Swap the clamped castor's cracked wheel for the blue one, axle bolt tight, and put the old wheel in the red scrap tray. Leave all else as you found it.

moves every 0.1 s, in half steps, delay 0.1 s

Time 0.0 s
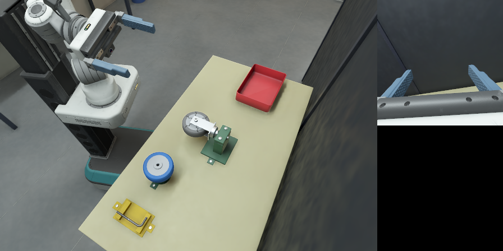C556 R476574347592506462462521410110e386556453

hold
R500504500
R500512500e500512500
R500522500e500524500
R500532500e500536500
R500540500e500540500
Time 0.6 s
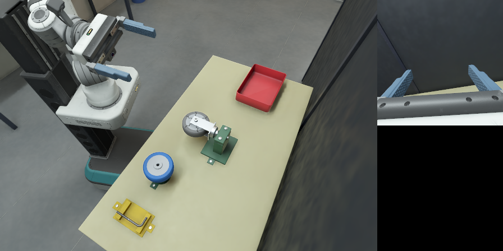C556 R476578347592506462462521410110e386558453

R500550500e502542499
R500552500e500542497
R500548500e502542499
R500542500e500542500
R500540500e500542500
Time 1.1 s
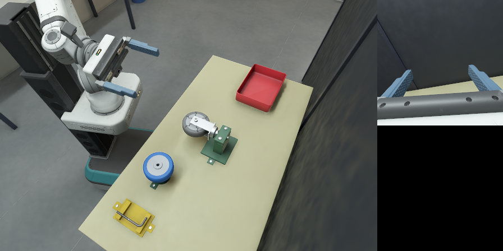C556 R476590347592506462462521410110e386569453

R500542500e500542500
R500540500e500542500
R500540500e500542500
R500538500e500542500
R500540500e500542500
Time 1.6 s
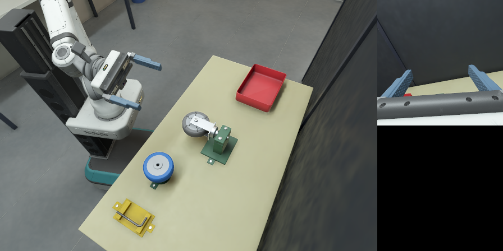C556 R476602347592506462462521410110e386580453

R500540500e500542500
R500542500e500542500
R500542500e500542500
R500542500e500542500
R500540500e500542500
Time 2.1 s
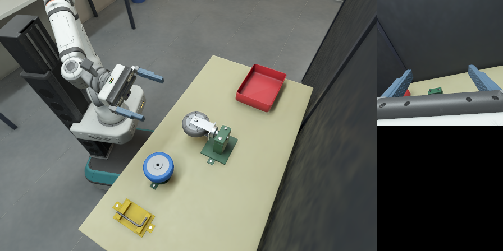C556 R476612347592506462462521410110e386591453

R500542500e500542500
R500540500e500542500
R502534499e500542500
R500524500e498538501
R500514500e498524501
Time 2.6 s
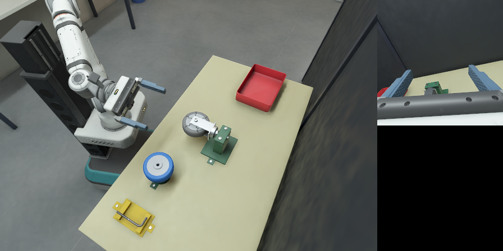C556 R476623347592506462462521410110e386603453

hold
hold
hold
hold
R489506483505500503496
R479512463511498507488
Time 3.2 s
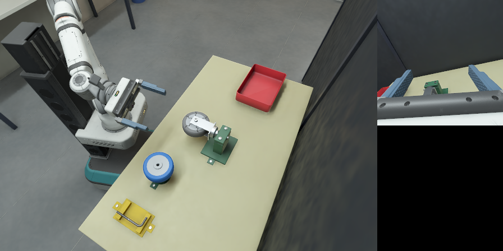C556 R476624347592506462462521410110e386606453

R468520443516496510500
R459524428520496512490
R448528414525496516500
R444532406528494519488
R442532403528494519500
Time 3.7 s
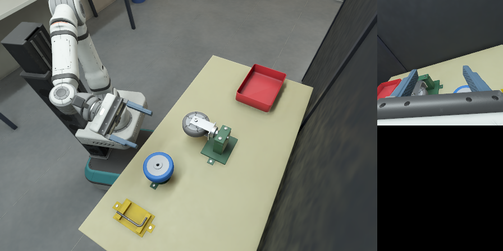C556 R466629331592521467462531413088e395602440

R442532403526494517489
R442534403526496517500
R444538406526496517494
R447544412521496514500
R450554417516498510500
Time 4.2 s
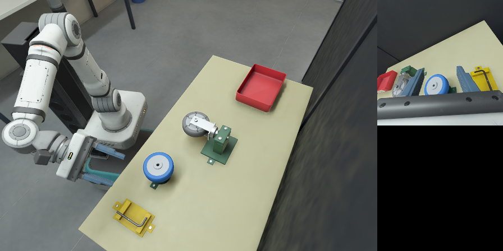C556 R451638306588544481460546421062e398602409

R458560426509500505500
R466560437504500502500
R473550455
R481538469
R490520485
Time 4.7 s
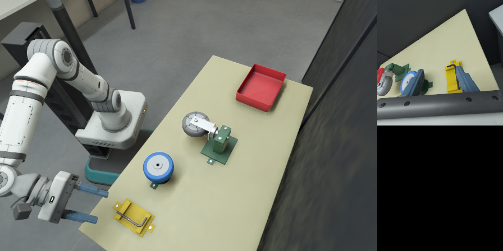C556 R440653287586549486458550424062e395609387

R498506494
hold
hold
R506512501500500500495
R511528504500500500486
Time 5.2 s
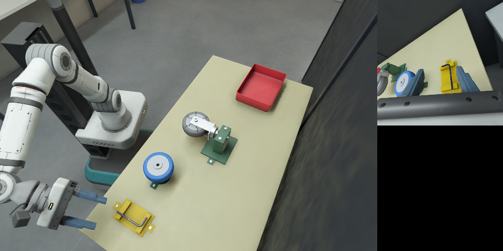C556 R439655285586549485458550424062e395610384

R519546505
R522558506500502500482
R525566506
R523562507500502503495
R519550505
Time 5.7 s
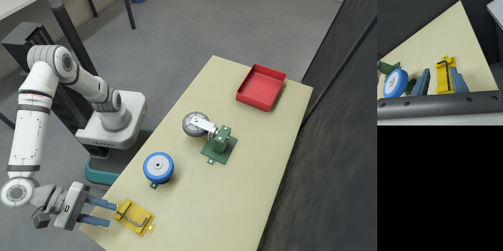C556 R443666286586549485458550425039e396610383

R514536505
R507520502
R503506500
hold
hold
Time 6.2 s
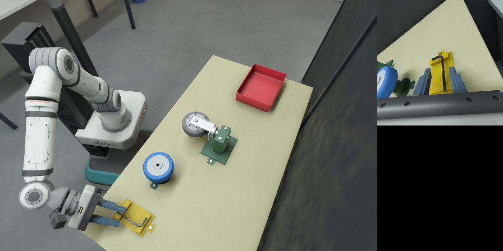C556 R447676287585550484457550425034e397611382

R502504499499500498494
R504508499500500497485
R509514498
R512516499500500500487
R513518497
R513516497
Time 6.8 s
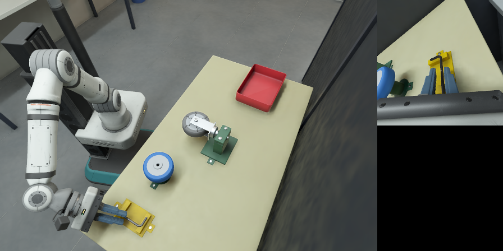C556 R449679287586549484457550425012e398612380

R512512499
R507508499
R504504499
hold
hold
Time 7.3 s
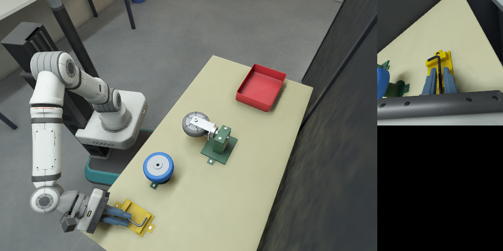C556 R451682286586549484457550425012e399612379

R500500500500500500488
hold
hold
hold
hold
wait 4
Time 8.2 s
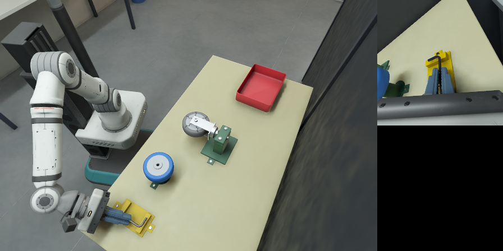C556 R451682286586549484457550425005e399613378

hold
R498488501
R499474506
R502456516494498499500
R508442527489494499500
R516428540483490501500
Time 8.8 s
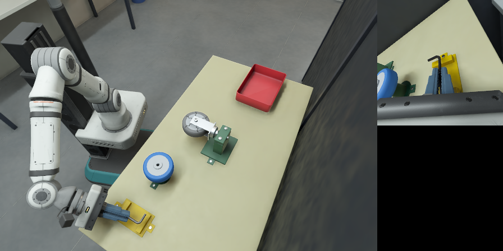C556 R452675289586549484458548423005e399611382

R524420553477488500500
R531412565472486499500
R534412570466482499500
R538418574462480500500
R543428578459478499500
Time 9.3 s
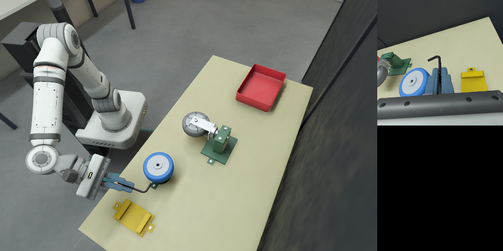C556 R459653305588545483469526409005e399604401

R550444583449474499500
R556462588440468498500
R564480595433464499500
R568490597429462500500
R568496599426462500500
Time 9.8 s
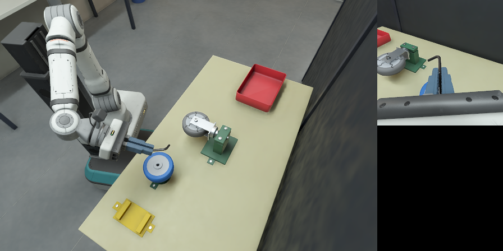C556 R474643328592536486495474403005e398601422

R568498599426462500500
R565500596426462500500
R562504589432464500500
R550508573446472499500
R535512554462478500500
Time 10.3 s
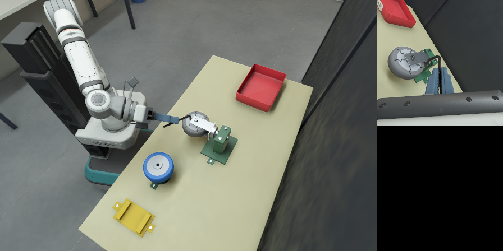C556 R491643353595530496522421442005e393601434

R519514531477486500500
R510514513488494501500
hold
R500504500
hold
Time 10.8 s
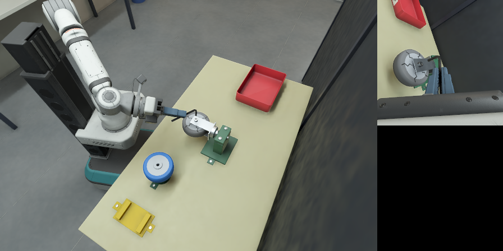C556 R495646359595530499527414457005e392602434

hold
R500504500
R500508500499500498500
R500512500
R500514500
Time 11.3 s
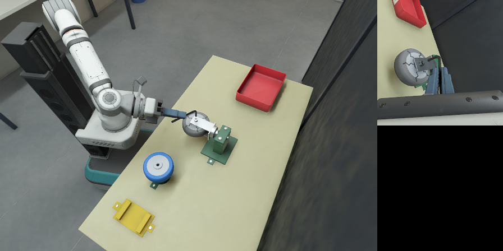C556 R495647359596529499526413457005e392602434

R500514500
R498510501
R498506501
hold
hold
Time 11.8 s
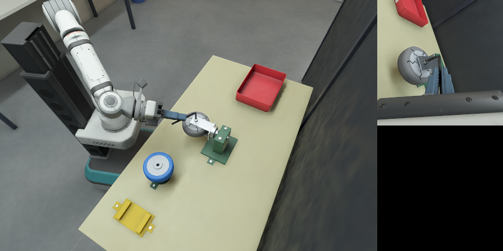C556 R495650359596529499526413457005e392601433

hold
R497500500
R494504499
R497506500
R503506500
R507506499
R504508499
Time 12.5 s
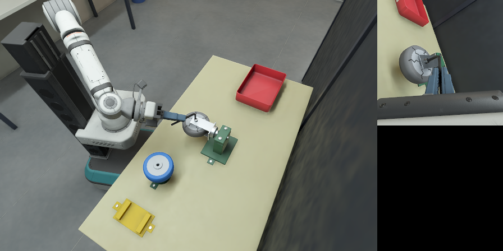C556 R494651359596529499526413457005e393601433

R502508499
R499512498500502500500
R499516498
hold
hold
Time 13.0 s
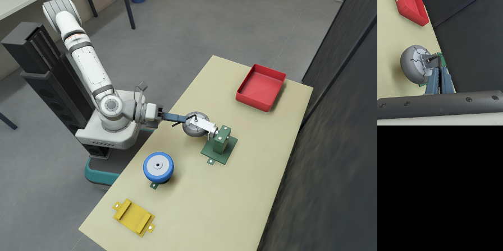C556 R495653359596528498525413457005e393601432

hold
R503502498500494503500
R502498496500490503500
R505498493500490503500
R507498492498494501500
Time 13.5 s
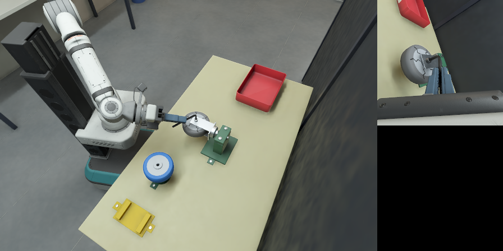C556 R495653359596528502527413458005e395601430

R508498491500486500500
R509498488500474497500
R511498489500468497500
R511498489500466497500
R511498491500464497500
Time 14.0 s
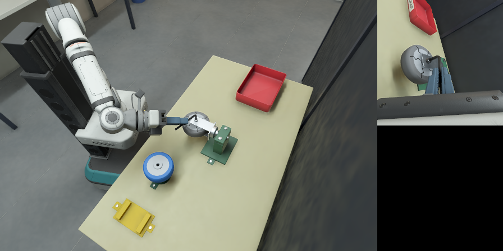C556 R496653357593530520536414464005e400601420

R511500491500462497500
R509500493500464497500
R511500494500466497500
R509500495500470497500
R506500498500478497500
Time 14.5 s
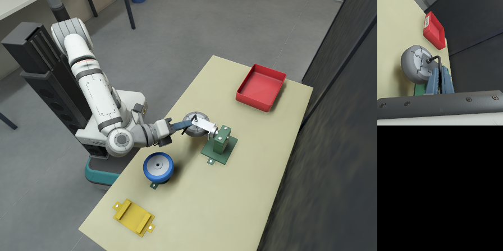C556 R499653356583529547544414475005e410604403

R502498499499494498500
R498498501500506500500
hold
R498498501500502500500
hold
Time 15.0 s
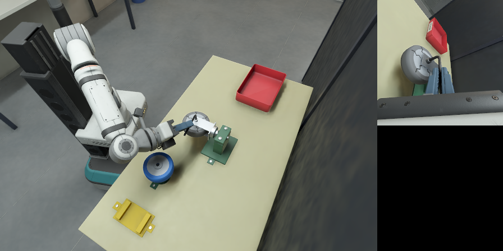C556 R499653355579529554546413480005e411605400

hold
hold
R500494500
R499488498502500499500
R495480494506504501500
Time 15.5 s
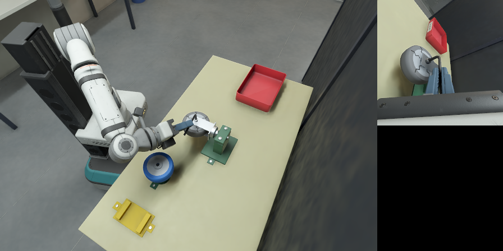C556 R499652355579529554546413480005e411605400

R489476486512510503500
R478476472526520507500
R465480456539530510500
R455488439551538513500
R447496429559546517500
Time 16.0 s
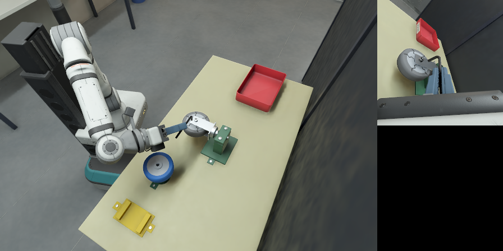C556 R493646348586522546545424453005e409605401

R445502424565550518500
R442502423565550518500
R441504422565550518500
R440506423565550518500
R440508423566550519500
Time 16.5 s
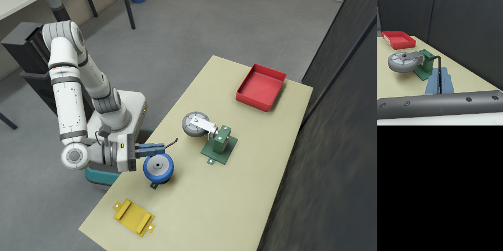C556 R478647327597518515520474405005e403604402

R440512423566548519500
R441520424561546516500
R444532425555542515500
R451550424545536513500
R456566428537528512500
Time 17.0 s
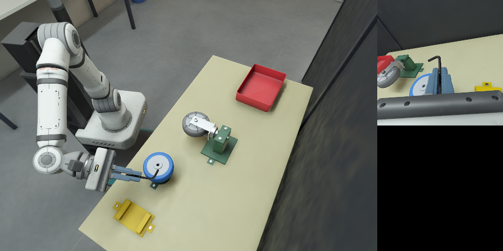C556 R462652307594532489479529407005e400604401

R460580430530524509500
R463586433525520509500
R471580444519516505500
R478570456515512503500
R486554473510508503500
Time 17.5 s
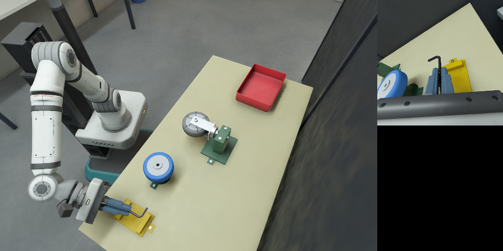C556 R453673290589542481460548422005e399609386

R492542486
R498526497501502502500
R499518498501500502510
R500508500500500500508
hold
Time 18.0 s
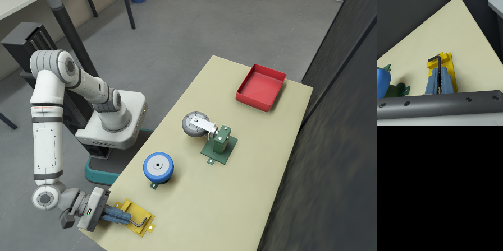C556 R451681287588544480457550425009e398612380

hold
hold
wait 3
R494494505
R486484508
R480464516
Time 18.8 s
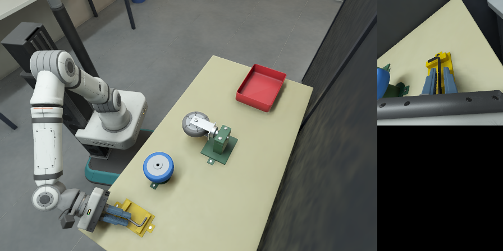C556 R450681287588544480457550425013e398612380

R478444520500500500510
R479420529
R482404535500498503516
R492400545
R501406550501496507500
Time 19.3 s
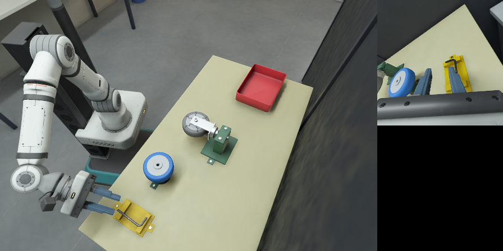C556 R445662294587545480457549424032e397607391

R522426561498492517500
R543452568498488527500
R563476577500484536500
R575494583499480541500
R582502588497480545500
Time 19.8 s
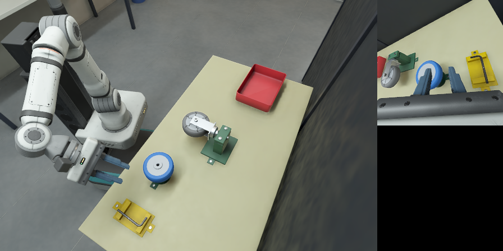C556 R455648312577563488455539420032e399602409

R585504589496480546500
R582502588497478548500
R581502587499478547500
R581502587499480547500
R581500587499480547500
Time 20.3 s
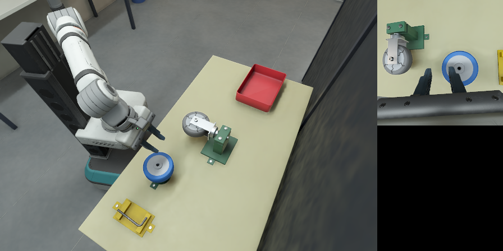C556 R477649336544590497459518411032e403602416

R579500585497478545500
R575502583498480542500
R566508575498484537500
R558514564501486530500
R543522548500490520500
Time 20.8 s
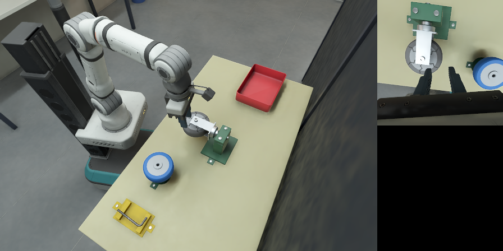C556 R497650357507600499471501404032e416604411

R529528533500496510500
R516526520
R510520513
R505510506
hold
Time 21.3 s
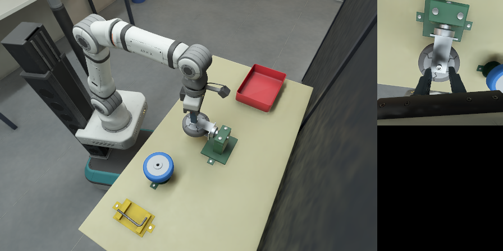C556 R503656364500600499474499404032e423605410

R500500500500498500500
hold
hold
R500504500500502500496
R500510500500502500490
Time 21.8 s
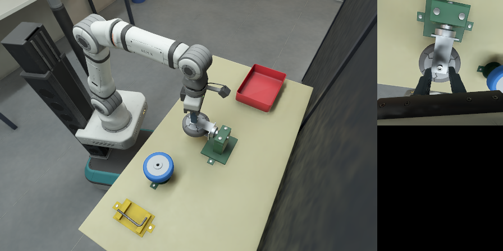C556 R503656364500600499474499403032e423606410

R503516500501502502500
R503516500503502500491
R502516499502502499500
R500512500
hold
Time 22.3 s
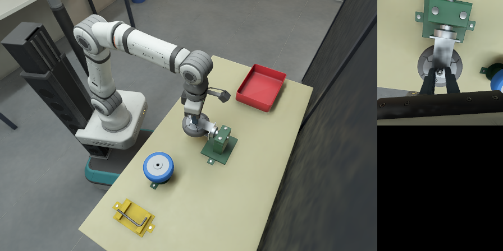C556 R503660364500600500472500404018e424606410

R500502500
hold
hold
R500500500500456500492
R500500500500408500500
R500500500500388500500
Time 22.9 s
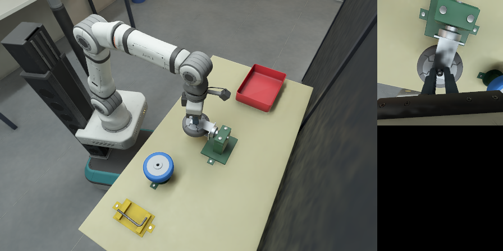C556 R504661364500600500494500400012e424606410

R499500498502388499500
R499500498502388499500
R499500498500388500500
R500500497500388500500
R500500497500386500500
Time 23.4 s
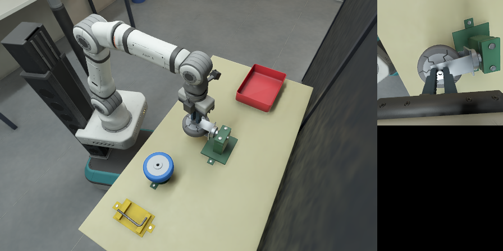C556 R503661365500600500583500444012e424606410

R500500497500386500500
R500500497500388500500
R500500497500388500500
R502500496500388500500
R503500498502388499500
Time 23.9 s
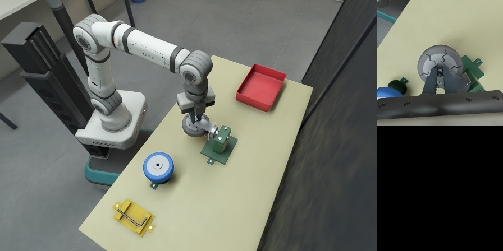C556 R503661365500600500590500543012e424606410

R503500498502388499500
R503500498502386499500
R503500498499386498500
R503500498500388497500
R504500499502388499500
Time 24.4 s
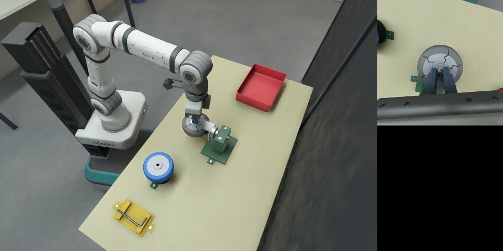C556 R503661364500600500509500600012e424606410

R504500499502388499500
R503500500500386497500
R503500500500386497500
R503500500502388499500
R503500500502388499500
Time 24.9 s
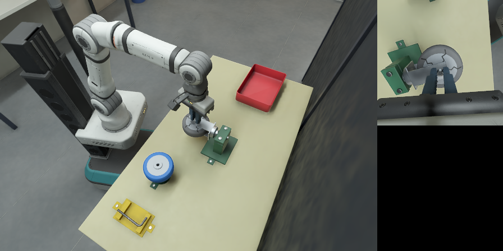C556 R503661364500600500419500558012e423606410

R503500500502388499500
R503500500502388499500
R501500502502386499500
R501500502502386499500
R501500502502394499500
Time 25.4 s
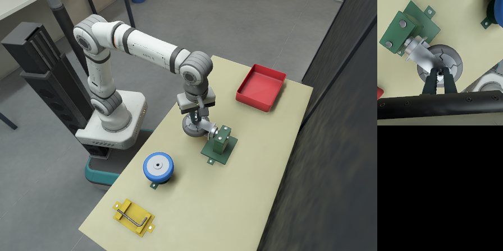C556 R503661364500600500409500459012e424606410

R501500502502434499500
R500500500502476499500
hold
hold
R500500500499546498507
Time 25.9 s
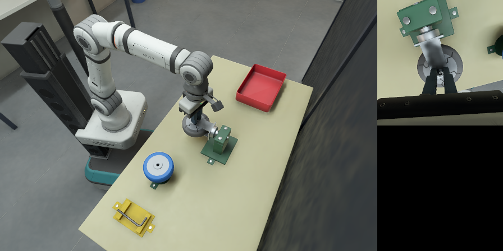C556 R503661364500600500432500427012e424606410

R500500500499592498500
R500500500500612500500
R500500500498614501500
R500500500498614501500
R500498500500612500500
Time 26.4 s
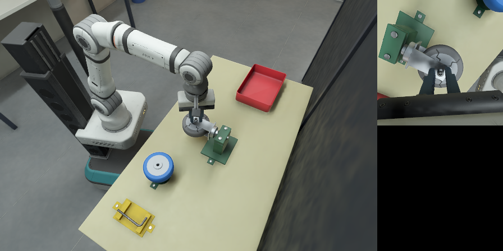C556 R504661364500600500400500503019e424606410

R500500500500612500500
R500500500498614501500
R500500500498614501500
R500500500500612500500
R500500500500612500500
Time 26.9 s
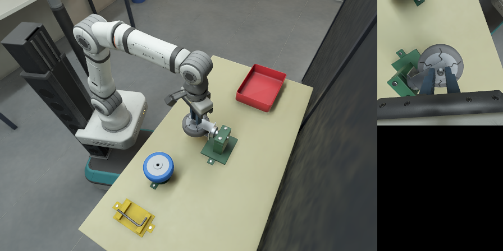C556 R504661364500600500452501588019e424606410

R500500500498614501500
R500500500498614501500
R500500500500612500500
R500500500500612500500
R500500500498614501500
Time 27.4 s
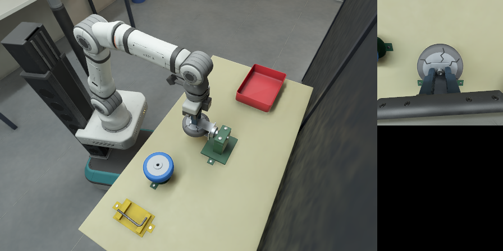C556 R504661364500600500551500586019e424606410

R498500501498614501500
R498498501499612498500
R500498500499612498500
R500500500500614500500
R500502500500614500500
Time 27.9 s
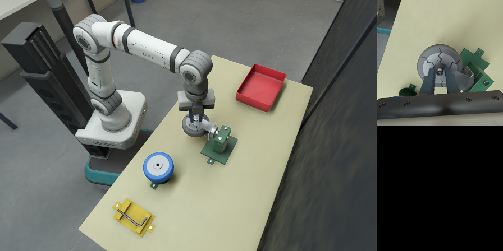C556 R503661364500600500600500499019e424606410

R500500500498612501500
R500498500498612501500
R500500500500614500500
R500500500500614500500
R500500500498612501500
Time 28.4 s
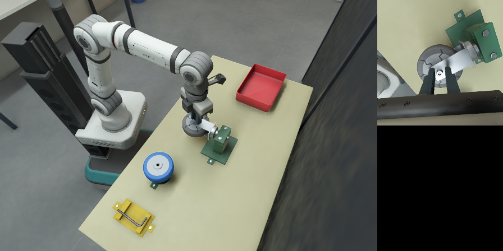C556 R504661364500600500558500419019e424606410

R500500500498612501500
R500500500497598500491
R500498500500522500500
R500500500502438499500
R500498500502394499500
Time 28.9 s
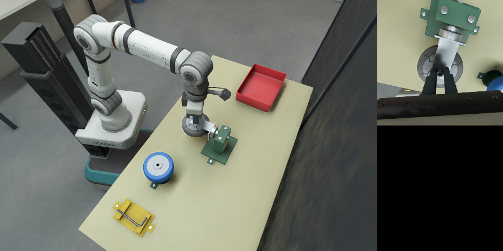C556 R504661364500600501492501400013e424606410

R499498498500386500500
R499498498500386500497
R499498498502386499500
R499498498502386499500
R500498497500388500500
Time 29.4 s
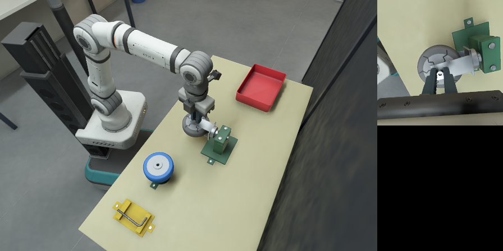C556 R503661365500600500582500443012e424606410

R500498497500388500500
R500498497500386500500
R500498497502386499500
R502498496502386499500
R502498496500386500500
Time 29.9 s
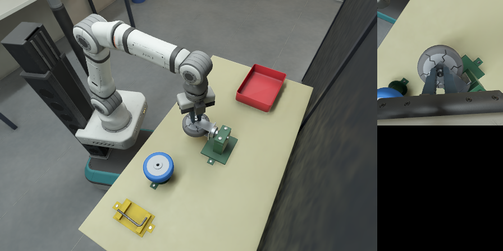C556 R503661365500600500591500542012e424606410

R503498498500386500500
R503498498502388499500
R503498498500388497500
R503498498500386497500
R504498499502386499500
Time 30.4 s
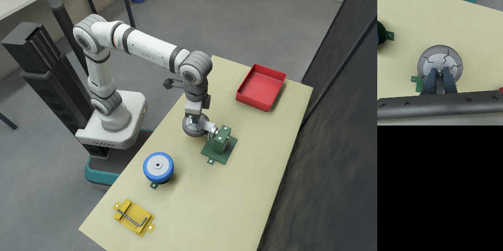C556 R503661364500600500510500600012e424606410

R504498499502386499500
R504498499500386497500
R503498500500388497500
R503498500502388499500
R503498500502386499500
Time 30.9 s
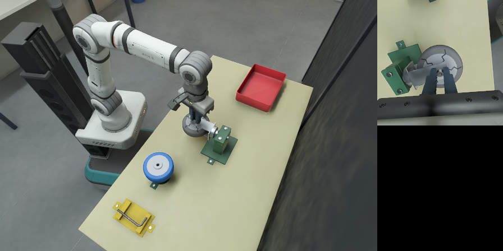C556 R503661364500600500419500559012e423606410

R503498500502386499500
R503498500502386499500
R501500502502386499500
R501500502502388499500
R501500502502396499500
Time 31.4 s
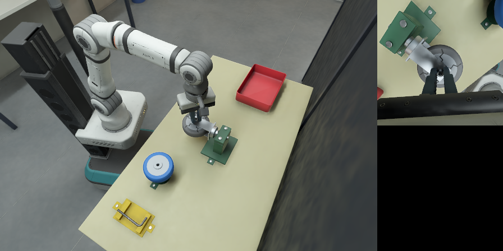C556 R503661364500600500409500459012e424606410

R501500502502432499500
hold
hold
hold
R500500500500546500506
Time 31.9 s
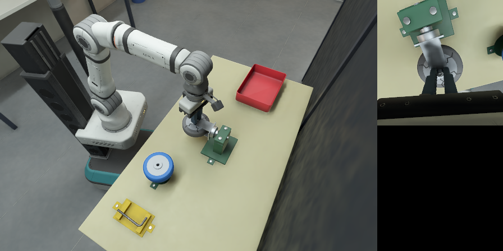C556 R503661364500600500432500427012e424606410

R500500500500592500500
R500500500500612500500
R500500500500614500500
R500500500500614500500
R500498500498612501500
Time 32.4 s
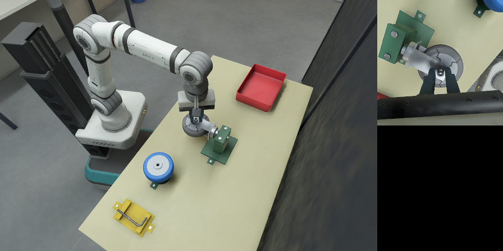C556 R504661364500600500400500503018e424606410

R500498500498612501500
R500500500498614501500
R500500500500614500500
R500500500500612500500
R498500501498612501500
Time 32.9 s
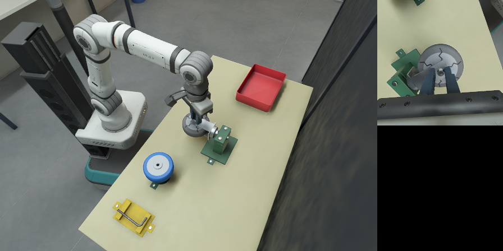C556 R504661364500600500452500588018e424606410

R498500501498614501500
R500500500498614501500
R500500500498612501500
R500500500498612501500
R500500500499614498500
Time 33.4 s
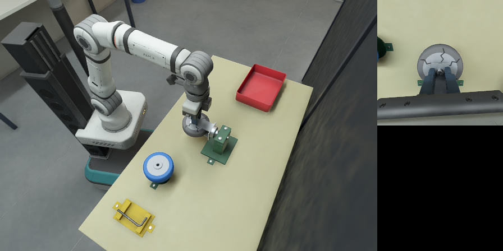C556 R504661364499600500542500591018e424606410

R500500500499614498500
R500500500500612500500
R500500500498612501500
R500500500498614501500
R498498501500614500500
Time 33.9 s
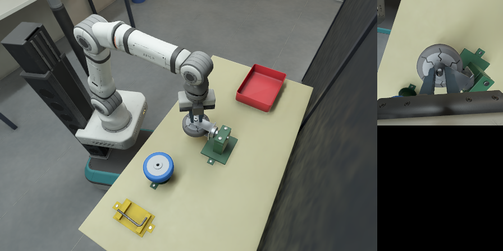C556 R504661364499600500600501499018e424606410

R500498500500614500500
R500500500498612501500
R500500500498612501500
R500500500499614498500
R500500500499614498500
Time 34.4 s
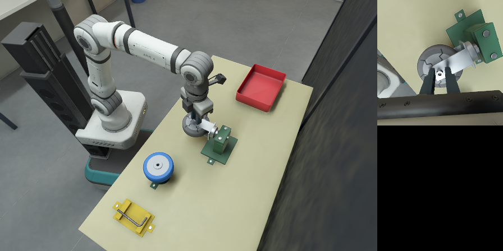C556 R503661364499600500550501413018e424606410

R500500500498612501500
R500500500498598501491
R500500500500520500500
R500498500502436499500
R500498500500396500500
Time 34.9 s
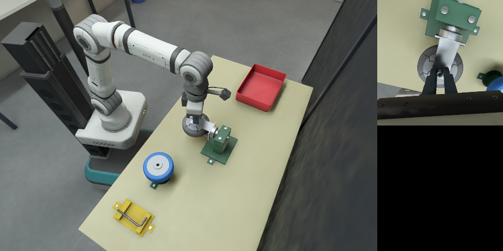C556 R504661364500600500493500400012e424606410

R499498498500388500500
R499498498502386499500
R499498498502386499500
R499498498500386500500
R500498497500386500500
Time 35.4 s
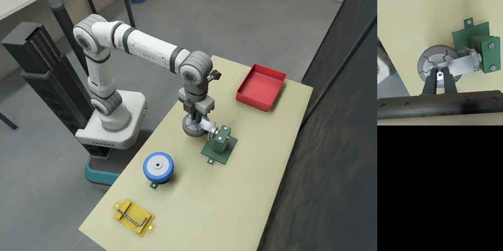C556 R503661365500600500582500443012e424606410

R500498497502388499500
R500498497502388499500
R500498497500386500500
R502498496500386500500
R502498496500388500500
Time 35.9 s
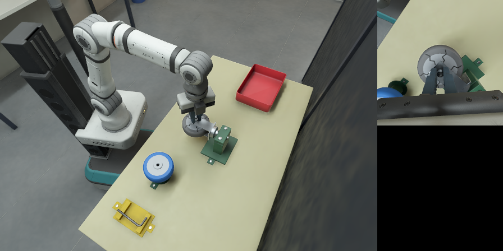C556 R503661365500600500591500543012e424606410

R503498498502388499500
R503498498502386499500
R503498498500386497500
R503498498500386497500
R504498499502388499500
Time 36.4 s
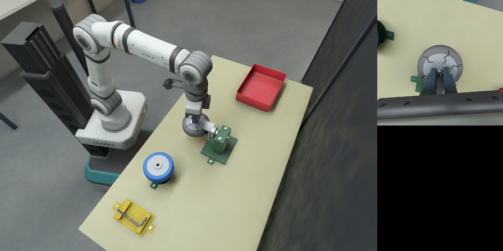C556 R503661364500600500509500600012e424606410

R504498499502388499500
R504498499500386497500
R503498500500386497500
R503498500502388499500
R503498500502388499500
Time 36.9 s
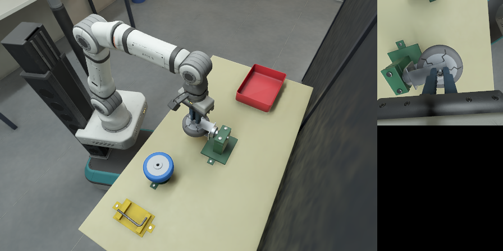C556 R503661364500600500419500558012e423606410

R503498500502386499500
R503498500502386499500
R501498502502386499500
R501498502502388499500
R501498502502394499500
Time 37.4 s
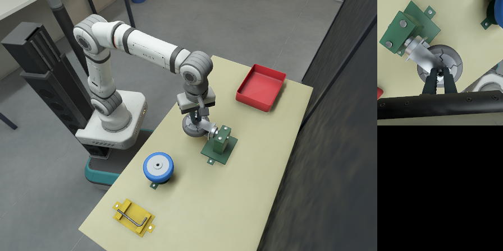C556 R503661364500600500409500459012e424606410

R501498502502432499500
hold
hold
R500500500502500499500
hold
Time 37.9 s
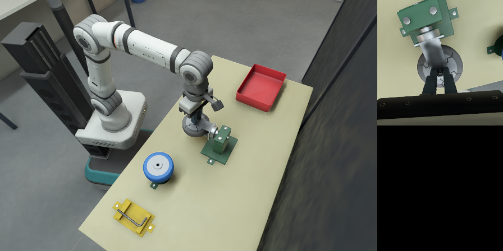C556 R503661364500600500432500426012e424606410

hold
R500500500500546500507
R500500500500594500500
R500500500500612500500
R500500500500612500500
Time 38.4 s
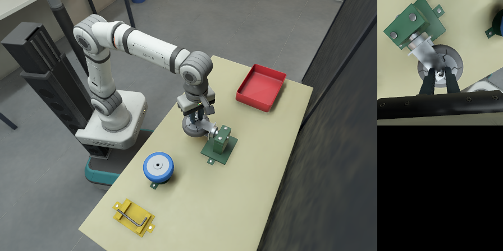C556 R504661364500600500408500462019e424606410

R500500500498614501500
R500500500498614501500
R500498500498612501500
R498498501500612500500
R500500500500614500500
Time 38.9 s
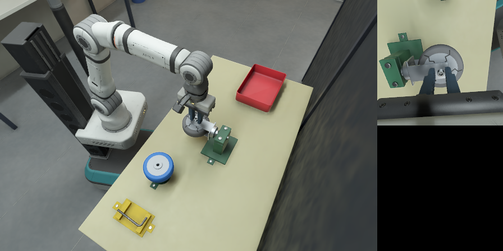C556 R504661364500600500420500560019e424606410

R500500500498614501500
R500500500498614501500
R500500500498612501500
R500500500500612500500
R500500500500614500500
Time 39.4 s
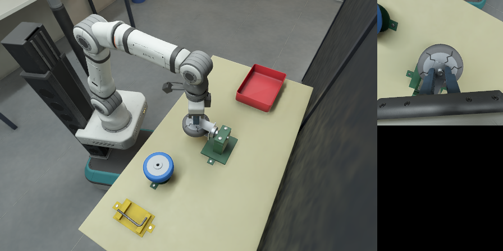C556 R504661364500600500512500599019e424606410

R498500501498614501500
R500500500498612501500
R500500500498612501500
R499500498499614498500
R500500500499614498500
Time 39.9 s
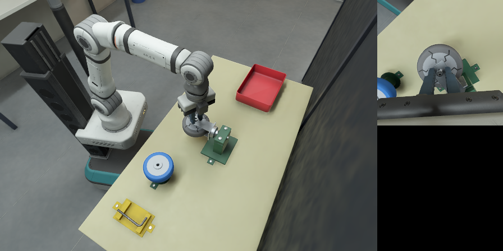C556 R503661364499600500592501540019e424606410

R500498500500614500500
R500500500498612501500
R500500500498612501500
R500500503500614500500
R500500500500614500500
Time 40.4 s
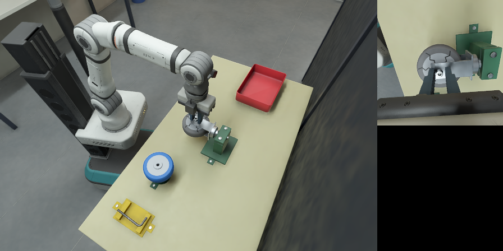C556 R504661364500600500581500441019e424606410

R500500500498612501500
R500500500498612501500
R500500500497614500500
R500498500499598498491
R500498500500520500500
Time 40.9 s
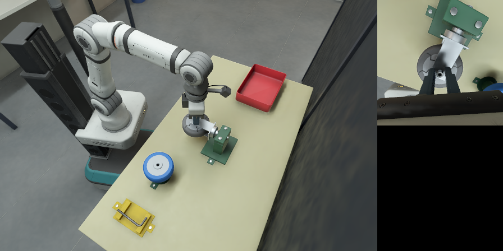C556 R504661364500600500490500400019e424606410

R500500500500438500500
R500500500500396500500
R500500500502386499500
R499500498502386499500
R499500498500386500500
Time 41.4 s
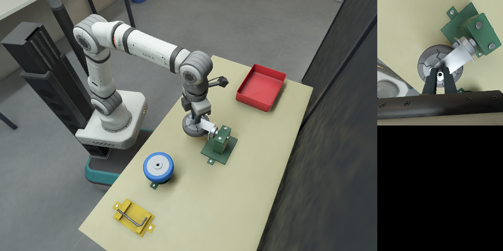C556 R503661365500600500552500415012e424606410

R500500497500386500500
R500500497501388502500
R500500497500388500500
R500500497502386499500
R500500497502386499500
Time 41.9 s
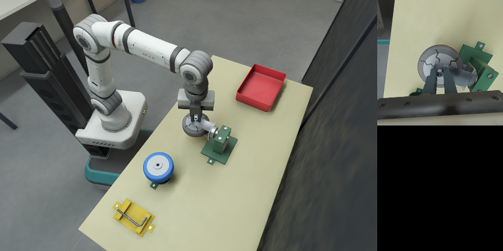C556 R503661365500600500600500502012e424606410

R500500497500388500500
R503500498500388500500
R503500498500386500500
R503500498502386499500
R503500498502388499500
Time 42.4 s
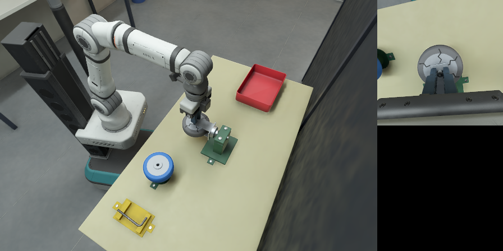C556 R503661365499600500549501587012e424606410

R503500498500388497500
R503500498500386497500
R504500499502386499500
R503500500502386499500
R503500500502388499500
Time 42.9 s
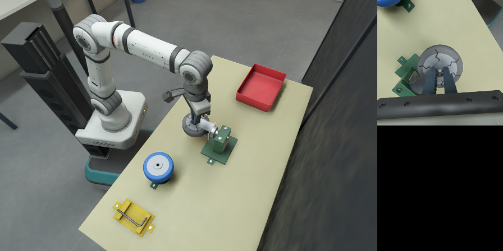C556 R503661364500600500449500586012e424606410

R503500500502388499500
R503500500502386499500
R503500500500386497500
R503500500502386499500
R501500502502388499500
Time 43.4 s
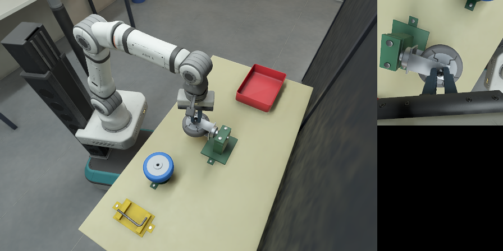C556 R503660364500600500400500510012e424606410

R501500502502388499500
R501500502502394499500
R501500502502432499500
hold
hold
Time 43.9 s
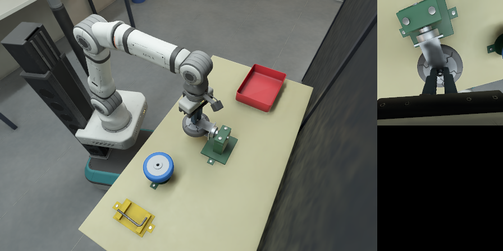C556 R503660364500600500432500427012e424606410

R500500500500500500500
hold
R500500500500508500506
R500500500500546500500
R500500500500588500500
R500500500500608500500
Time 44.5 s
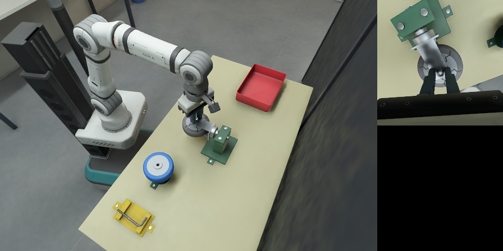C556 R503661364500600500417500444018e424606410

R500500500498612501500
R500500500498614501500
R500500500497614500500
R500500500499614498500
R500500500500612500500
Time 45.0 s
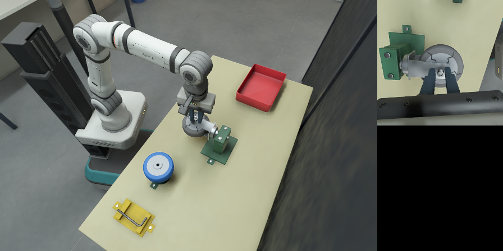C556 R504661364500600499410501543018e424606410

R500500500500612500500
R500500500498614501500
R498498501498614501500
R500500500500612500500
R500500500500612500500
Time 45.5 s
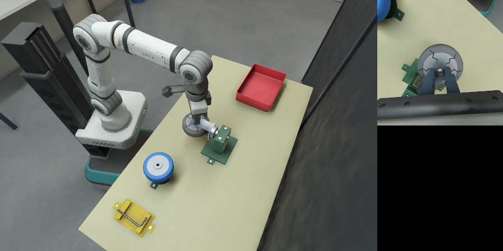C556 R504661364500600499491501600018e424606410

R500500500500614500500
R500500500498614501500
R500500500498612501500
R500500500500612500500
R500500500500614500500
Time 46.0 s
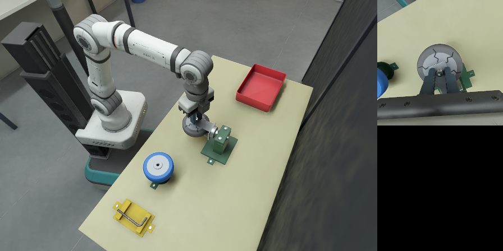C556 R504661364500600499581501558018e424606410

R499500498500614500500
R500500500498612501500
R500500500498612501500
R500500500497612500500
R500500500499614498500
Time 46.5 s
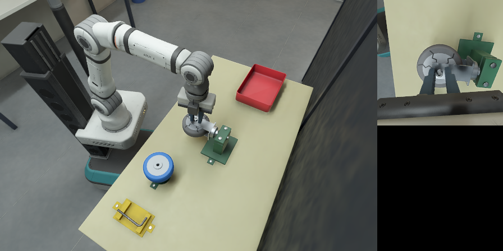C556 R504661364499600500591501459018e424606410

R498498501500614500500
R500500500500612500500
R500500500498612501500
R500500500498614501500
R500500500498598501492
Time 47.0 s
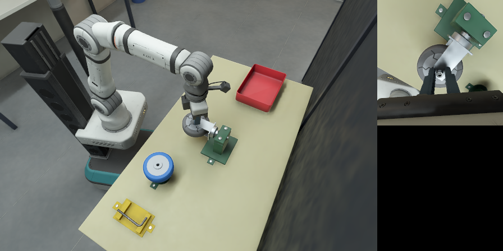C556 R503661364500600500511500401018e424606410

R500500500500520500500
R500498500502436499500
R500498500502396499500
R500498500502388499500
R499498498502386499497
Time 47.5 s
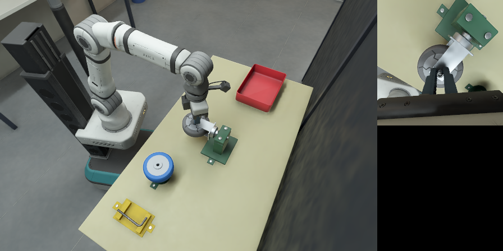C556 R503661365500600501533501406012e424606410

R499498498502386499500
R500498497502386499500
R500498497500386500500
R500498497500388500500
R500498497502388499500
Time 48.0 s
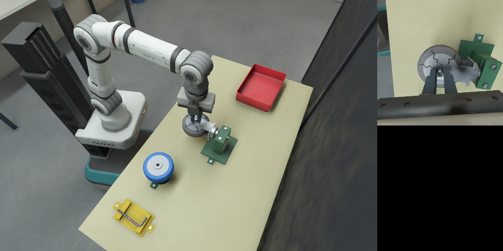C556 R503661365499600500598501482012e424606410

R500498497502386499500
R502498496502386499500
R503498498502386499500
R502500499502388499500
R503500498500388497500
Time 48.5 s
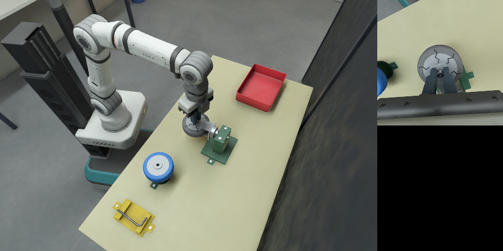C556 R503661365499600500565500576012e424606410

R503500498500386497500
R503500498499386498500
R502500499500388500500
R503500500500388500500
R503500500502386499500
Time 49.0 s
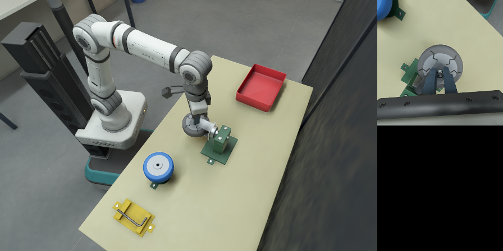C556 R503661364500600500468500595012e423606410

R503498500502386499500
R503500500502388499500
R503500500502388499500
R503500500502386499500
R501500502502386499500
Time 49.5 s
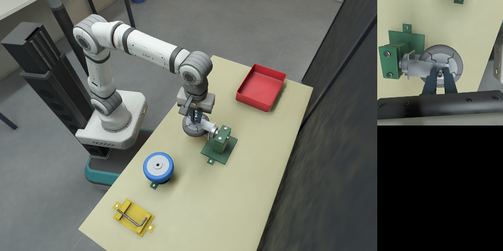C556 R503661364500600500402500520012e424606410

R501500502502386499500
R501498502502386499500
R500498500502394499500
R500500500499434498500
R500500500499476498500
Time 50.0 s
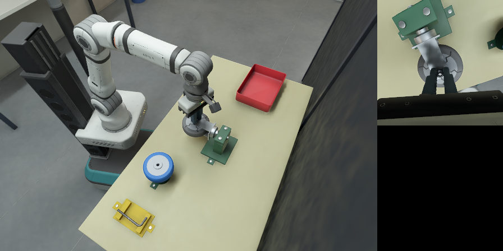C556 R503661364500600501429500429012e424606410

hold
hold
R500500500501500502497
R500498500500500500505
R500494500
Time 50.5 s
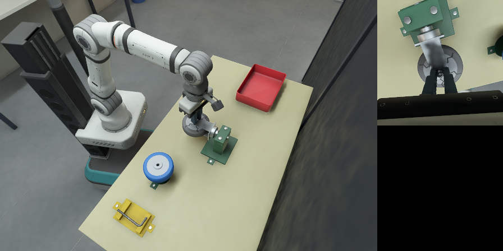C556 R504661364500600500433500426012e424606410

R500490500
R500490500
hold
hold
hold
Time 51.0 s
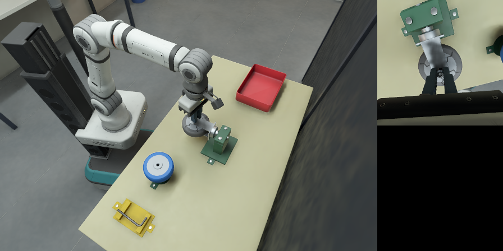C556 R503659364501600500433500426012e424606410

R500490500
R500478500
R500464500
R500454500
R502448503
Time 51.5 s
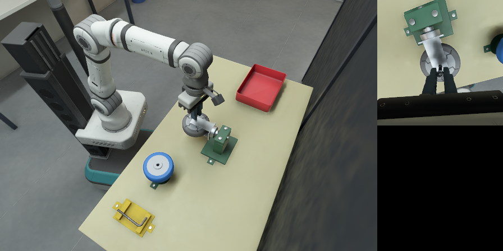C556 R503653364501600500433500426012e424606410

R505448506
R512458519501502502500
R522472531501508502500
R537494550500516500500
R545514564500524500500
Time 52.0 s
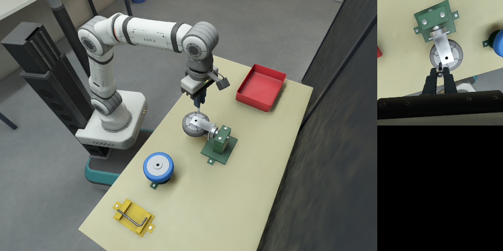C556 R507643369500600500430500429012e427607410

R547538570500530500500
R545562567500530500500
R535582554500522500500
R525592539500514500500
R514588522
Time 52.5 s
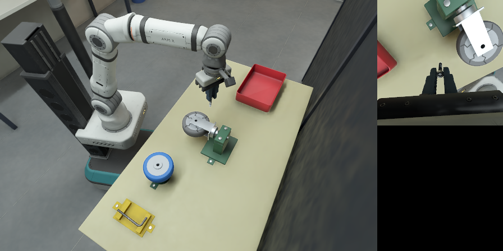C556 R518658386500600500415500447012e431607414

R509576511
R502556506
R501536504
R500516500
hold
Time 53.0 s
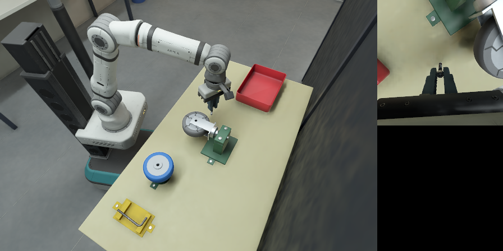C556 R520674388500600500414500448012e432608415

hold
hold
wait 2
R500500500499500498500
R500502500498500494500
R500506500498500494500
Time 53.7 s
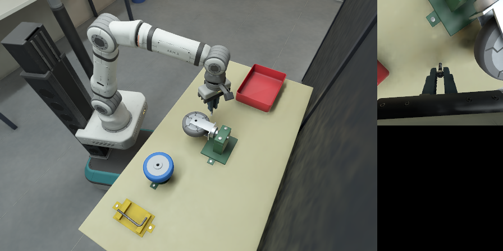C556 R520674388501600500414500448012e432608415

R500506500
R502508499
R500506500
R500500500
hold
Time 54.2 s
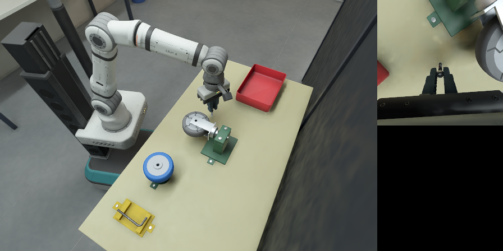C556 R520675388503600499415502448012e431607415

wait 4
R500500500500500500512
hold
hold
hold
R500498500
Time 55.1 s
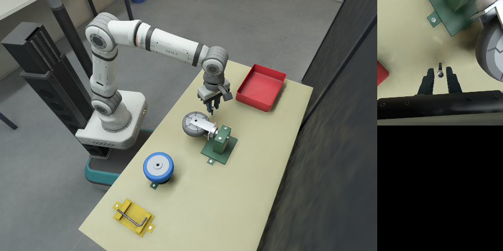C556 R520675388503600499415502448024e431607415

R500492500
R500482500500500500506
R500464500
R500448500500500500513
R496434498496500498500
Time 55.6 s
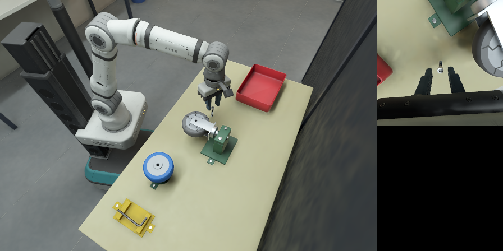C556 R520670388503600499415502448035e431607415

R492426496492500496522
R480430490485500491500
R470444485477502487526
R457462478465502482500
R448480472456500476525
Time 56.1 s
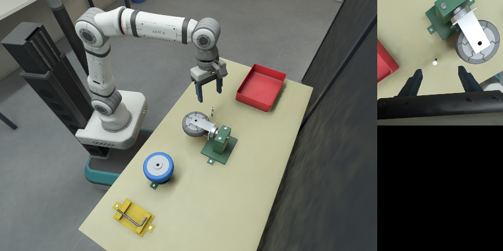C556 R515653385510598485414501449074e423605418

R440490468451500473500
R440494468451502473519
R450502468456502476500
R461512467463502478506
R477524467473500485500
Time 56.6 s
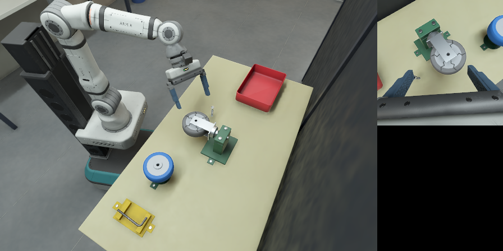C556 R501652377531579447414500450110e394601426

R491532469484500492500
R505534473492500496500
R508528481
R504516489
hold
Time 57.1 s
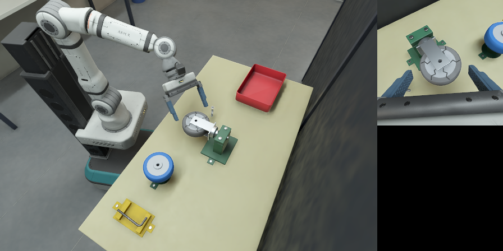C556 R500660370536570439414500449110e390601427

hold
hold
hold
hold
R503506495
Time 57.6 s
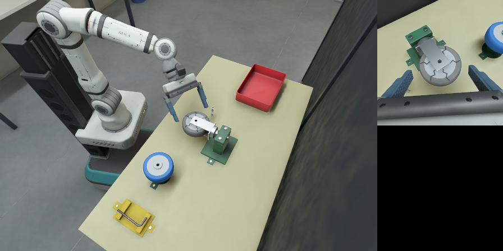C556 R500660370536570439414500450110e391601427

R507516487
R511524481
R511526479
R513528477
R513526477
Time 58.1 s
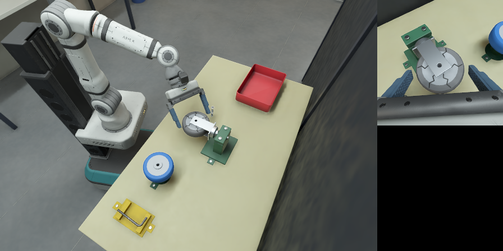C556 R502665366536570439414500450110e395601426

R509520483
R506512488
hold
R502502499
R500500500500502500482
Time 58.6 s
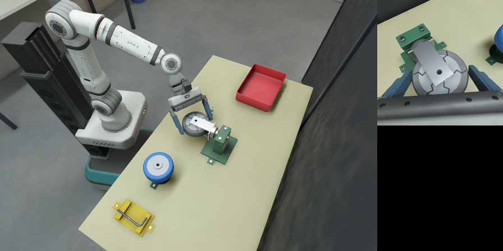C556 R504669362536570439414500450110e399601425

hold
hold
hold
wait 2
R492500503
R485500510
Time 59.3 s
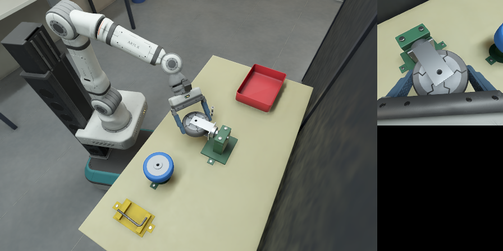C556 R504669362535570438413500450099e399601425

R472500517
R463498521
R453498524
R448498528
R450494534
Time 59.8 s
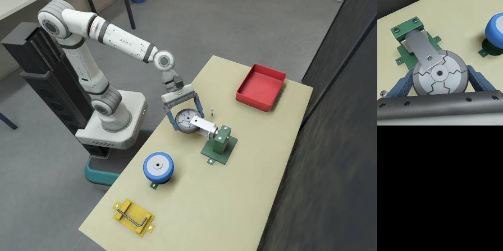C556 R496669367535570438413500450099e391601427

R455492540
R473488547
R493482556
R521478562501498502500
R542476564500496500500
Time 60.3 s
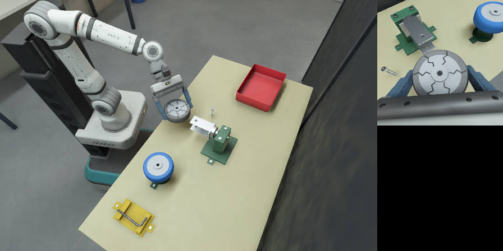C556 R487667378535570438413500450099e378603428

R564482559500492500500
R578488554500488500500
R591494545502484499500
R599500542502482499500
R604502538500480500500
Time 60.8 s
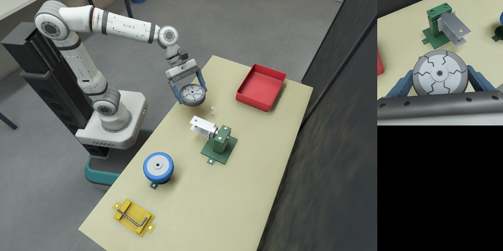C556 R502663392539571441417499445099e391601425

R604502538500480500500
R605502537502480499500
R605502537502480499500
R605502537500480500500
R604502538500480500500
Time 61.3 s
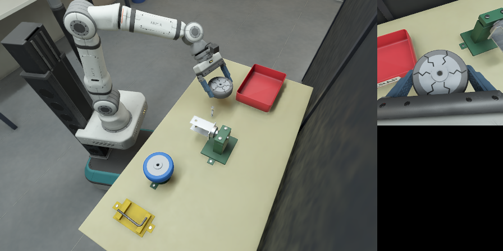C556 R532664403549572450429500430099e413602426

R604502538502480499500
R604502538502480499500
R601504538500480500500
R595506537500482500500
R582510537502486499500
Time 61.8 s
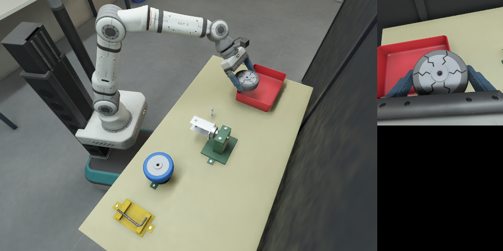C556 R559665414556572460442500418099e436609429

R567512534500490497500
R548512526
R530510519
R513504510
R502500503
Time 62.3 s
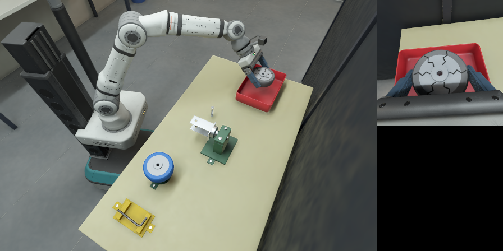C556 R576668422559572464448500414099e450616432

hold
hold
R497506500501500502500
R494514499502500506500
R493526498502500506500
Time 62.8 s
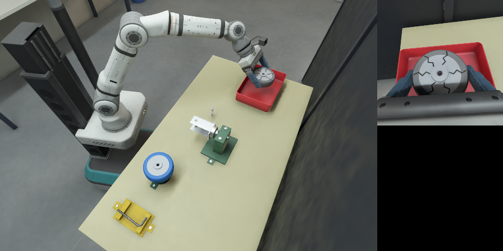C556 R576669422559573465449500414099e450616432

R494534499502500503500
R494540499502500503500
R497542500
R497536500
R497528500
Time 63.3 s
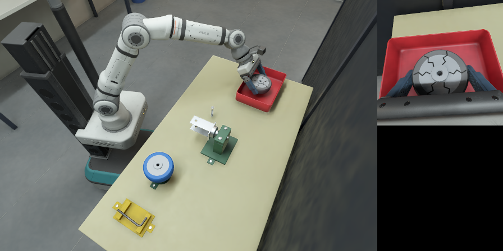C556 R575680422556575466449500414099e452617431

R498516501
R500512500500500500510
hold
hold
hold
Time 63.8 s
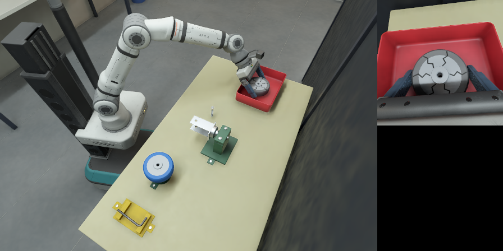C556 R575683422556575466449500414108e453618431

hold
hold
R500484500
R499466498
R495444497
R489432493
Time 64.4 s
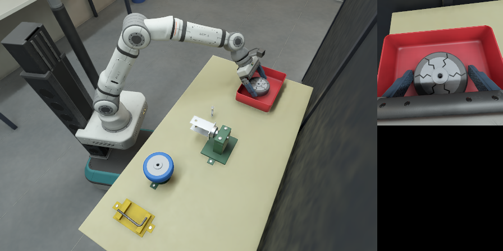C556 R575680422556575466449500414109e452617431

R477422480
R461420467
R443424450
R429430439500502500500
R420440430500506500500
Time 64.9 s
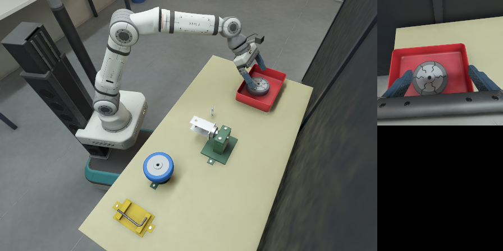C556 R566661415557575466449500414109e442611428

R415454427498512501500
R410472421497520500500
R407484418496526498500
R405492414495530497500
R404498413495532497500
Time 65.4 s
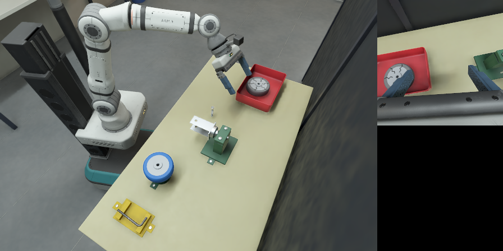C556 R543650395552574458438499422109e421604424

R401500412493534498500
R401500412493534498500
R401500412495534497500
R399500414495534497500
R399500414493534498500
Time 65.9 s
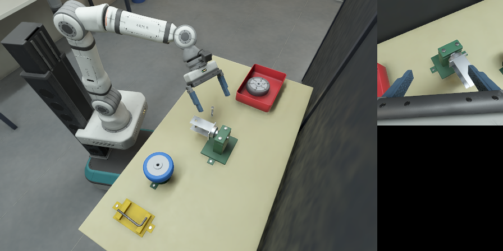C556 R517650372540570441418499443109e404601424

R399500414493534498500
R399502414495534497500
R402504417495532497500
R410514421494526499500
R418524427496520498500
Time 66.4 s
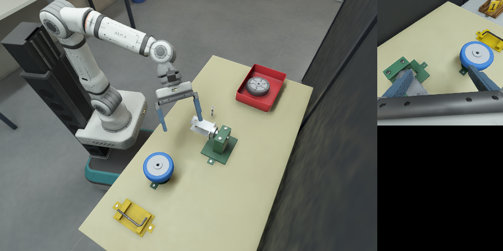C556 R493651351524566429405500468109e393601427

R428534437497512500500
R439540448498506501500
R458536462
R469526473
R483514488
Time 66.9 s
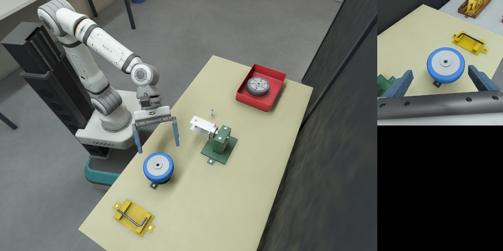C556 R474659335515565425402500480109e391601430

hold
hold
hold
R501506494
R503514488
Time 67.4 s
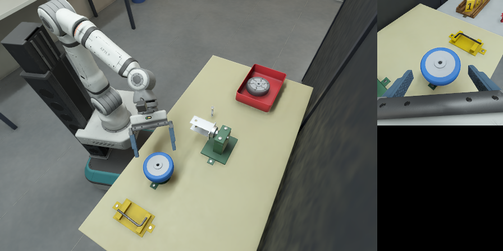C556 R471661333515564425402499480109e390601431

R504520482500500497500
R504524479
R503528475500502500500
R505528473
R504524476
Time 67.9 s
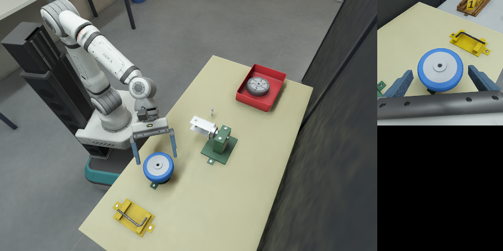C556 R471667328515564425402500480109e395601428

R502518480
R503514485
R503508488
R501504494
hold
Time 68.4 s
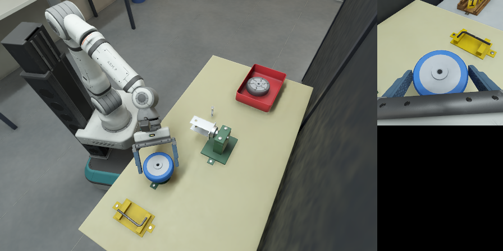C556 R473671323515564425402500480109e399601424

hold
R500500500500500500483
hold
hold
hold
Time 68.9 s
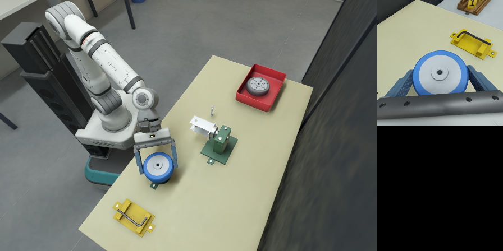C556 R473672322515564425402500480100e399601424

hold
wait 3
R500490500
R501482504500498500500
R502474519499494498500
R504474538499488498500
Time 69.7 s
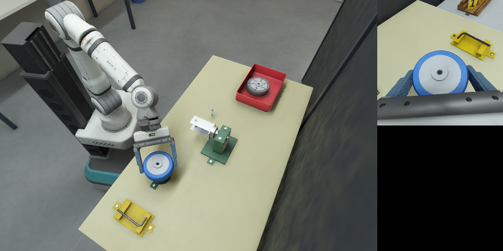C556 R473670323516565425402500479099e399601424

R509478564500482500500
R511486585500476500500
R513494601500470500500
R515498610500468500500
R519502612502470499500
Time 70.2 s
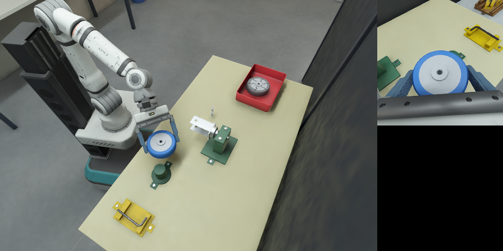C556 R475666341529564429407500462099e386602434

R523504607502472499500
R530506593500478500500
R538506577500486500500
R540506555
R540504535
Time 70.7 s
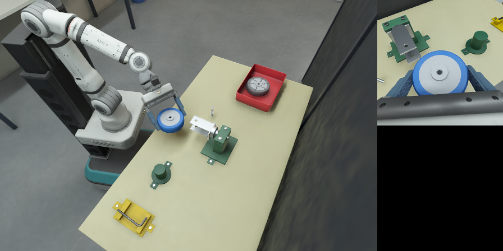C556 R483668368544564437418500443099e373605434

R532502515
R522502503500498500500
R512498499
hold
hold
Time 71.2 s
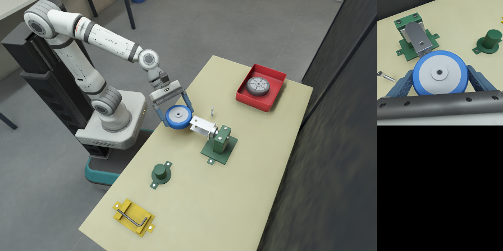C556 R489668371544564437418500442099e378603431

hold
R504498499
R512498496
R524498489
R532498483
R532498483
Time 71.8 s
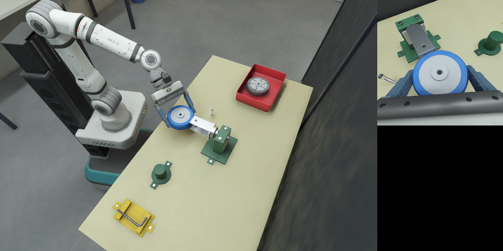C556 R492668370544564437418500443099e381603430

R525500486
R512498493
hold
hold
hold
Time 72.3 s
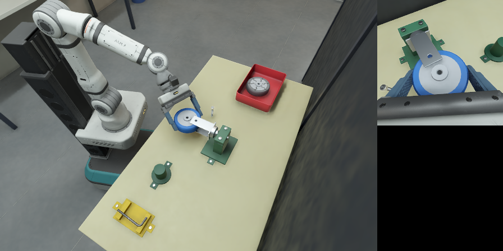C556 R497668367544564437418500442099e387602428

R500498500
R503498498
R508498497
R508500497
hold
R502500499
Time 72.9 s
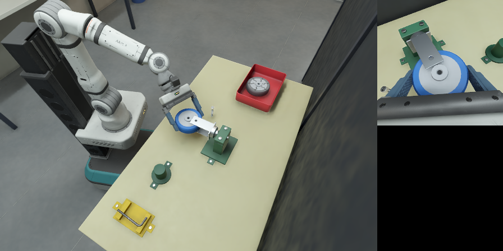C556 R498668366544564437418500442099e388601428

R502500499
R502502499
R503500498
R506500498
R509500495
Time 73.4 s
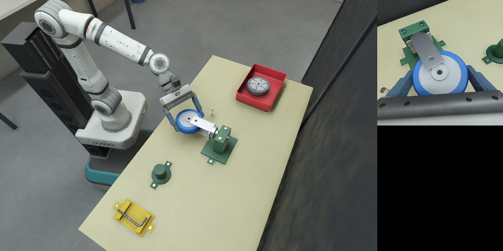C556 R499669366544564437418500442099e389601428

R509498495
R511498494
R511498494
R509498495
R509498495
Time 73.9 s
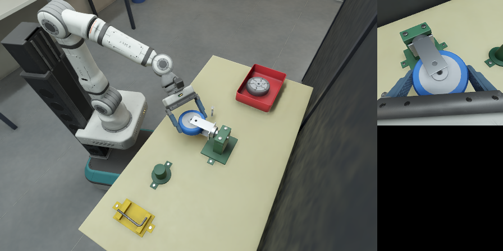C556 R501668364544564437418500443099e392601427

R509498495
R509500495
R509500495
R508500497
R505500496
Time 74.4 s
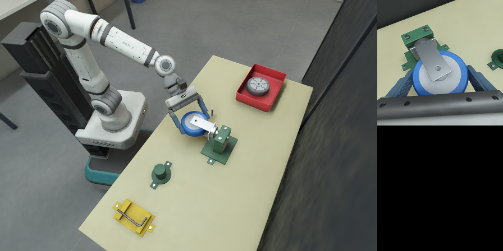C556 R504668363544564437418500442099e395601426

R503500498
hold
hold
hold
R500500500500500500511
hold
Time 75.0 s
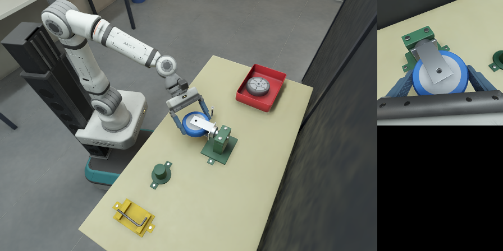C556 R504668363544564437418500442099e396601426

hold
hold
R498496504
R493490511
R488476517
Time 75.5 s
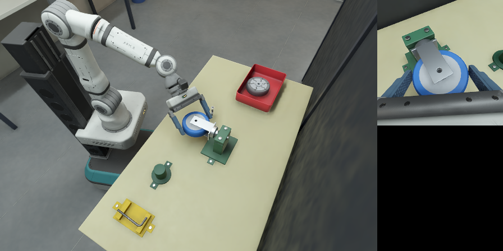C556 R504668363544564437418500442110e395601426

R485458520
R489444521504504502495
R496438521510510503500
R509444524519518505484
R520458525531528507500
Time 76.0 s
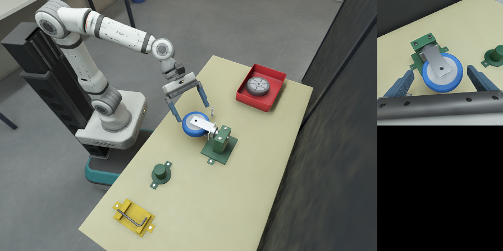C556 R502657368542566438416502445105e390601427

R532476531542536508482
R537490537549544510500
R539498540551548511476
R542500544553548509500
R540502542553546509478
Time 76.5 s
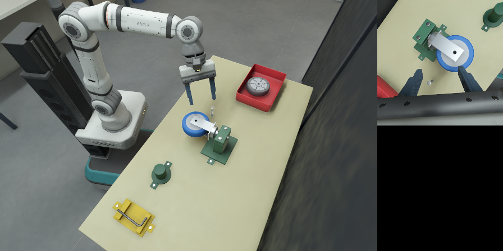C556 R511650378515591462402509484065e410602422

R539504540550544509500
R534516534543538510485
R525534526533530507500
R516552518521520504492
R506564508510510503500
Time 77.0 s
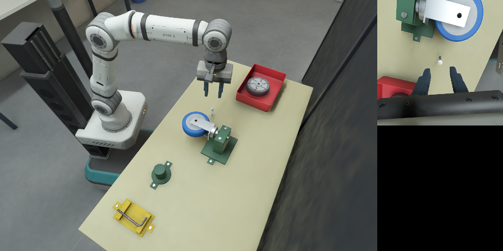C556 R519654387501600496402502519037e431607415

R501562504
R498550501
R498530501
hold
R500502500
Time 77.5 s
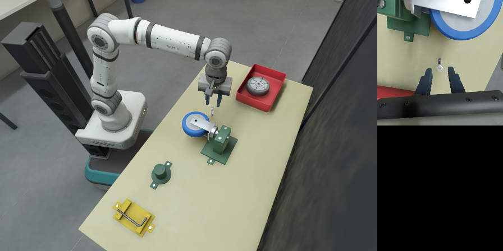C556 R520668388499600500403500523030e432608415

hold
hold
R500504500500500500496
R500510500
R500516500
R499520498500500500492
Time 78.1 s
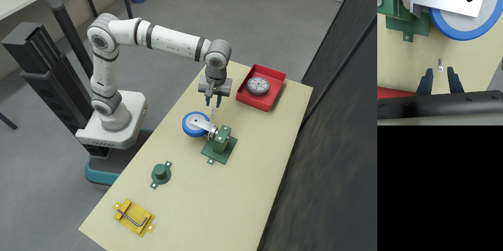C556 R520670388500600500403500523026e432608415

R499522498
R500520500
R500516500
R500512500
hold
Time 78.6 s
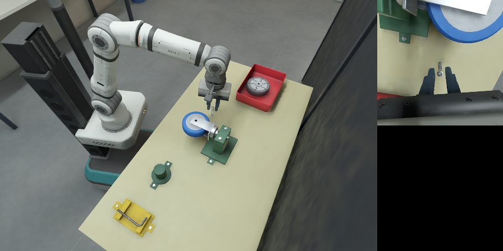C556 R520674388500600500403500523020e433608415

hold
R500498500502500499489
hold
R500500500500500500500
hold
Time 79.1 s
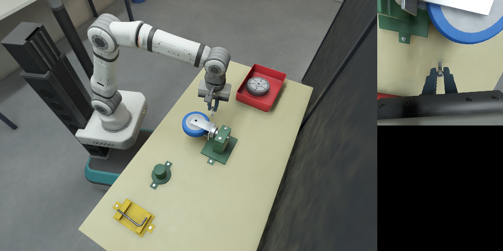C556 R520675388500600500403500523012e432608414

hold
hold
R500488500
R499474498
R496454495
R495438494
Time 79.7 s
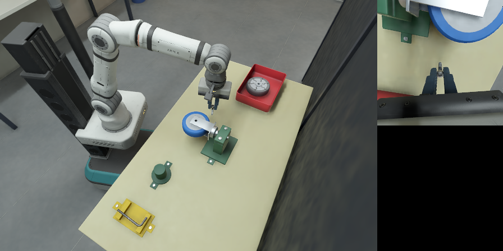C556 R520672388500600500403500523012e432608414

R493418491
R492408486500498500500
R484412477500496500500
R477426467500494500500
R469448453500490500500
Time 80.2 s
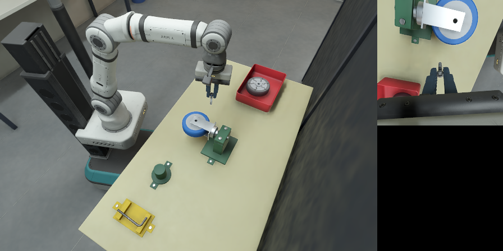C556 R517650383500600500402500521012e431608414

R461468444500486500500
R456486438500484500500
R456498438500484500500
R464508447500486500500
R472512461498490501500
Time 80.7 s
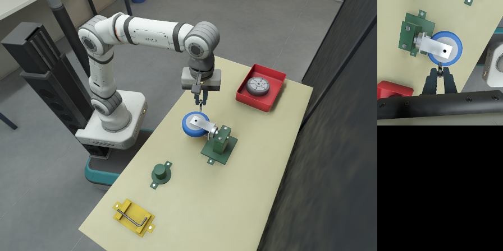C556 R507644368501600501400501508012e427607410

R483512478498494501500
R491512489
hold
hold
R500500500
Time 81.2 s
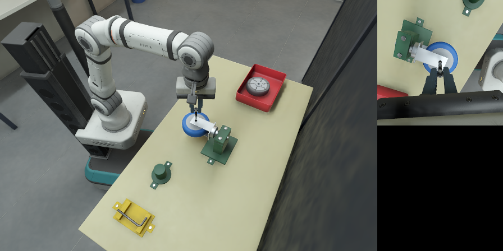C556 R503647364500600500400500504012e425606409

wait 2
R501504502
R501508502
R500510500
R500508500
R500510500
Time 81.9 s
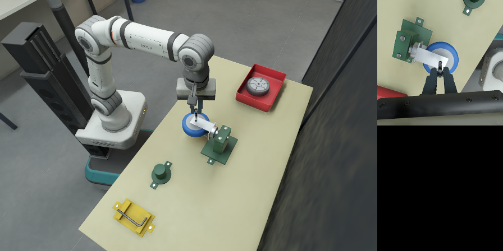C556 R503649364500600500400500504012e425606409

R500510500
R498510501
R498510501
R500510500
R500512500
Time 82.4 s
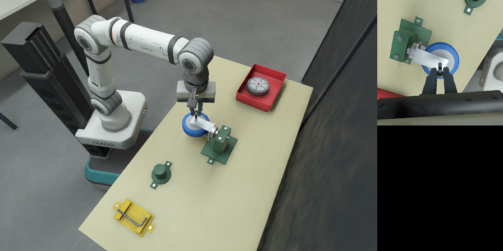C556 R503651364500600500400500505012e424606410

R500512500
R500510500
R500510500
R500510500
R500510500
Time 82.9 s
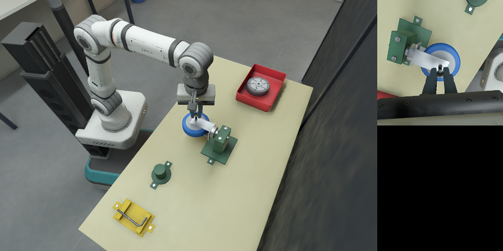C556 R503654364500600500400500505012e424606410

R500512500
R500512500
R500510500
R500510500
R500510500
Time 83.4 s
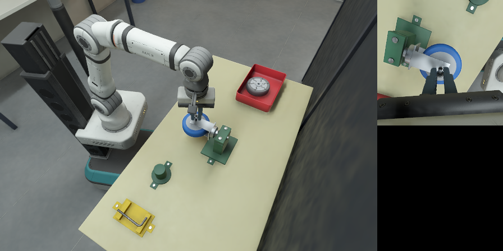C556 R503658364500600500400500505012e424606410

R500510500
R500512500
R500512500
R500510500
R500498500
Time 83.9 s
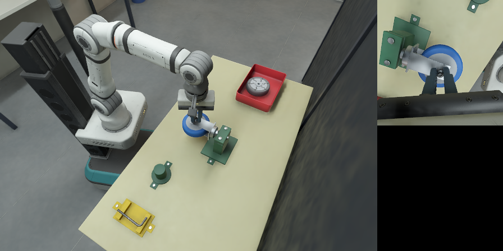C556 R503660364499600500400499505012e424606410

hold
hold
hold
hold
hold
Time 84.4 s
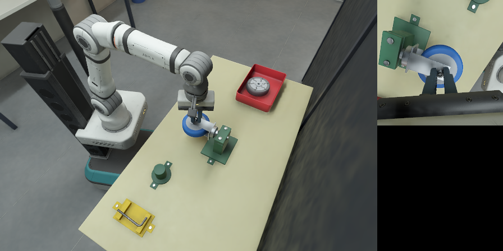C556 R503661364500600500400500504012e424606410

R500500500500546500500
R500500500500592500500
R500500500500610500500
R500500500498610501500
R500500500498612501500
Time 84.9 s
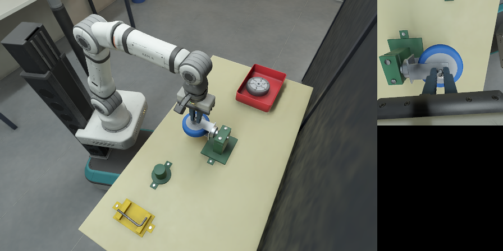C556 R503660364500600500416500554012e424606410

R500500500498612501500
R499500498497612500500
R500500500498612501500
R500500500500612500500
R502500499500612500500
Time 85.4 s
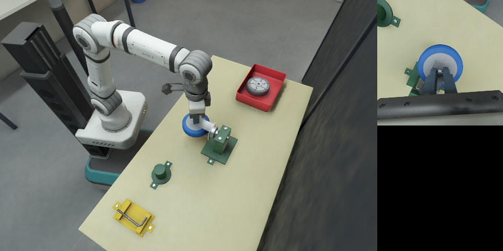C556 R503660364500600499504501600012e424606410

R500500500497612500500
R500500500498612501500
R500500500500612500500
R502500499500612500500
R502500499497612500500
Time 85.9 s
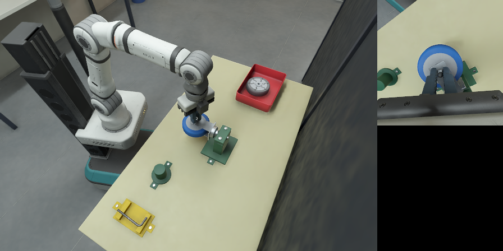C556 R503661364499600500588500548012e424606410

R502500499497612500500
R500500500500612500500
R500500500500614500500
R502500499498614501500
R502498499498612501500
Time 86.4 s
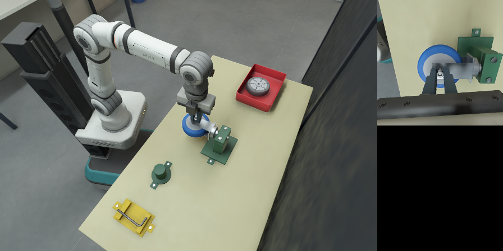C556 R503661365500600501591501458012e424606410

R502498499497612500500
R500498497497612500500
R502498499498612501500
R502498499498604501500
R502498499498566501500
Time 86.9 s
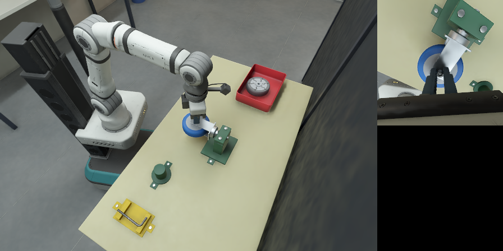C556 R503661364500600501500501400012e424606410

hold
R502498499497504500500
hold
hold
R502498499500452500510
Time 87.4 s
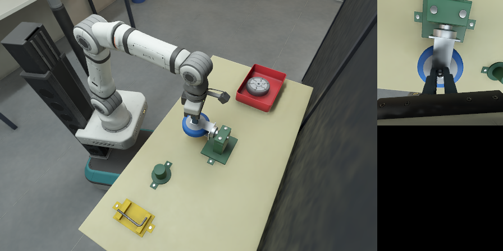C556 R503661364500600501470501405012e424606410

R502498499500406500507
R502498499502388499500
R500498500502386499500
R500500500502386499500
R498500501502386499500
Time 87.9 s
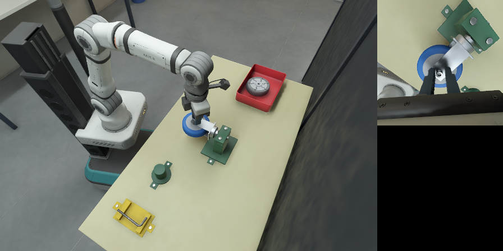C556 R504661364500600501543501410019e424606410

R500500500502386499500
R500498500500386500500
R500498500500386500500
R500500500502388499500
R499500498502388499500
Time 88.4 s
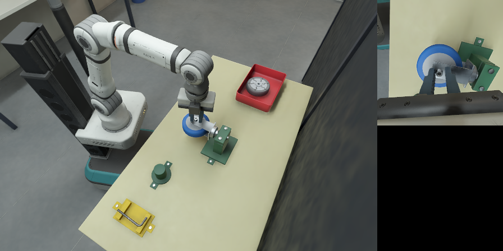C556 R504660364499600500600501492019e424606410

R499500498500386500500
R500500500500386500500
R500500500500388500500
R500500500503388500500
R498500501503386500500
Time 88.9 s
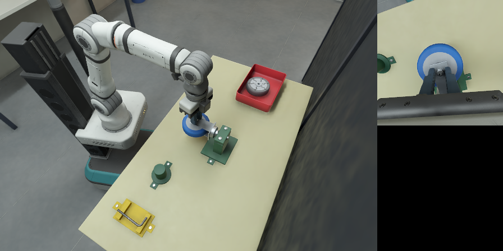C556 R504661364500600499565500576019e424606410

R500500500500386500500
R500498500500388500500
R500498500502388499500
R500500500502386499500
R500500500500386500500
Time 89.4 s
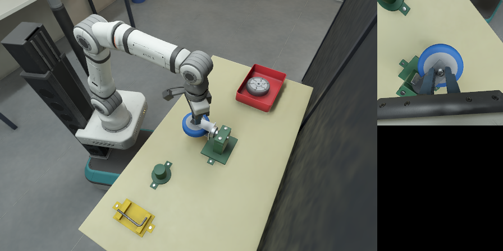C556 R504661364500600500458500591019e424606410

R500500500500388500500
R500500500502388499500
R498500501502386499500
R500500500500386500500
R500500500500388500500
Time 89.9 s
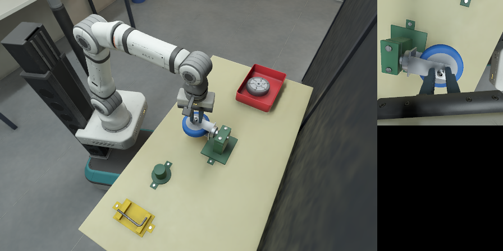C556 R503661364500600500402500520019e424606410

R500498500502388499500
R500500500502402499491
R500500500500478500500
R500500500500562500500
R500500500500606500500
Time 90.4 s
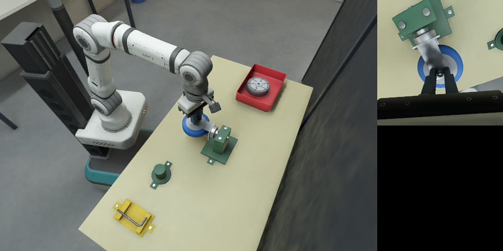C556 R504661364500600500422500438013e424606410

R500500500498614501500
R501500502498614501500
R501500502498612501500
R501500502500612500500
R503500500500614500500
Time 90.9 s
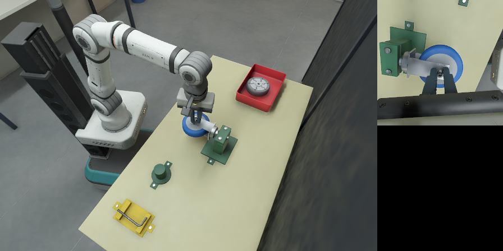C556 R503661364500600500403500523012e424606410

R503500500498614501500
R503500500498614501500
R504500499499612498500
R504500499499612498500
R504500499497614500500
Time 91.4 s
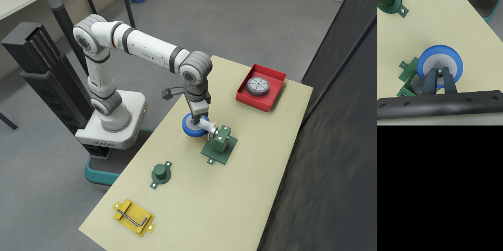C556 R503661364500600500481500598012e424606410

R504500499497614500500
R503500498499612498500
R503500498499612498500
R503500498497614500500
R503500498497614500500
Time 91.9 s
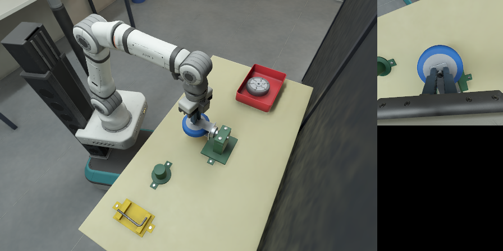C556 R503661365500600500575500566012e424606410

R502500496497614500500
R502500496497614500500
R502500496498612501500
R502500496500612500500
R500500497497614500500
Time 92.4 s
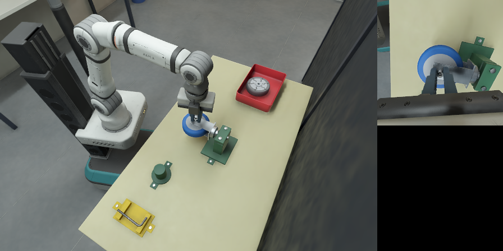C556 R503661365499600500595501469012e424606410

R500500497497614500500
R500500497497612500500
R500500497498612501500
R500500497498614501500
R499500498497606500500
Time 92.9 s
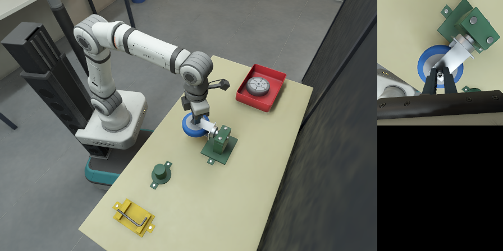C556 R504661364500600501521501402012e424606410

R499498498497566500500
R499498498500526500500
hold
hold
R499498498500452500507
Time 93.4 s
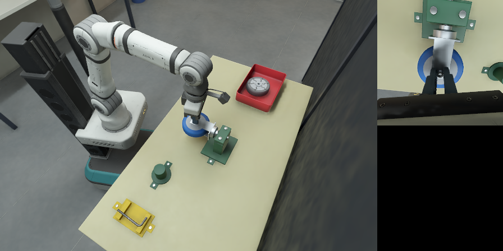C556 R504661364500600501470501405012e424606410

R499498498500406500500
R500500500500386500500
R501500502500386500500
R500500500502386499500
R500500500502388499500
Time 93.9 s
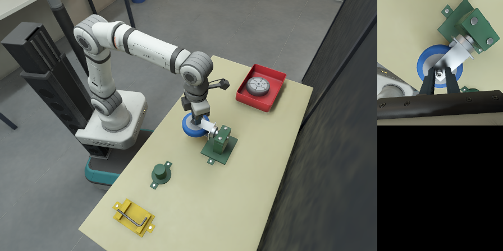C556 R504661364500600500534500406019e424606410

R500500500500388500500
R498498501500386500500
R498498501503386500500
R500500500503388500500
R502500499500388500500
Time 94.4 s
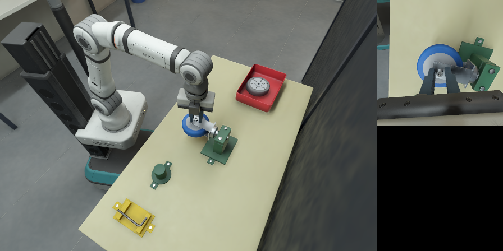C556 R503661364500600500600500492019e424606410

R500500500500386500500
R500498500502386499500
R500500500502386499500
R500500500502388499500
R500500500500388500500
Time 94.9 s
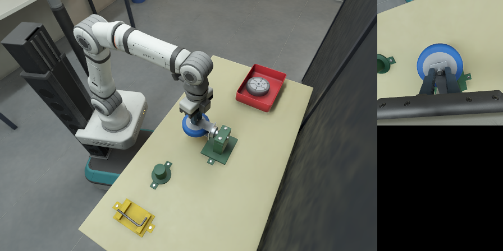C556 R504661364500600500566500576019e424606410

R500500500500386500500
R498498501500386500500
R500498500500388500500
R500500500500388500500
R500500500503386500500
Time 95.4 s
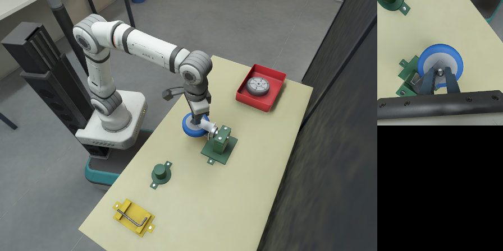C556 R504661364500600499458501591019e424606410

R500500500503386500500
R500500500502386499500
R500498500499388498500
R500498500500388500500
R500500500500386500500
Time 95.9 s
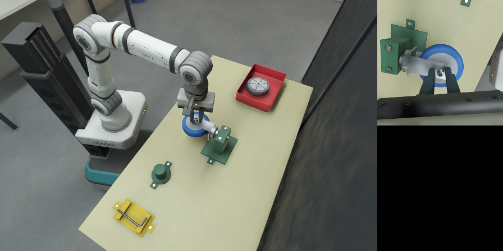C556 R504661364500600500400500510019e424606410

R500500500502386499500
R498498501502402499491
R500500500500480500500
R500500500500564500500
R500500500500604500500
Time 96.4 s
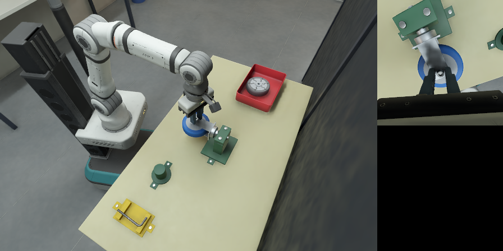C556 R504661364500600500422500438016e424606410

R500500500498612501500
R501500502498614501500
R501500502500614500500
R503500500500614500500
R503500500498614501500
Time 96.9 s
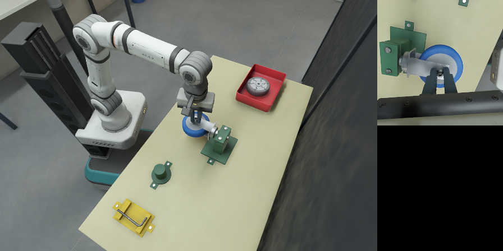C556 R503661364500600500403500522012e423606410

R503500500497614500500
R503500500499612498500
R504500499499612498500
R504500499500614500500
R504500499500614500500
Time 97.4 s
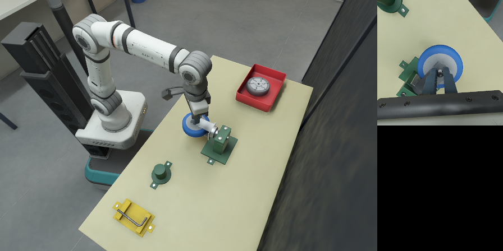C556 R503661364500600500480500598012e423606410

R504500499497614500500
R503500498497612500500
R503500498497612500500
R503500498499614498500
R503500498499614498500
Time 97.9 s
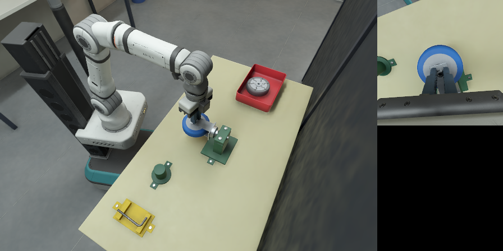C556 R503661365499600500575501566012e424606410

R502500496497614500500
R502500496497612500500
R502500496497612500500
R502500496498614501500
R500500497498614501500
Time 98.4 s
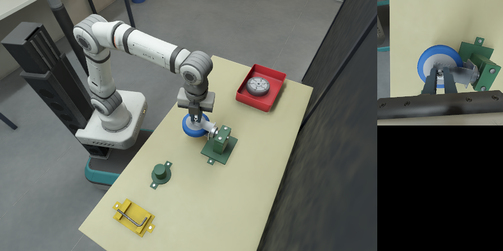C556 R503661365500600500598500479012e424606410

R500500497497614500500
R500500497497614500500
R500500497498612501500
R500500497498612501500
R499500498497606500500
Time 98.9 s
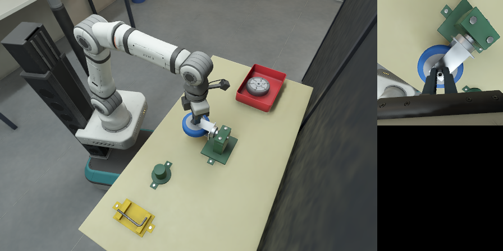C556 R504661364500600501521501402012e424606410

R499500498497568500500
hold
hold
R500500500500500500500
hold
R500500500500492500506
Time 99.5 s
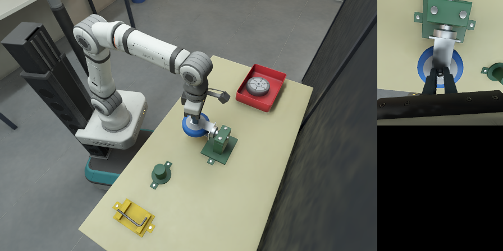C556 R504661364500600501470501404012e424606410

R500500500500454500500
R499500498500412500500
R500498500500390500500
R500498500500388500500
R500500500502388499500
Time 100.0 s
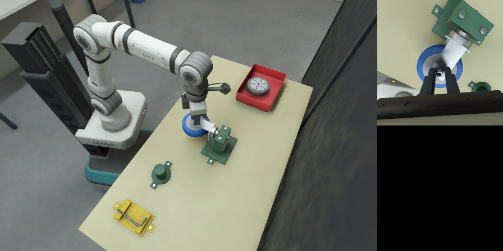C556 R503661364500600500524500403018e424606410

R500500500503386500500
R500500500501386502500
R500500500500386500500
R500498500502388499500
R500498500502388499500
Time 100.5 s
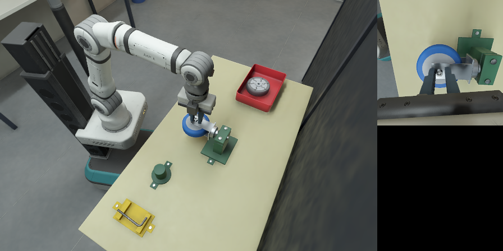C556 R504661364499600500596501471018e424606410

R500500500502388499500
R498500501500386500500
R500500500500386500500
R500500500500386500500
R499500498503388500500
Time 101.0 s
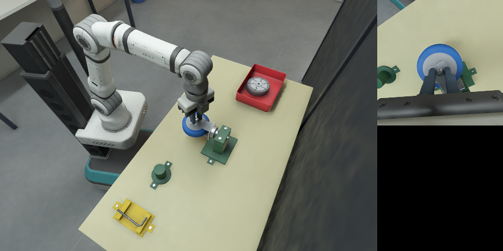C556 R504661364500600499573500568018e424606410

R500498500503388500500
R500500500500388500500
R500500500500386500500
R500498500502386499500
R500500500502388499500
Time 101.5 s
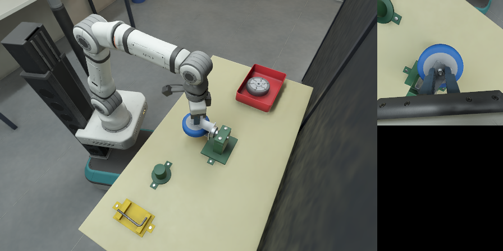C556 R503661364500600500478500598018e424606410

R498498501500388500500
R500498500500386500500
R502500499502386499500
R500500500502388499500
R498500501500388500500
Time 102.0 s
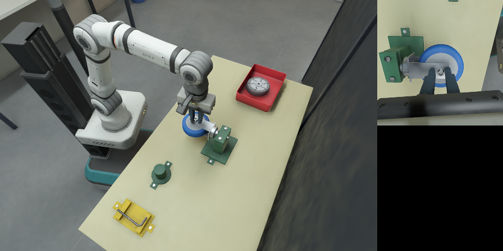C556 R504661364500600500405500530018e424606410

R500500500500386500500
R500500500502386499500
R500500500502402499492
R500498500500480500500
R500498500500564500500
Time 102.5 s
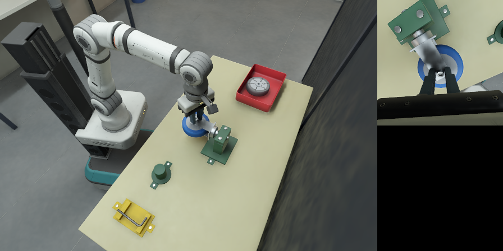C556 R504661364500600500423501436018e424606410

R500500500500604500500
R501500502498612501500
R501500502498614501500
R501500502500614500497
R501500502500614500500
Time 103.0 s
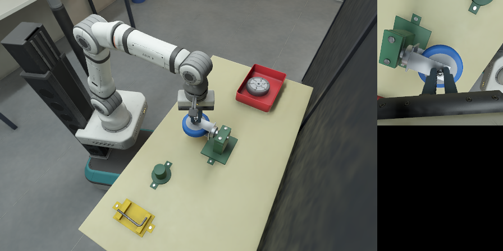C556 R503661364500600500401500512012e424606410

R503500500498614501500
R503500500497614500500
R503500500499614498500
R504500499499614498500
R504500499500612500500
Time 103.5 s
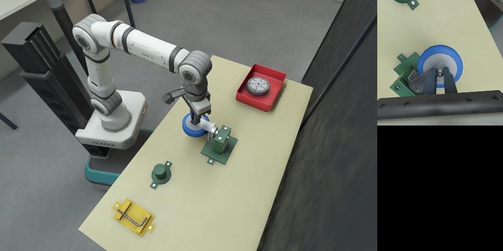C556 R503661364500600500461500592012e423605410

R504500499498612501500
R504500499497614500500
R505500496497614500500
R505500496499614498500
R505500496497614500500
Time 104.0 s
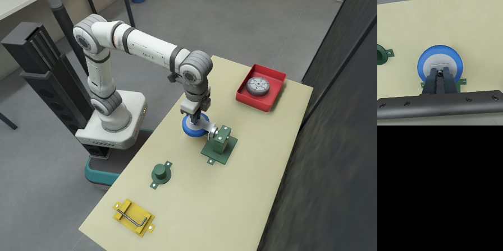C556 R503661365499600500560500580012e424606410

R503500495497614500500
R502500496497614500500
R502500496497614500500
R502500496497612500500
R502500496497612500500
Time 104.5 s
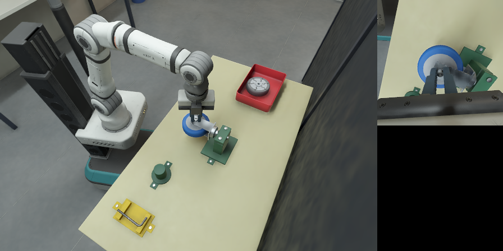C556 R503661365499600501599501488012e424606410

R501500494496614501500
R499500496497614502500
R499500496498614501500
R500500497497614500500
R499500498497614500500
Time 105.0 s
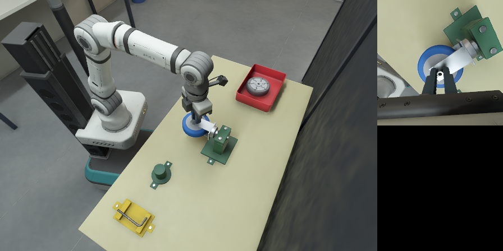C556 R504661365500600501540501408012e424606410

R499500498498606501500
R499500498498566501500
R499500498498524501500
hold
hold
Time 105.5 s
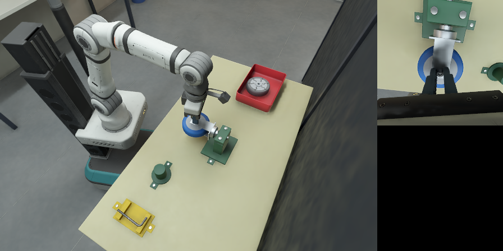C556 R504661364500600501470501405012e424606410

R499500498500454500506
R499500498500408500500
R499500498500388500500
R500500500502386499500
R501500502502386499500
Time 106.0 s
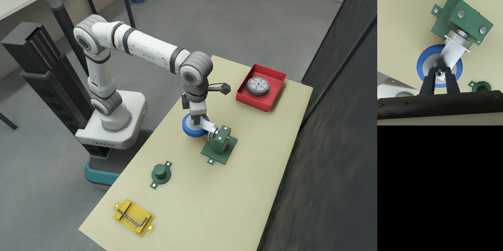C556 R503661364500600500523500403018e424606410

R500500500500386500500
R500498500500386500500
R500498500502386499500
R500500500502388499500
R498500501500388500500
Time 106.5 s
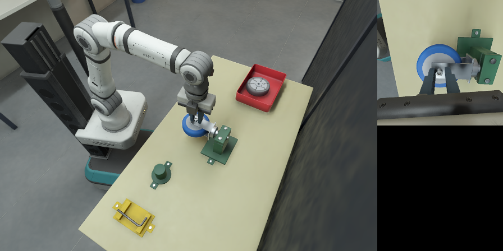C556 R504661364500600500596500471018e424606410

R498500501500386500500
R500500500501386502500
R502500499501388502500
R500500500502388499500
R498498501502386499500
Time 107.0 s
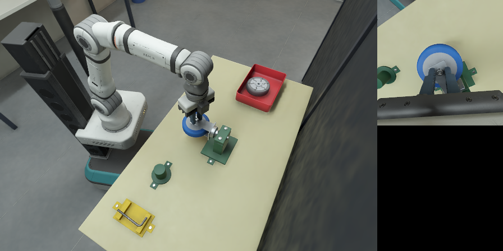C556 R504661364499600500573501568018e424606410

R499498498500386500500
R502500499500386500500
R500500500502388499500
R500500500502388499500
R500500500500386500500
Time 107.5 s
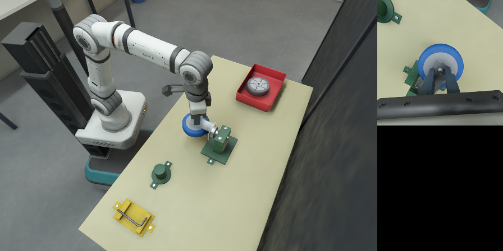C556 R504661364500600500478500598018e424606410

R500500500500386500500
R498498501500386500500
R500498500500388500500
R500500500500388500500
R500500500502386499500
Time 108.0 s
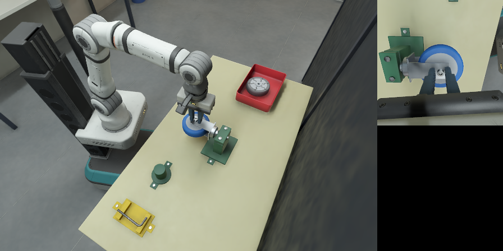C556 R503661364500600500405501530018e424606410

R500500500503386500500
R500498500500388500500
R500500500500402500491
R498498501500478500500
R500500500500564500500
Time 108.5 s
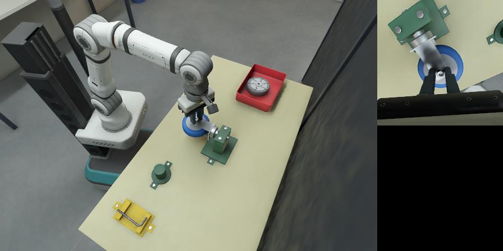C556 R503661364500600500423500436018e424606410

R500500500500606500500
R500500500500612500500
R501500502498612501500
R501500502498608501497
R503500500500582500500
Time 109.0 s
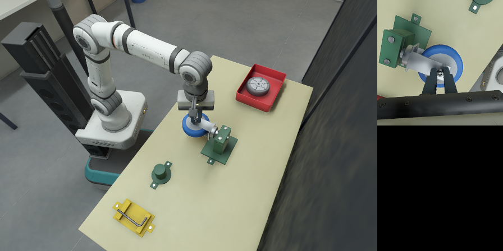C556 R503661364500600500401500512012e424606410

R503500500499554498500
R503500500499540498500
R503500500500538500500
R503500500500538500500
R503500500500542500500
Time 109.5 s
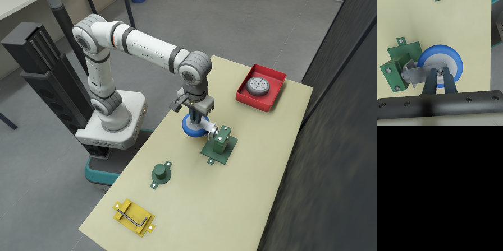C556 R503661364500600500422500563012e424606410

R503500500499568498500
R503500500497596500500
R504500499498610501500
R504500499500612500500
R504500499499612498500
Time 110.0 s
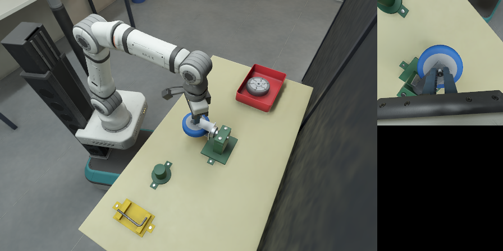C556 R503661364499600500481500598012e424606410

R503500498497614500500
R503500498497614500500
R503500498497612500500
R503500498497612500500
R503500498497614500500
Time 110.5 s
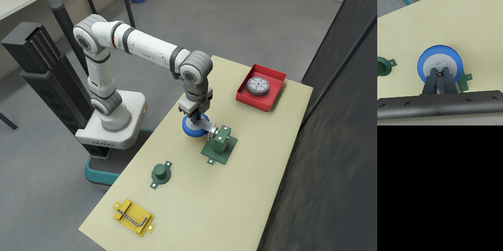C556 R503661365499600500575500566012e424606410

R502500496497614500500
R502500496497614500500
R502500496497612500500
R502500496497612500500
R500500497498614501500
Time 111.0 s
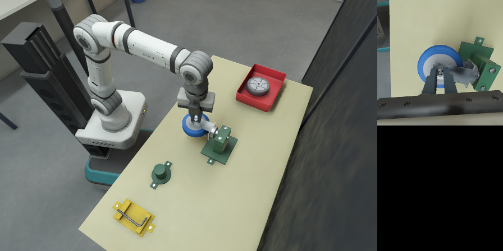C556 R503661365500600500595501469012e424606410

R500500497498614501500
R500500497497614500500
R500500497497612500500
R499500498498612501500
R499500498498606501500
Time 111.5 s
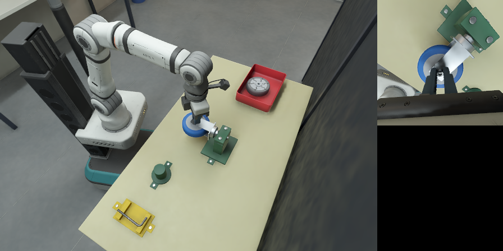C556 R504661364500600501521501402012e424606410

R499500498498568501500
hold
hold
hold
R499500498500460500506
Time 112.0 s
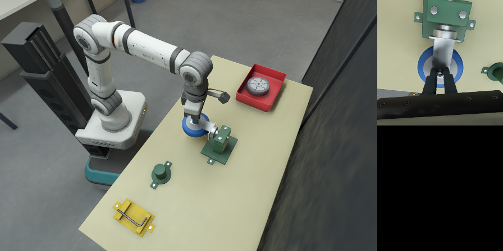C556 R504661364500600501470501404012e424606410

R499500498500420500500
R499500498500404500500
R499500498500402500500
R500498500500402500500
R501498502502402499500
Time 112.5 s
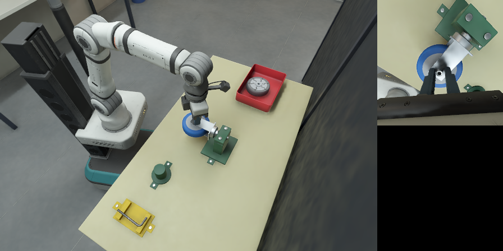C556 R503661364500600500533500406018e424606410

R500500500502402499500
R500500500500404500500
R500498500500404500500
R500498500502402499500
R500500500502402499500
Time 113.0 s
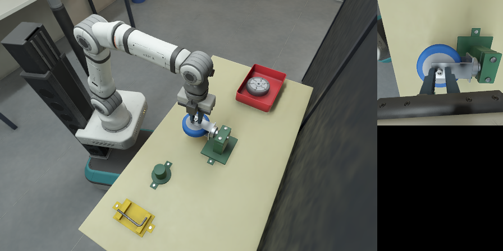C556 R504661364500600500594500467018e424606410

R500500500500402500500
R500500500500404500500
R500500500501416502491
R498500501500482500500
R500500500500554500500
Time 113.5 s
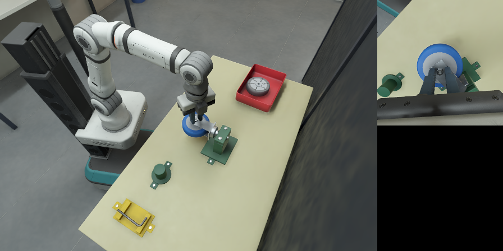C556 R504661364500600500589500545018e424606410

R500498500500592500500
R501498502500598500500
R501498502498598501500
R501498502498600501500
R501498502499600498500
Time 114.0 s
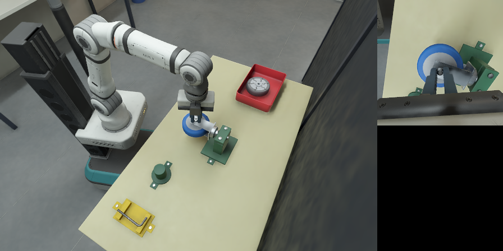C556 R503661364499600500599501483012e424606410

R503498500499598498500
R503498500500598500500
R503498500500600500500
R503498500497600500500
R504498499497594500500
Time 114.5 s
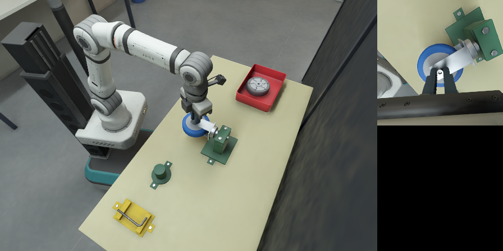C556 R503661364499600501548501412012e424606410

R500500500502468499500
R499500498
hold
hold
hold
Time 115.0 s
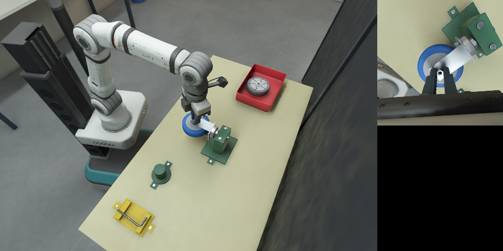C556 R503661364500600501545501410012e424606410

R499500498500500500514
R499496498
R500490500
R500486500500492500500
R500490500500456500500
R500496500500424500500
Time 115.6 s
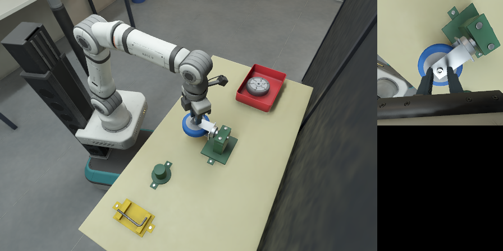C556 R503659364500600501547501411026e424606410

R500498500500440500500
hold
R500500500
hold
R498498501500500500497
R497486500502500499500
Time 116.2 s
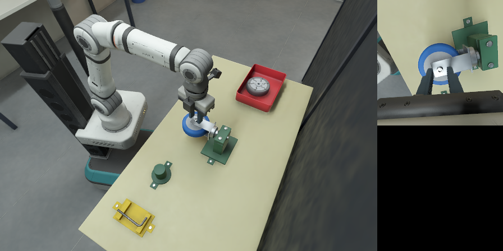C556 R503659364499600500576501435026e424606410

R496472495503504498500
R486466483505512493500
R471468469509520488500
R452478451516534478500
R439490436521544471500
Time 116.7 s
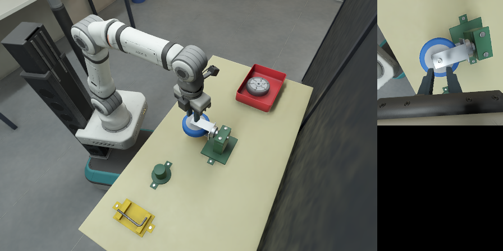C556 R501653362503600503572500431023e421605409

R428500421524552469500
R425504417525556467500
R423506415526558465500
R422506414526558465500
R423506411526556465500
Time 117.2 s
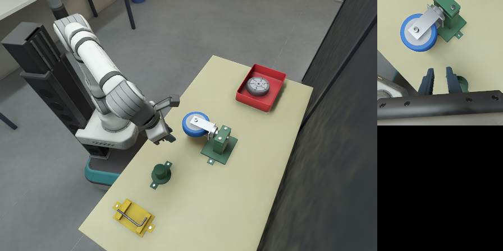C556 R482652341539591516530503405023e408603409

R423506408526556465500
R421504409526556465500
R421504409527558466500
R423506408527556466500
R426508408523554467500
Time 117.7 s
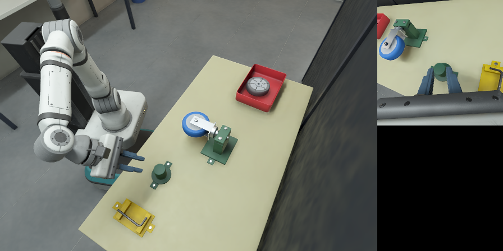C556 R461653317572569506483526405023e402604403

R436520415521548471500
R450532427517538479500
R473552440512524486500
R490564452507514492500
R503570462
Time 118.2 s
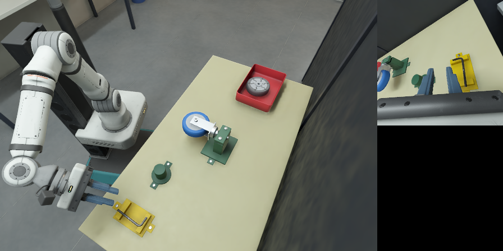C556 R446660296585551486458549423023e397606393

R509568470
R510556477
R506538485
R502518493
hold
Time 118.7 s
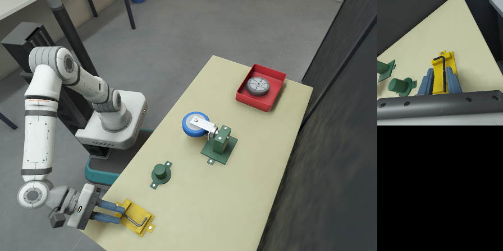C556 R447676288585550485457550425023e397611382

R500500500
R500500500
hold
R503504500499504498500
R506508501499506498495
R510512503500506500500
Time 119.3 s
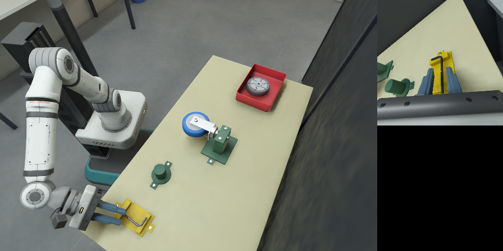C556 R447677288585549483456550425023e397611382

R511514501500506500489
R513516500500506500500
R512516499
R510512497
R507508499
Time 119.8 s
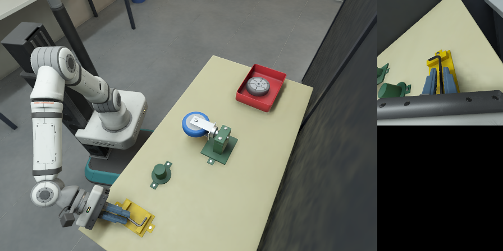C556 R450681287585549479453550427012e399611382

R504504499
hold
hold
R501502502500500500488
hold
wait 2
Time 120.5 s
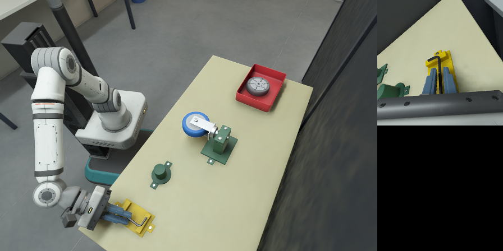C556 R451682287584549479453550427008e399611382

hold
hold
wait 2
R500490503
R501476507
R504456515494496499500
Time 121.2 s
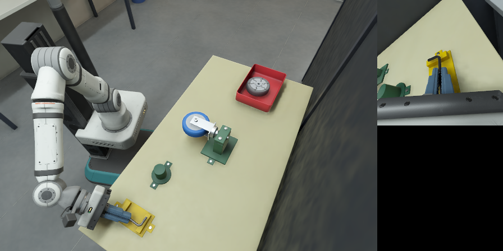C556 R451680288585549479453550427005e399611382

R513442526488492497500
R522428541479486496500
R529418556472482497500
R535414567466478496500
R541416572462474494500
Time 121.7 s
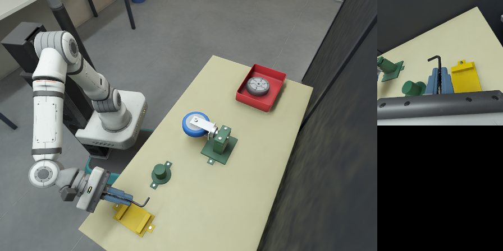C556 R456663298588544481463537415005e399606394

R548426577455470492500
R553438581450466491500
R557458582444460490500
R561474584439456490500
R565486586433454489500
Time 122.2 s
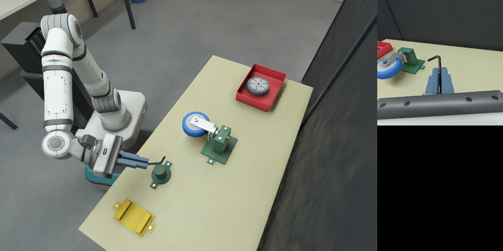C556 R470647319595531492493495400005e400602410

R567494589429452490500
R567498589427450488500
R566500588427450488500
R561502584430452489500
R557506580437456491500
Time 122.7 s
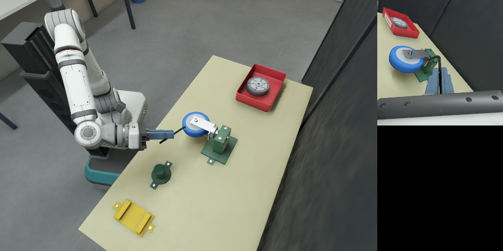C556 R488646343595524517529434430005e401602415

R547512563448464492500
R533516545462474494500
R518516526479484496500
R508514514489492499500
R502508503
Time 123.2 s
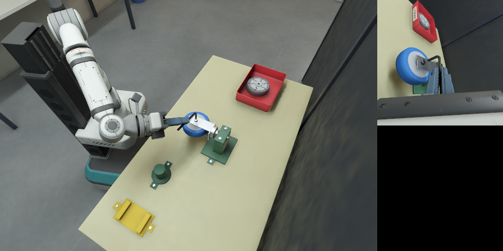C556 R497649356591528531538414467005e403602415

hold
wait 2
R500500500
R496502501500502500500
R493504501500504500500
R491504502500506500500
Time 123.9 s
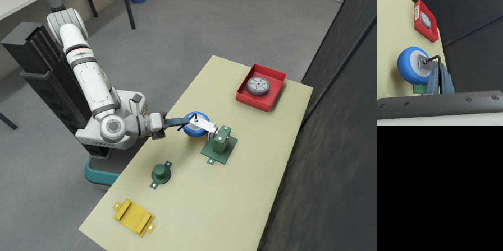C556 R497650356591528530538413468005e403602415

R498506501
R506506501
R507508499
R503508500
R500510500
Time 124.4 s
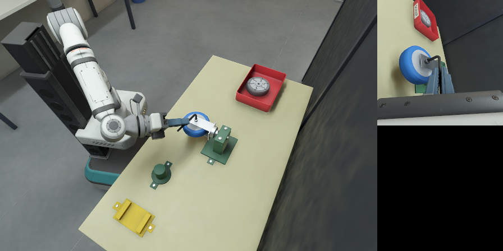C556 R497652357592528529537413467005e403602416

R500514500
R500516500
R502500499500500503500
hold
hold
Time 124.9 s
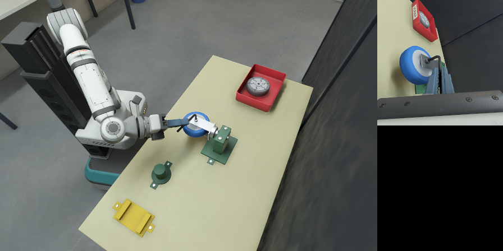C556 R497652357592527529536413466005e403602415

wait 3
R500502500498500501500
R503502500495496504500
R504502499497492505500
R506504498498490504500
R503506498498490501500
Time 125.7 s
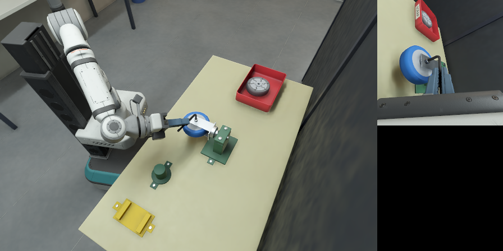C556 R497652357590529531539413468005e403602414

R503506498498490501500
R504504499497492502500
R504504499497494502500
hold
hold
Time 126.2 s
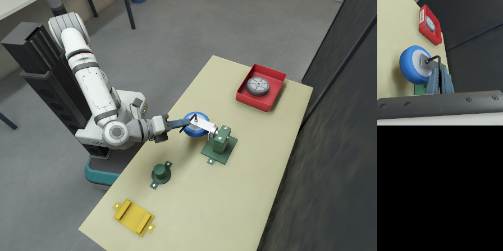C556 R498652356588529538541413472005e406603410

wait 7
R503502500
R504502499
R504504499
R504508499
R504510499
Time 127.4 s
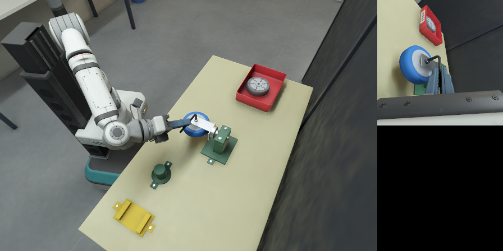C556 R498651356587529539542413472005e406603409

R506514501
R502502499500500500500
R503500500498502504500
hold
hold
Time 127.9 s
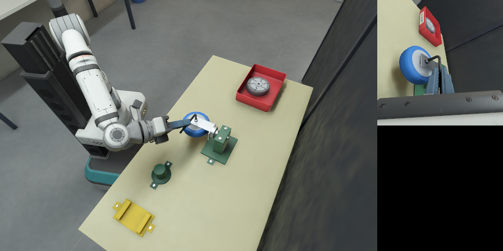C556 R498652356587529539541413472005e406603409

hold
R503502500
hold
R503502500498506501500
R501504502498510501500
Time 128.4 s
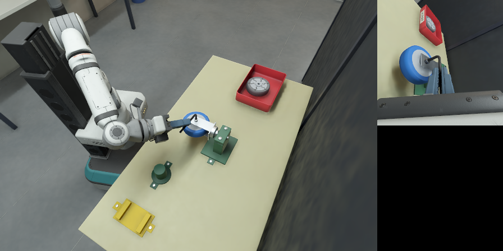C556 R498651356587530538542414472005e406603410

R500504503497514500500
R500504503498514501500
R500504503498514501500
R501504502498512501500
R501504502498512501500
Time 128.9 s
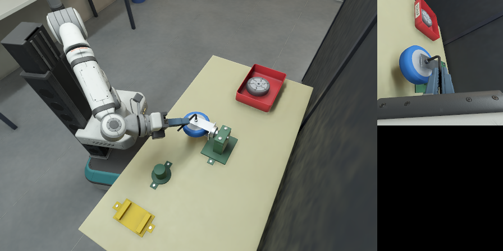C556 R497651357591529528538413468005e403602416

R500504503500514503500
R500506503500514500500
R500504503498514501500
R501504502500512503500
R501504502500512503500
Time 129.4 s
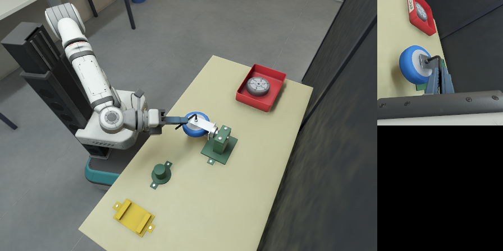C556 R496651358594530517534413464005e399601422

hold
R503504500498504501500
hold
hold
hold
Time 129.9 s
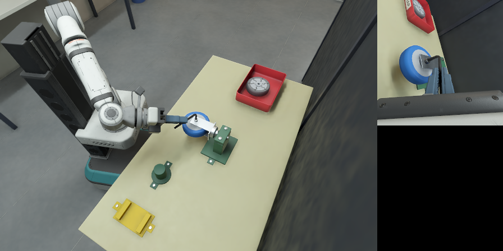C556 R496651358595530513532413462005e398601425

hold
R504504499
R506504498
hold
R506508498
R504512499
R504516499
R506520498
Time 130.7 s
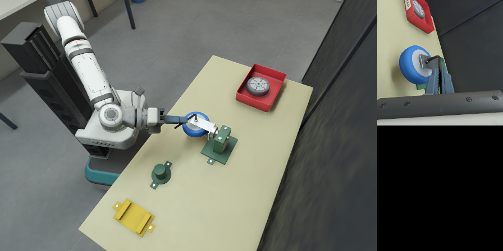C556 R496652358595528513531413462005e398601424

R504500499500500503500
R504500499
hold
hold
hold
hold
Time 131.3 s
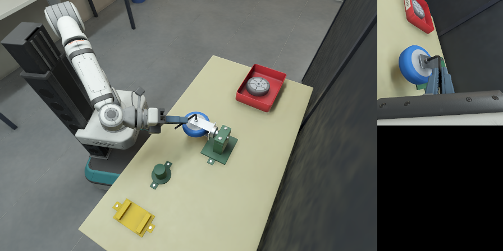C556 R496652358595529514532413462005e398601424

R503502500498502504500
R504504502498506504500
R502504503498510504500
R502504503498512504500
R501506502500512503500
R501506502498510501500
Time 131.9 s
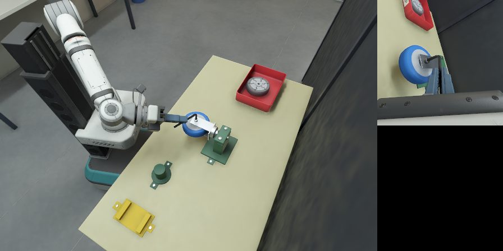C556 R496651358595531508531413461005e396601428

R501506502498510501500
R502506503500512503500
R502504503500512503500
R501504502500510503500
R503506500501508502500
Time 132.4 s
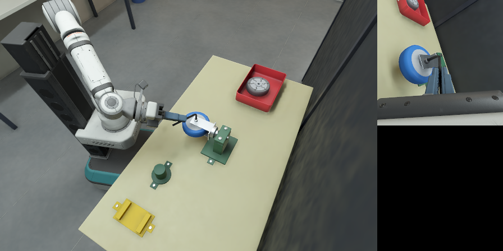C556 R495651359595531498527413458005e393601433

R503506500498506501500
hold
R503504500
hold
hold
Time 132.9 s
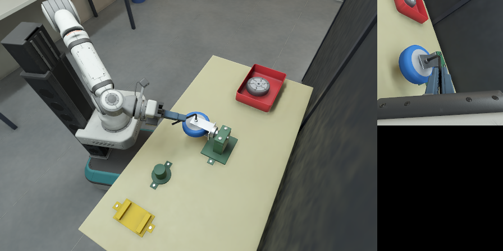C556 R495651359595531494526413457005e391602435

R504506499501498502500
R505506496501494502500
R506504495501490502500
R508504497500490503500
R508504497498490501500
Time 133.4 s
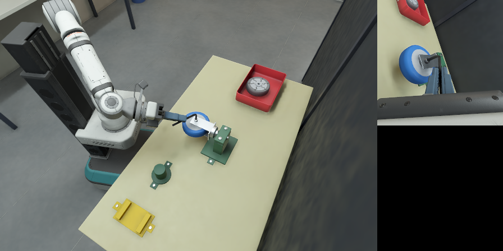C556 R495651359595531500528414458005e393601433

R506504498498490501500
R508506497500488500500
R508504497500488500500
R508504497500488500500
R508504497498490501500
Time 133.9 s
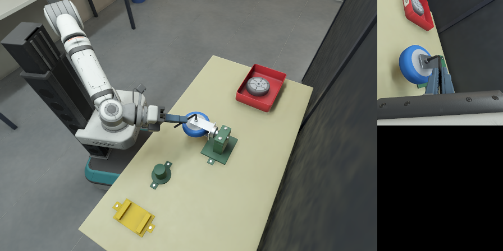C556 R496651358594531510533414461005e396601427

R508504497498490501500
R508504497498488501500
R508504497500488500500
R508504497500490500500
R506502498499490498500
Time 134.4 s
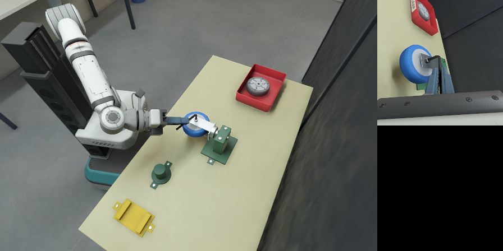C556 R497652357592532521537414465005e400601421

R507502499499490498500
R509502498500488500500
R509502498500488500500
R509502498500488500500
R507504499499490498500
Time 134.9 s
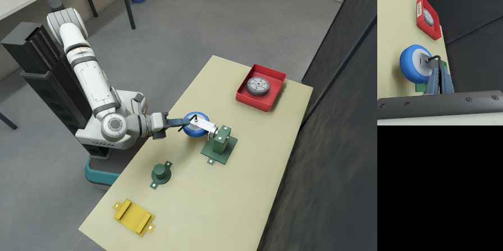C556 R497652356590532530541414470005e403602415

R509504498499488498500
R509504498500488500500
R509504498500488500500
R507502499499490498500
R508502501499490498500
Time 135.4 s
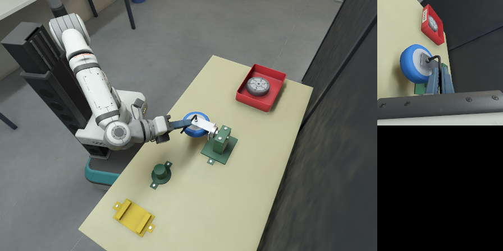C556 R498652356586532540544414475005e406603409

R510502500500490500500
R510502500500488500500
R508502501500490500500
R508502501499492498500
hold
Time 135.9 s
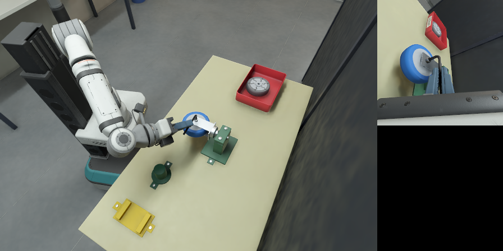C556 R499652355581532549546414479005e410604403

R507504502500498500500
hold
hold
hold
R504504502500504497500
R501506502502510496500
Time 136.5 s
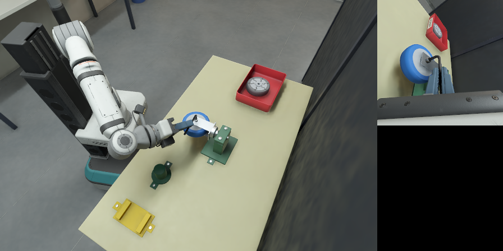C556 R499652355580532551547414480005e410605402

R498504504500520497500
R495502507500528500500
R492502509498534501500
R489502511500534500500
R490502513501530502500
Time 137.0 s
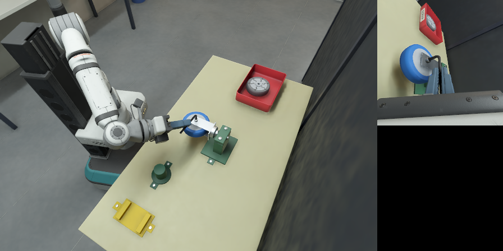C556 R498652356589530534540413472005e405602412

R491502512501522502500
R495502509501512502500
hold
hold
hold
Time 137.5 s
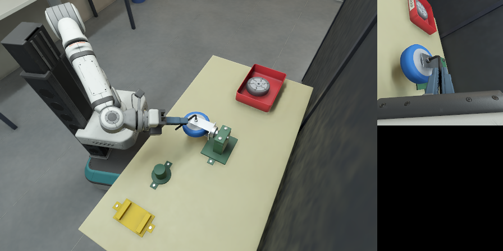C556 R496653358594529517534413465005e399601422

R498502507501512502500
R496502508501526502500
R496502511502530503500
R496502511502526503500
R496502511501522502500
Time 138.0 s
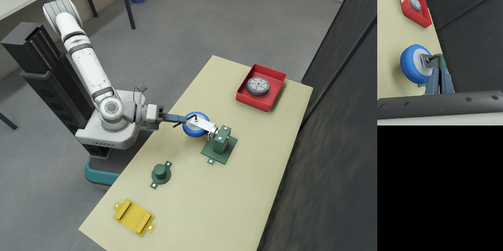C556 R495653359596530501528413460005e395601430

R496502511501520502500
R497502510501512502500
hold
hold
hold
R499502508501506502500
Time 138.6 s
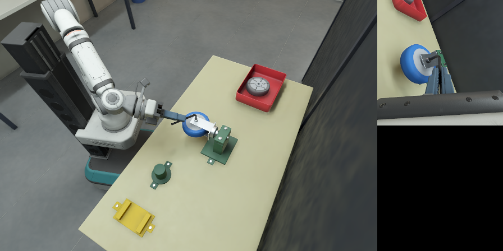C556 R494653360595529490522413457005e390602437

R499502511501512502500
R498502514501514502500
R498502514501514502500
R498502514504510502500
R498502514504506502500
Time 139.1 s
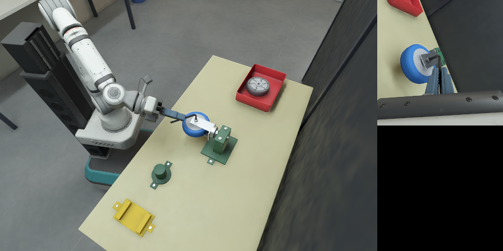C556 R494653361594529480518412455005e386603441

R499502518501504502500
R498502520
R499502521503500500500
R499502524
R499502528501500502500
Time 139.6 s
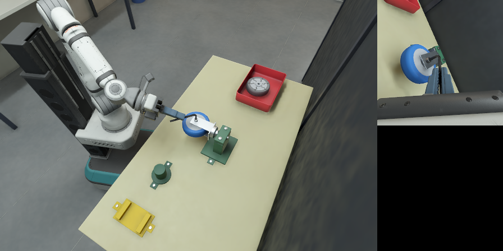C556 R493653361592529475516413454005e383604442

R498500504
hold
hold
hold
R498500507500500500500
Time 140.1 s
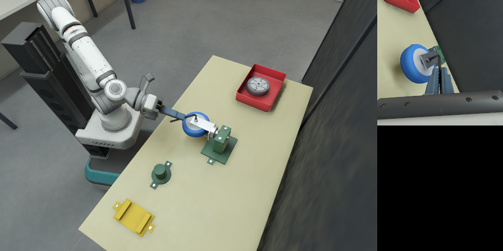C556 R494653361592530476516413453005e384603442

hold
R498500504500496500500
R500500503500492500500
R501498502500492500500
R501496502500494500500
R500492503
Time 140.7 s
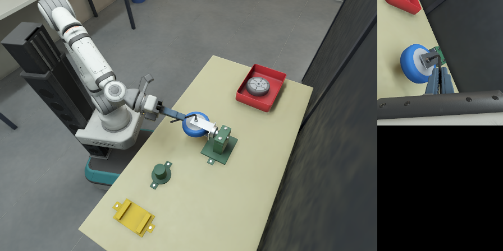C556 R494653361593530479518413454005e385603441

R500488503
R500488503
hold
hold
hold
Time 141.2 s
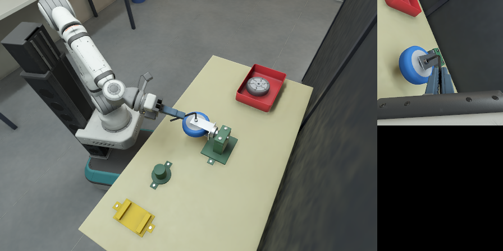C556 R494651361593530480518413455005e385603441

R495494494504502499500
R489488483512504499500
R477486464526512497500
R466488443543518497500
R450494423560526496500
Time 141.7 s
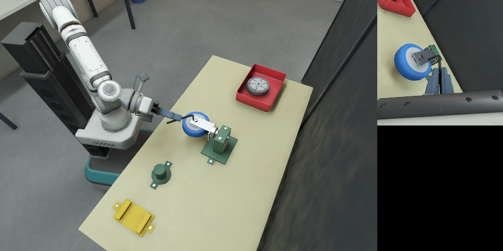C556 R490648356593531479514420442005e386603442

R440500407570532496500
R434506399576534494500
R434508397579534494500
R434508397579536494500
R434510399578536495500
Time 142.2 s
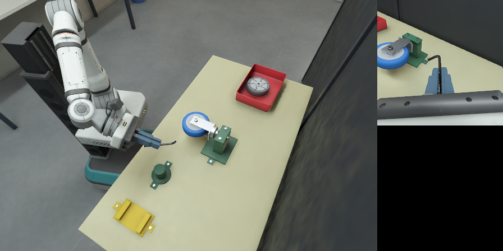C556 R474649331588542478489474404005e396601431

R438518401572532494500
R444530402565528495500
R451546409555524495500
R459560415543520497500
R466574420532514498500
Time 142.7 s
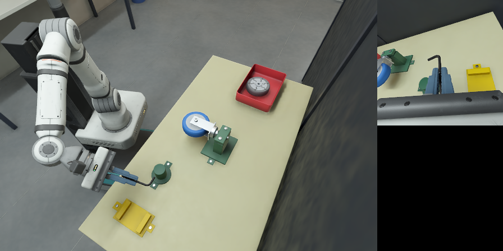C556 R460655308585549483466529411005e400603406

R470580427524512499500
R476576437519510498500
R482568451514508499500
R488554469508504501500
R495540484504502499500
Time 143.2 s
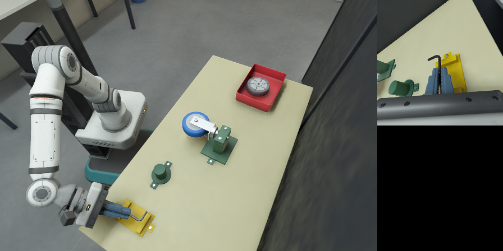C556 R452677288585552486458549424005e399610383

R498526494
R499516498500500500510
R498506501501500502508
R501502502
R500500500500500500500
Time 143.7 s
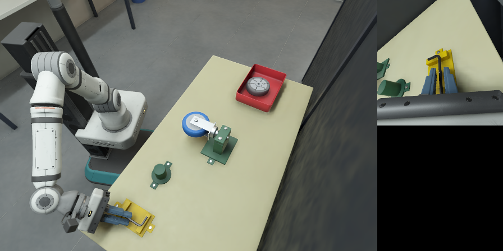C556 R451682287584552487457550425013e399613378

R500500500
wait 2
R494492502
R487484505500500500505
R480464510
R478446517500500500514
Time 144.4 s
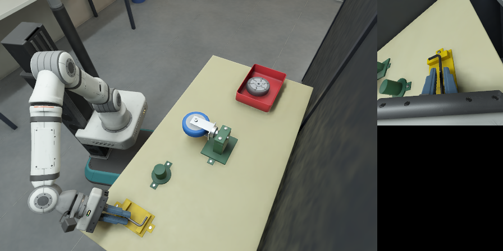C556 R450680288585552487457550425013e399612379

R478424527
R482408535500500500514
R486402537
R487408535500500500504
R491428527
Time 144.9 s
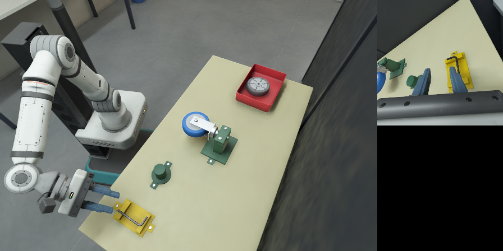C556 R445663294584552486457550425036e397607392

R494448522
R499474511
hold
hold
hold
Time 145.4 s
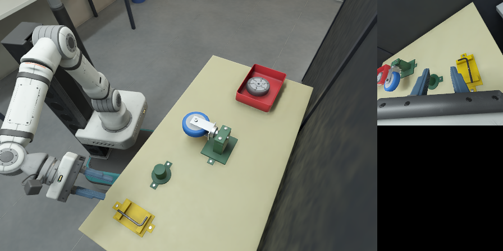C556 R444648300584552486457550425040e397604399

hold
hold
hold
hold
hold
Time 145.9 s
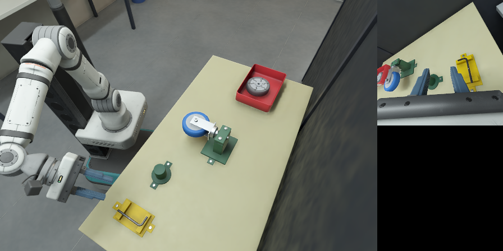C556 R444648300585552486457550425040e397605399

hold
hold
hold
hold
hold
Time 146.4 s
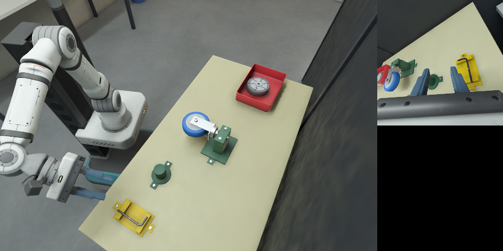C556 R444648300585552486457550425040e397605399

done
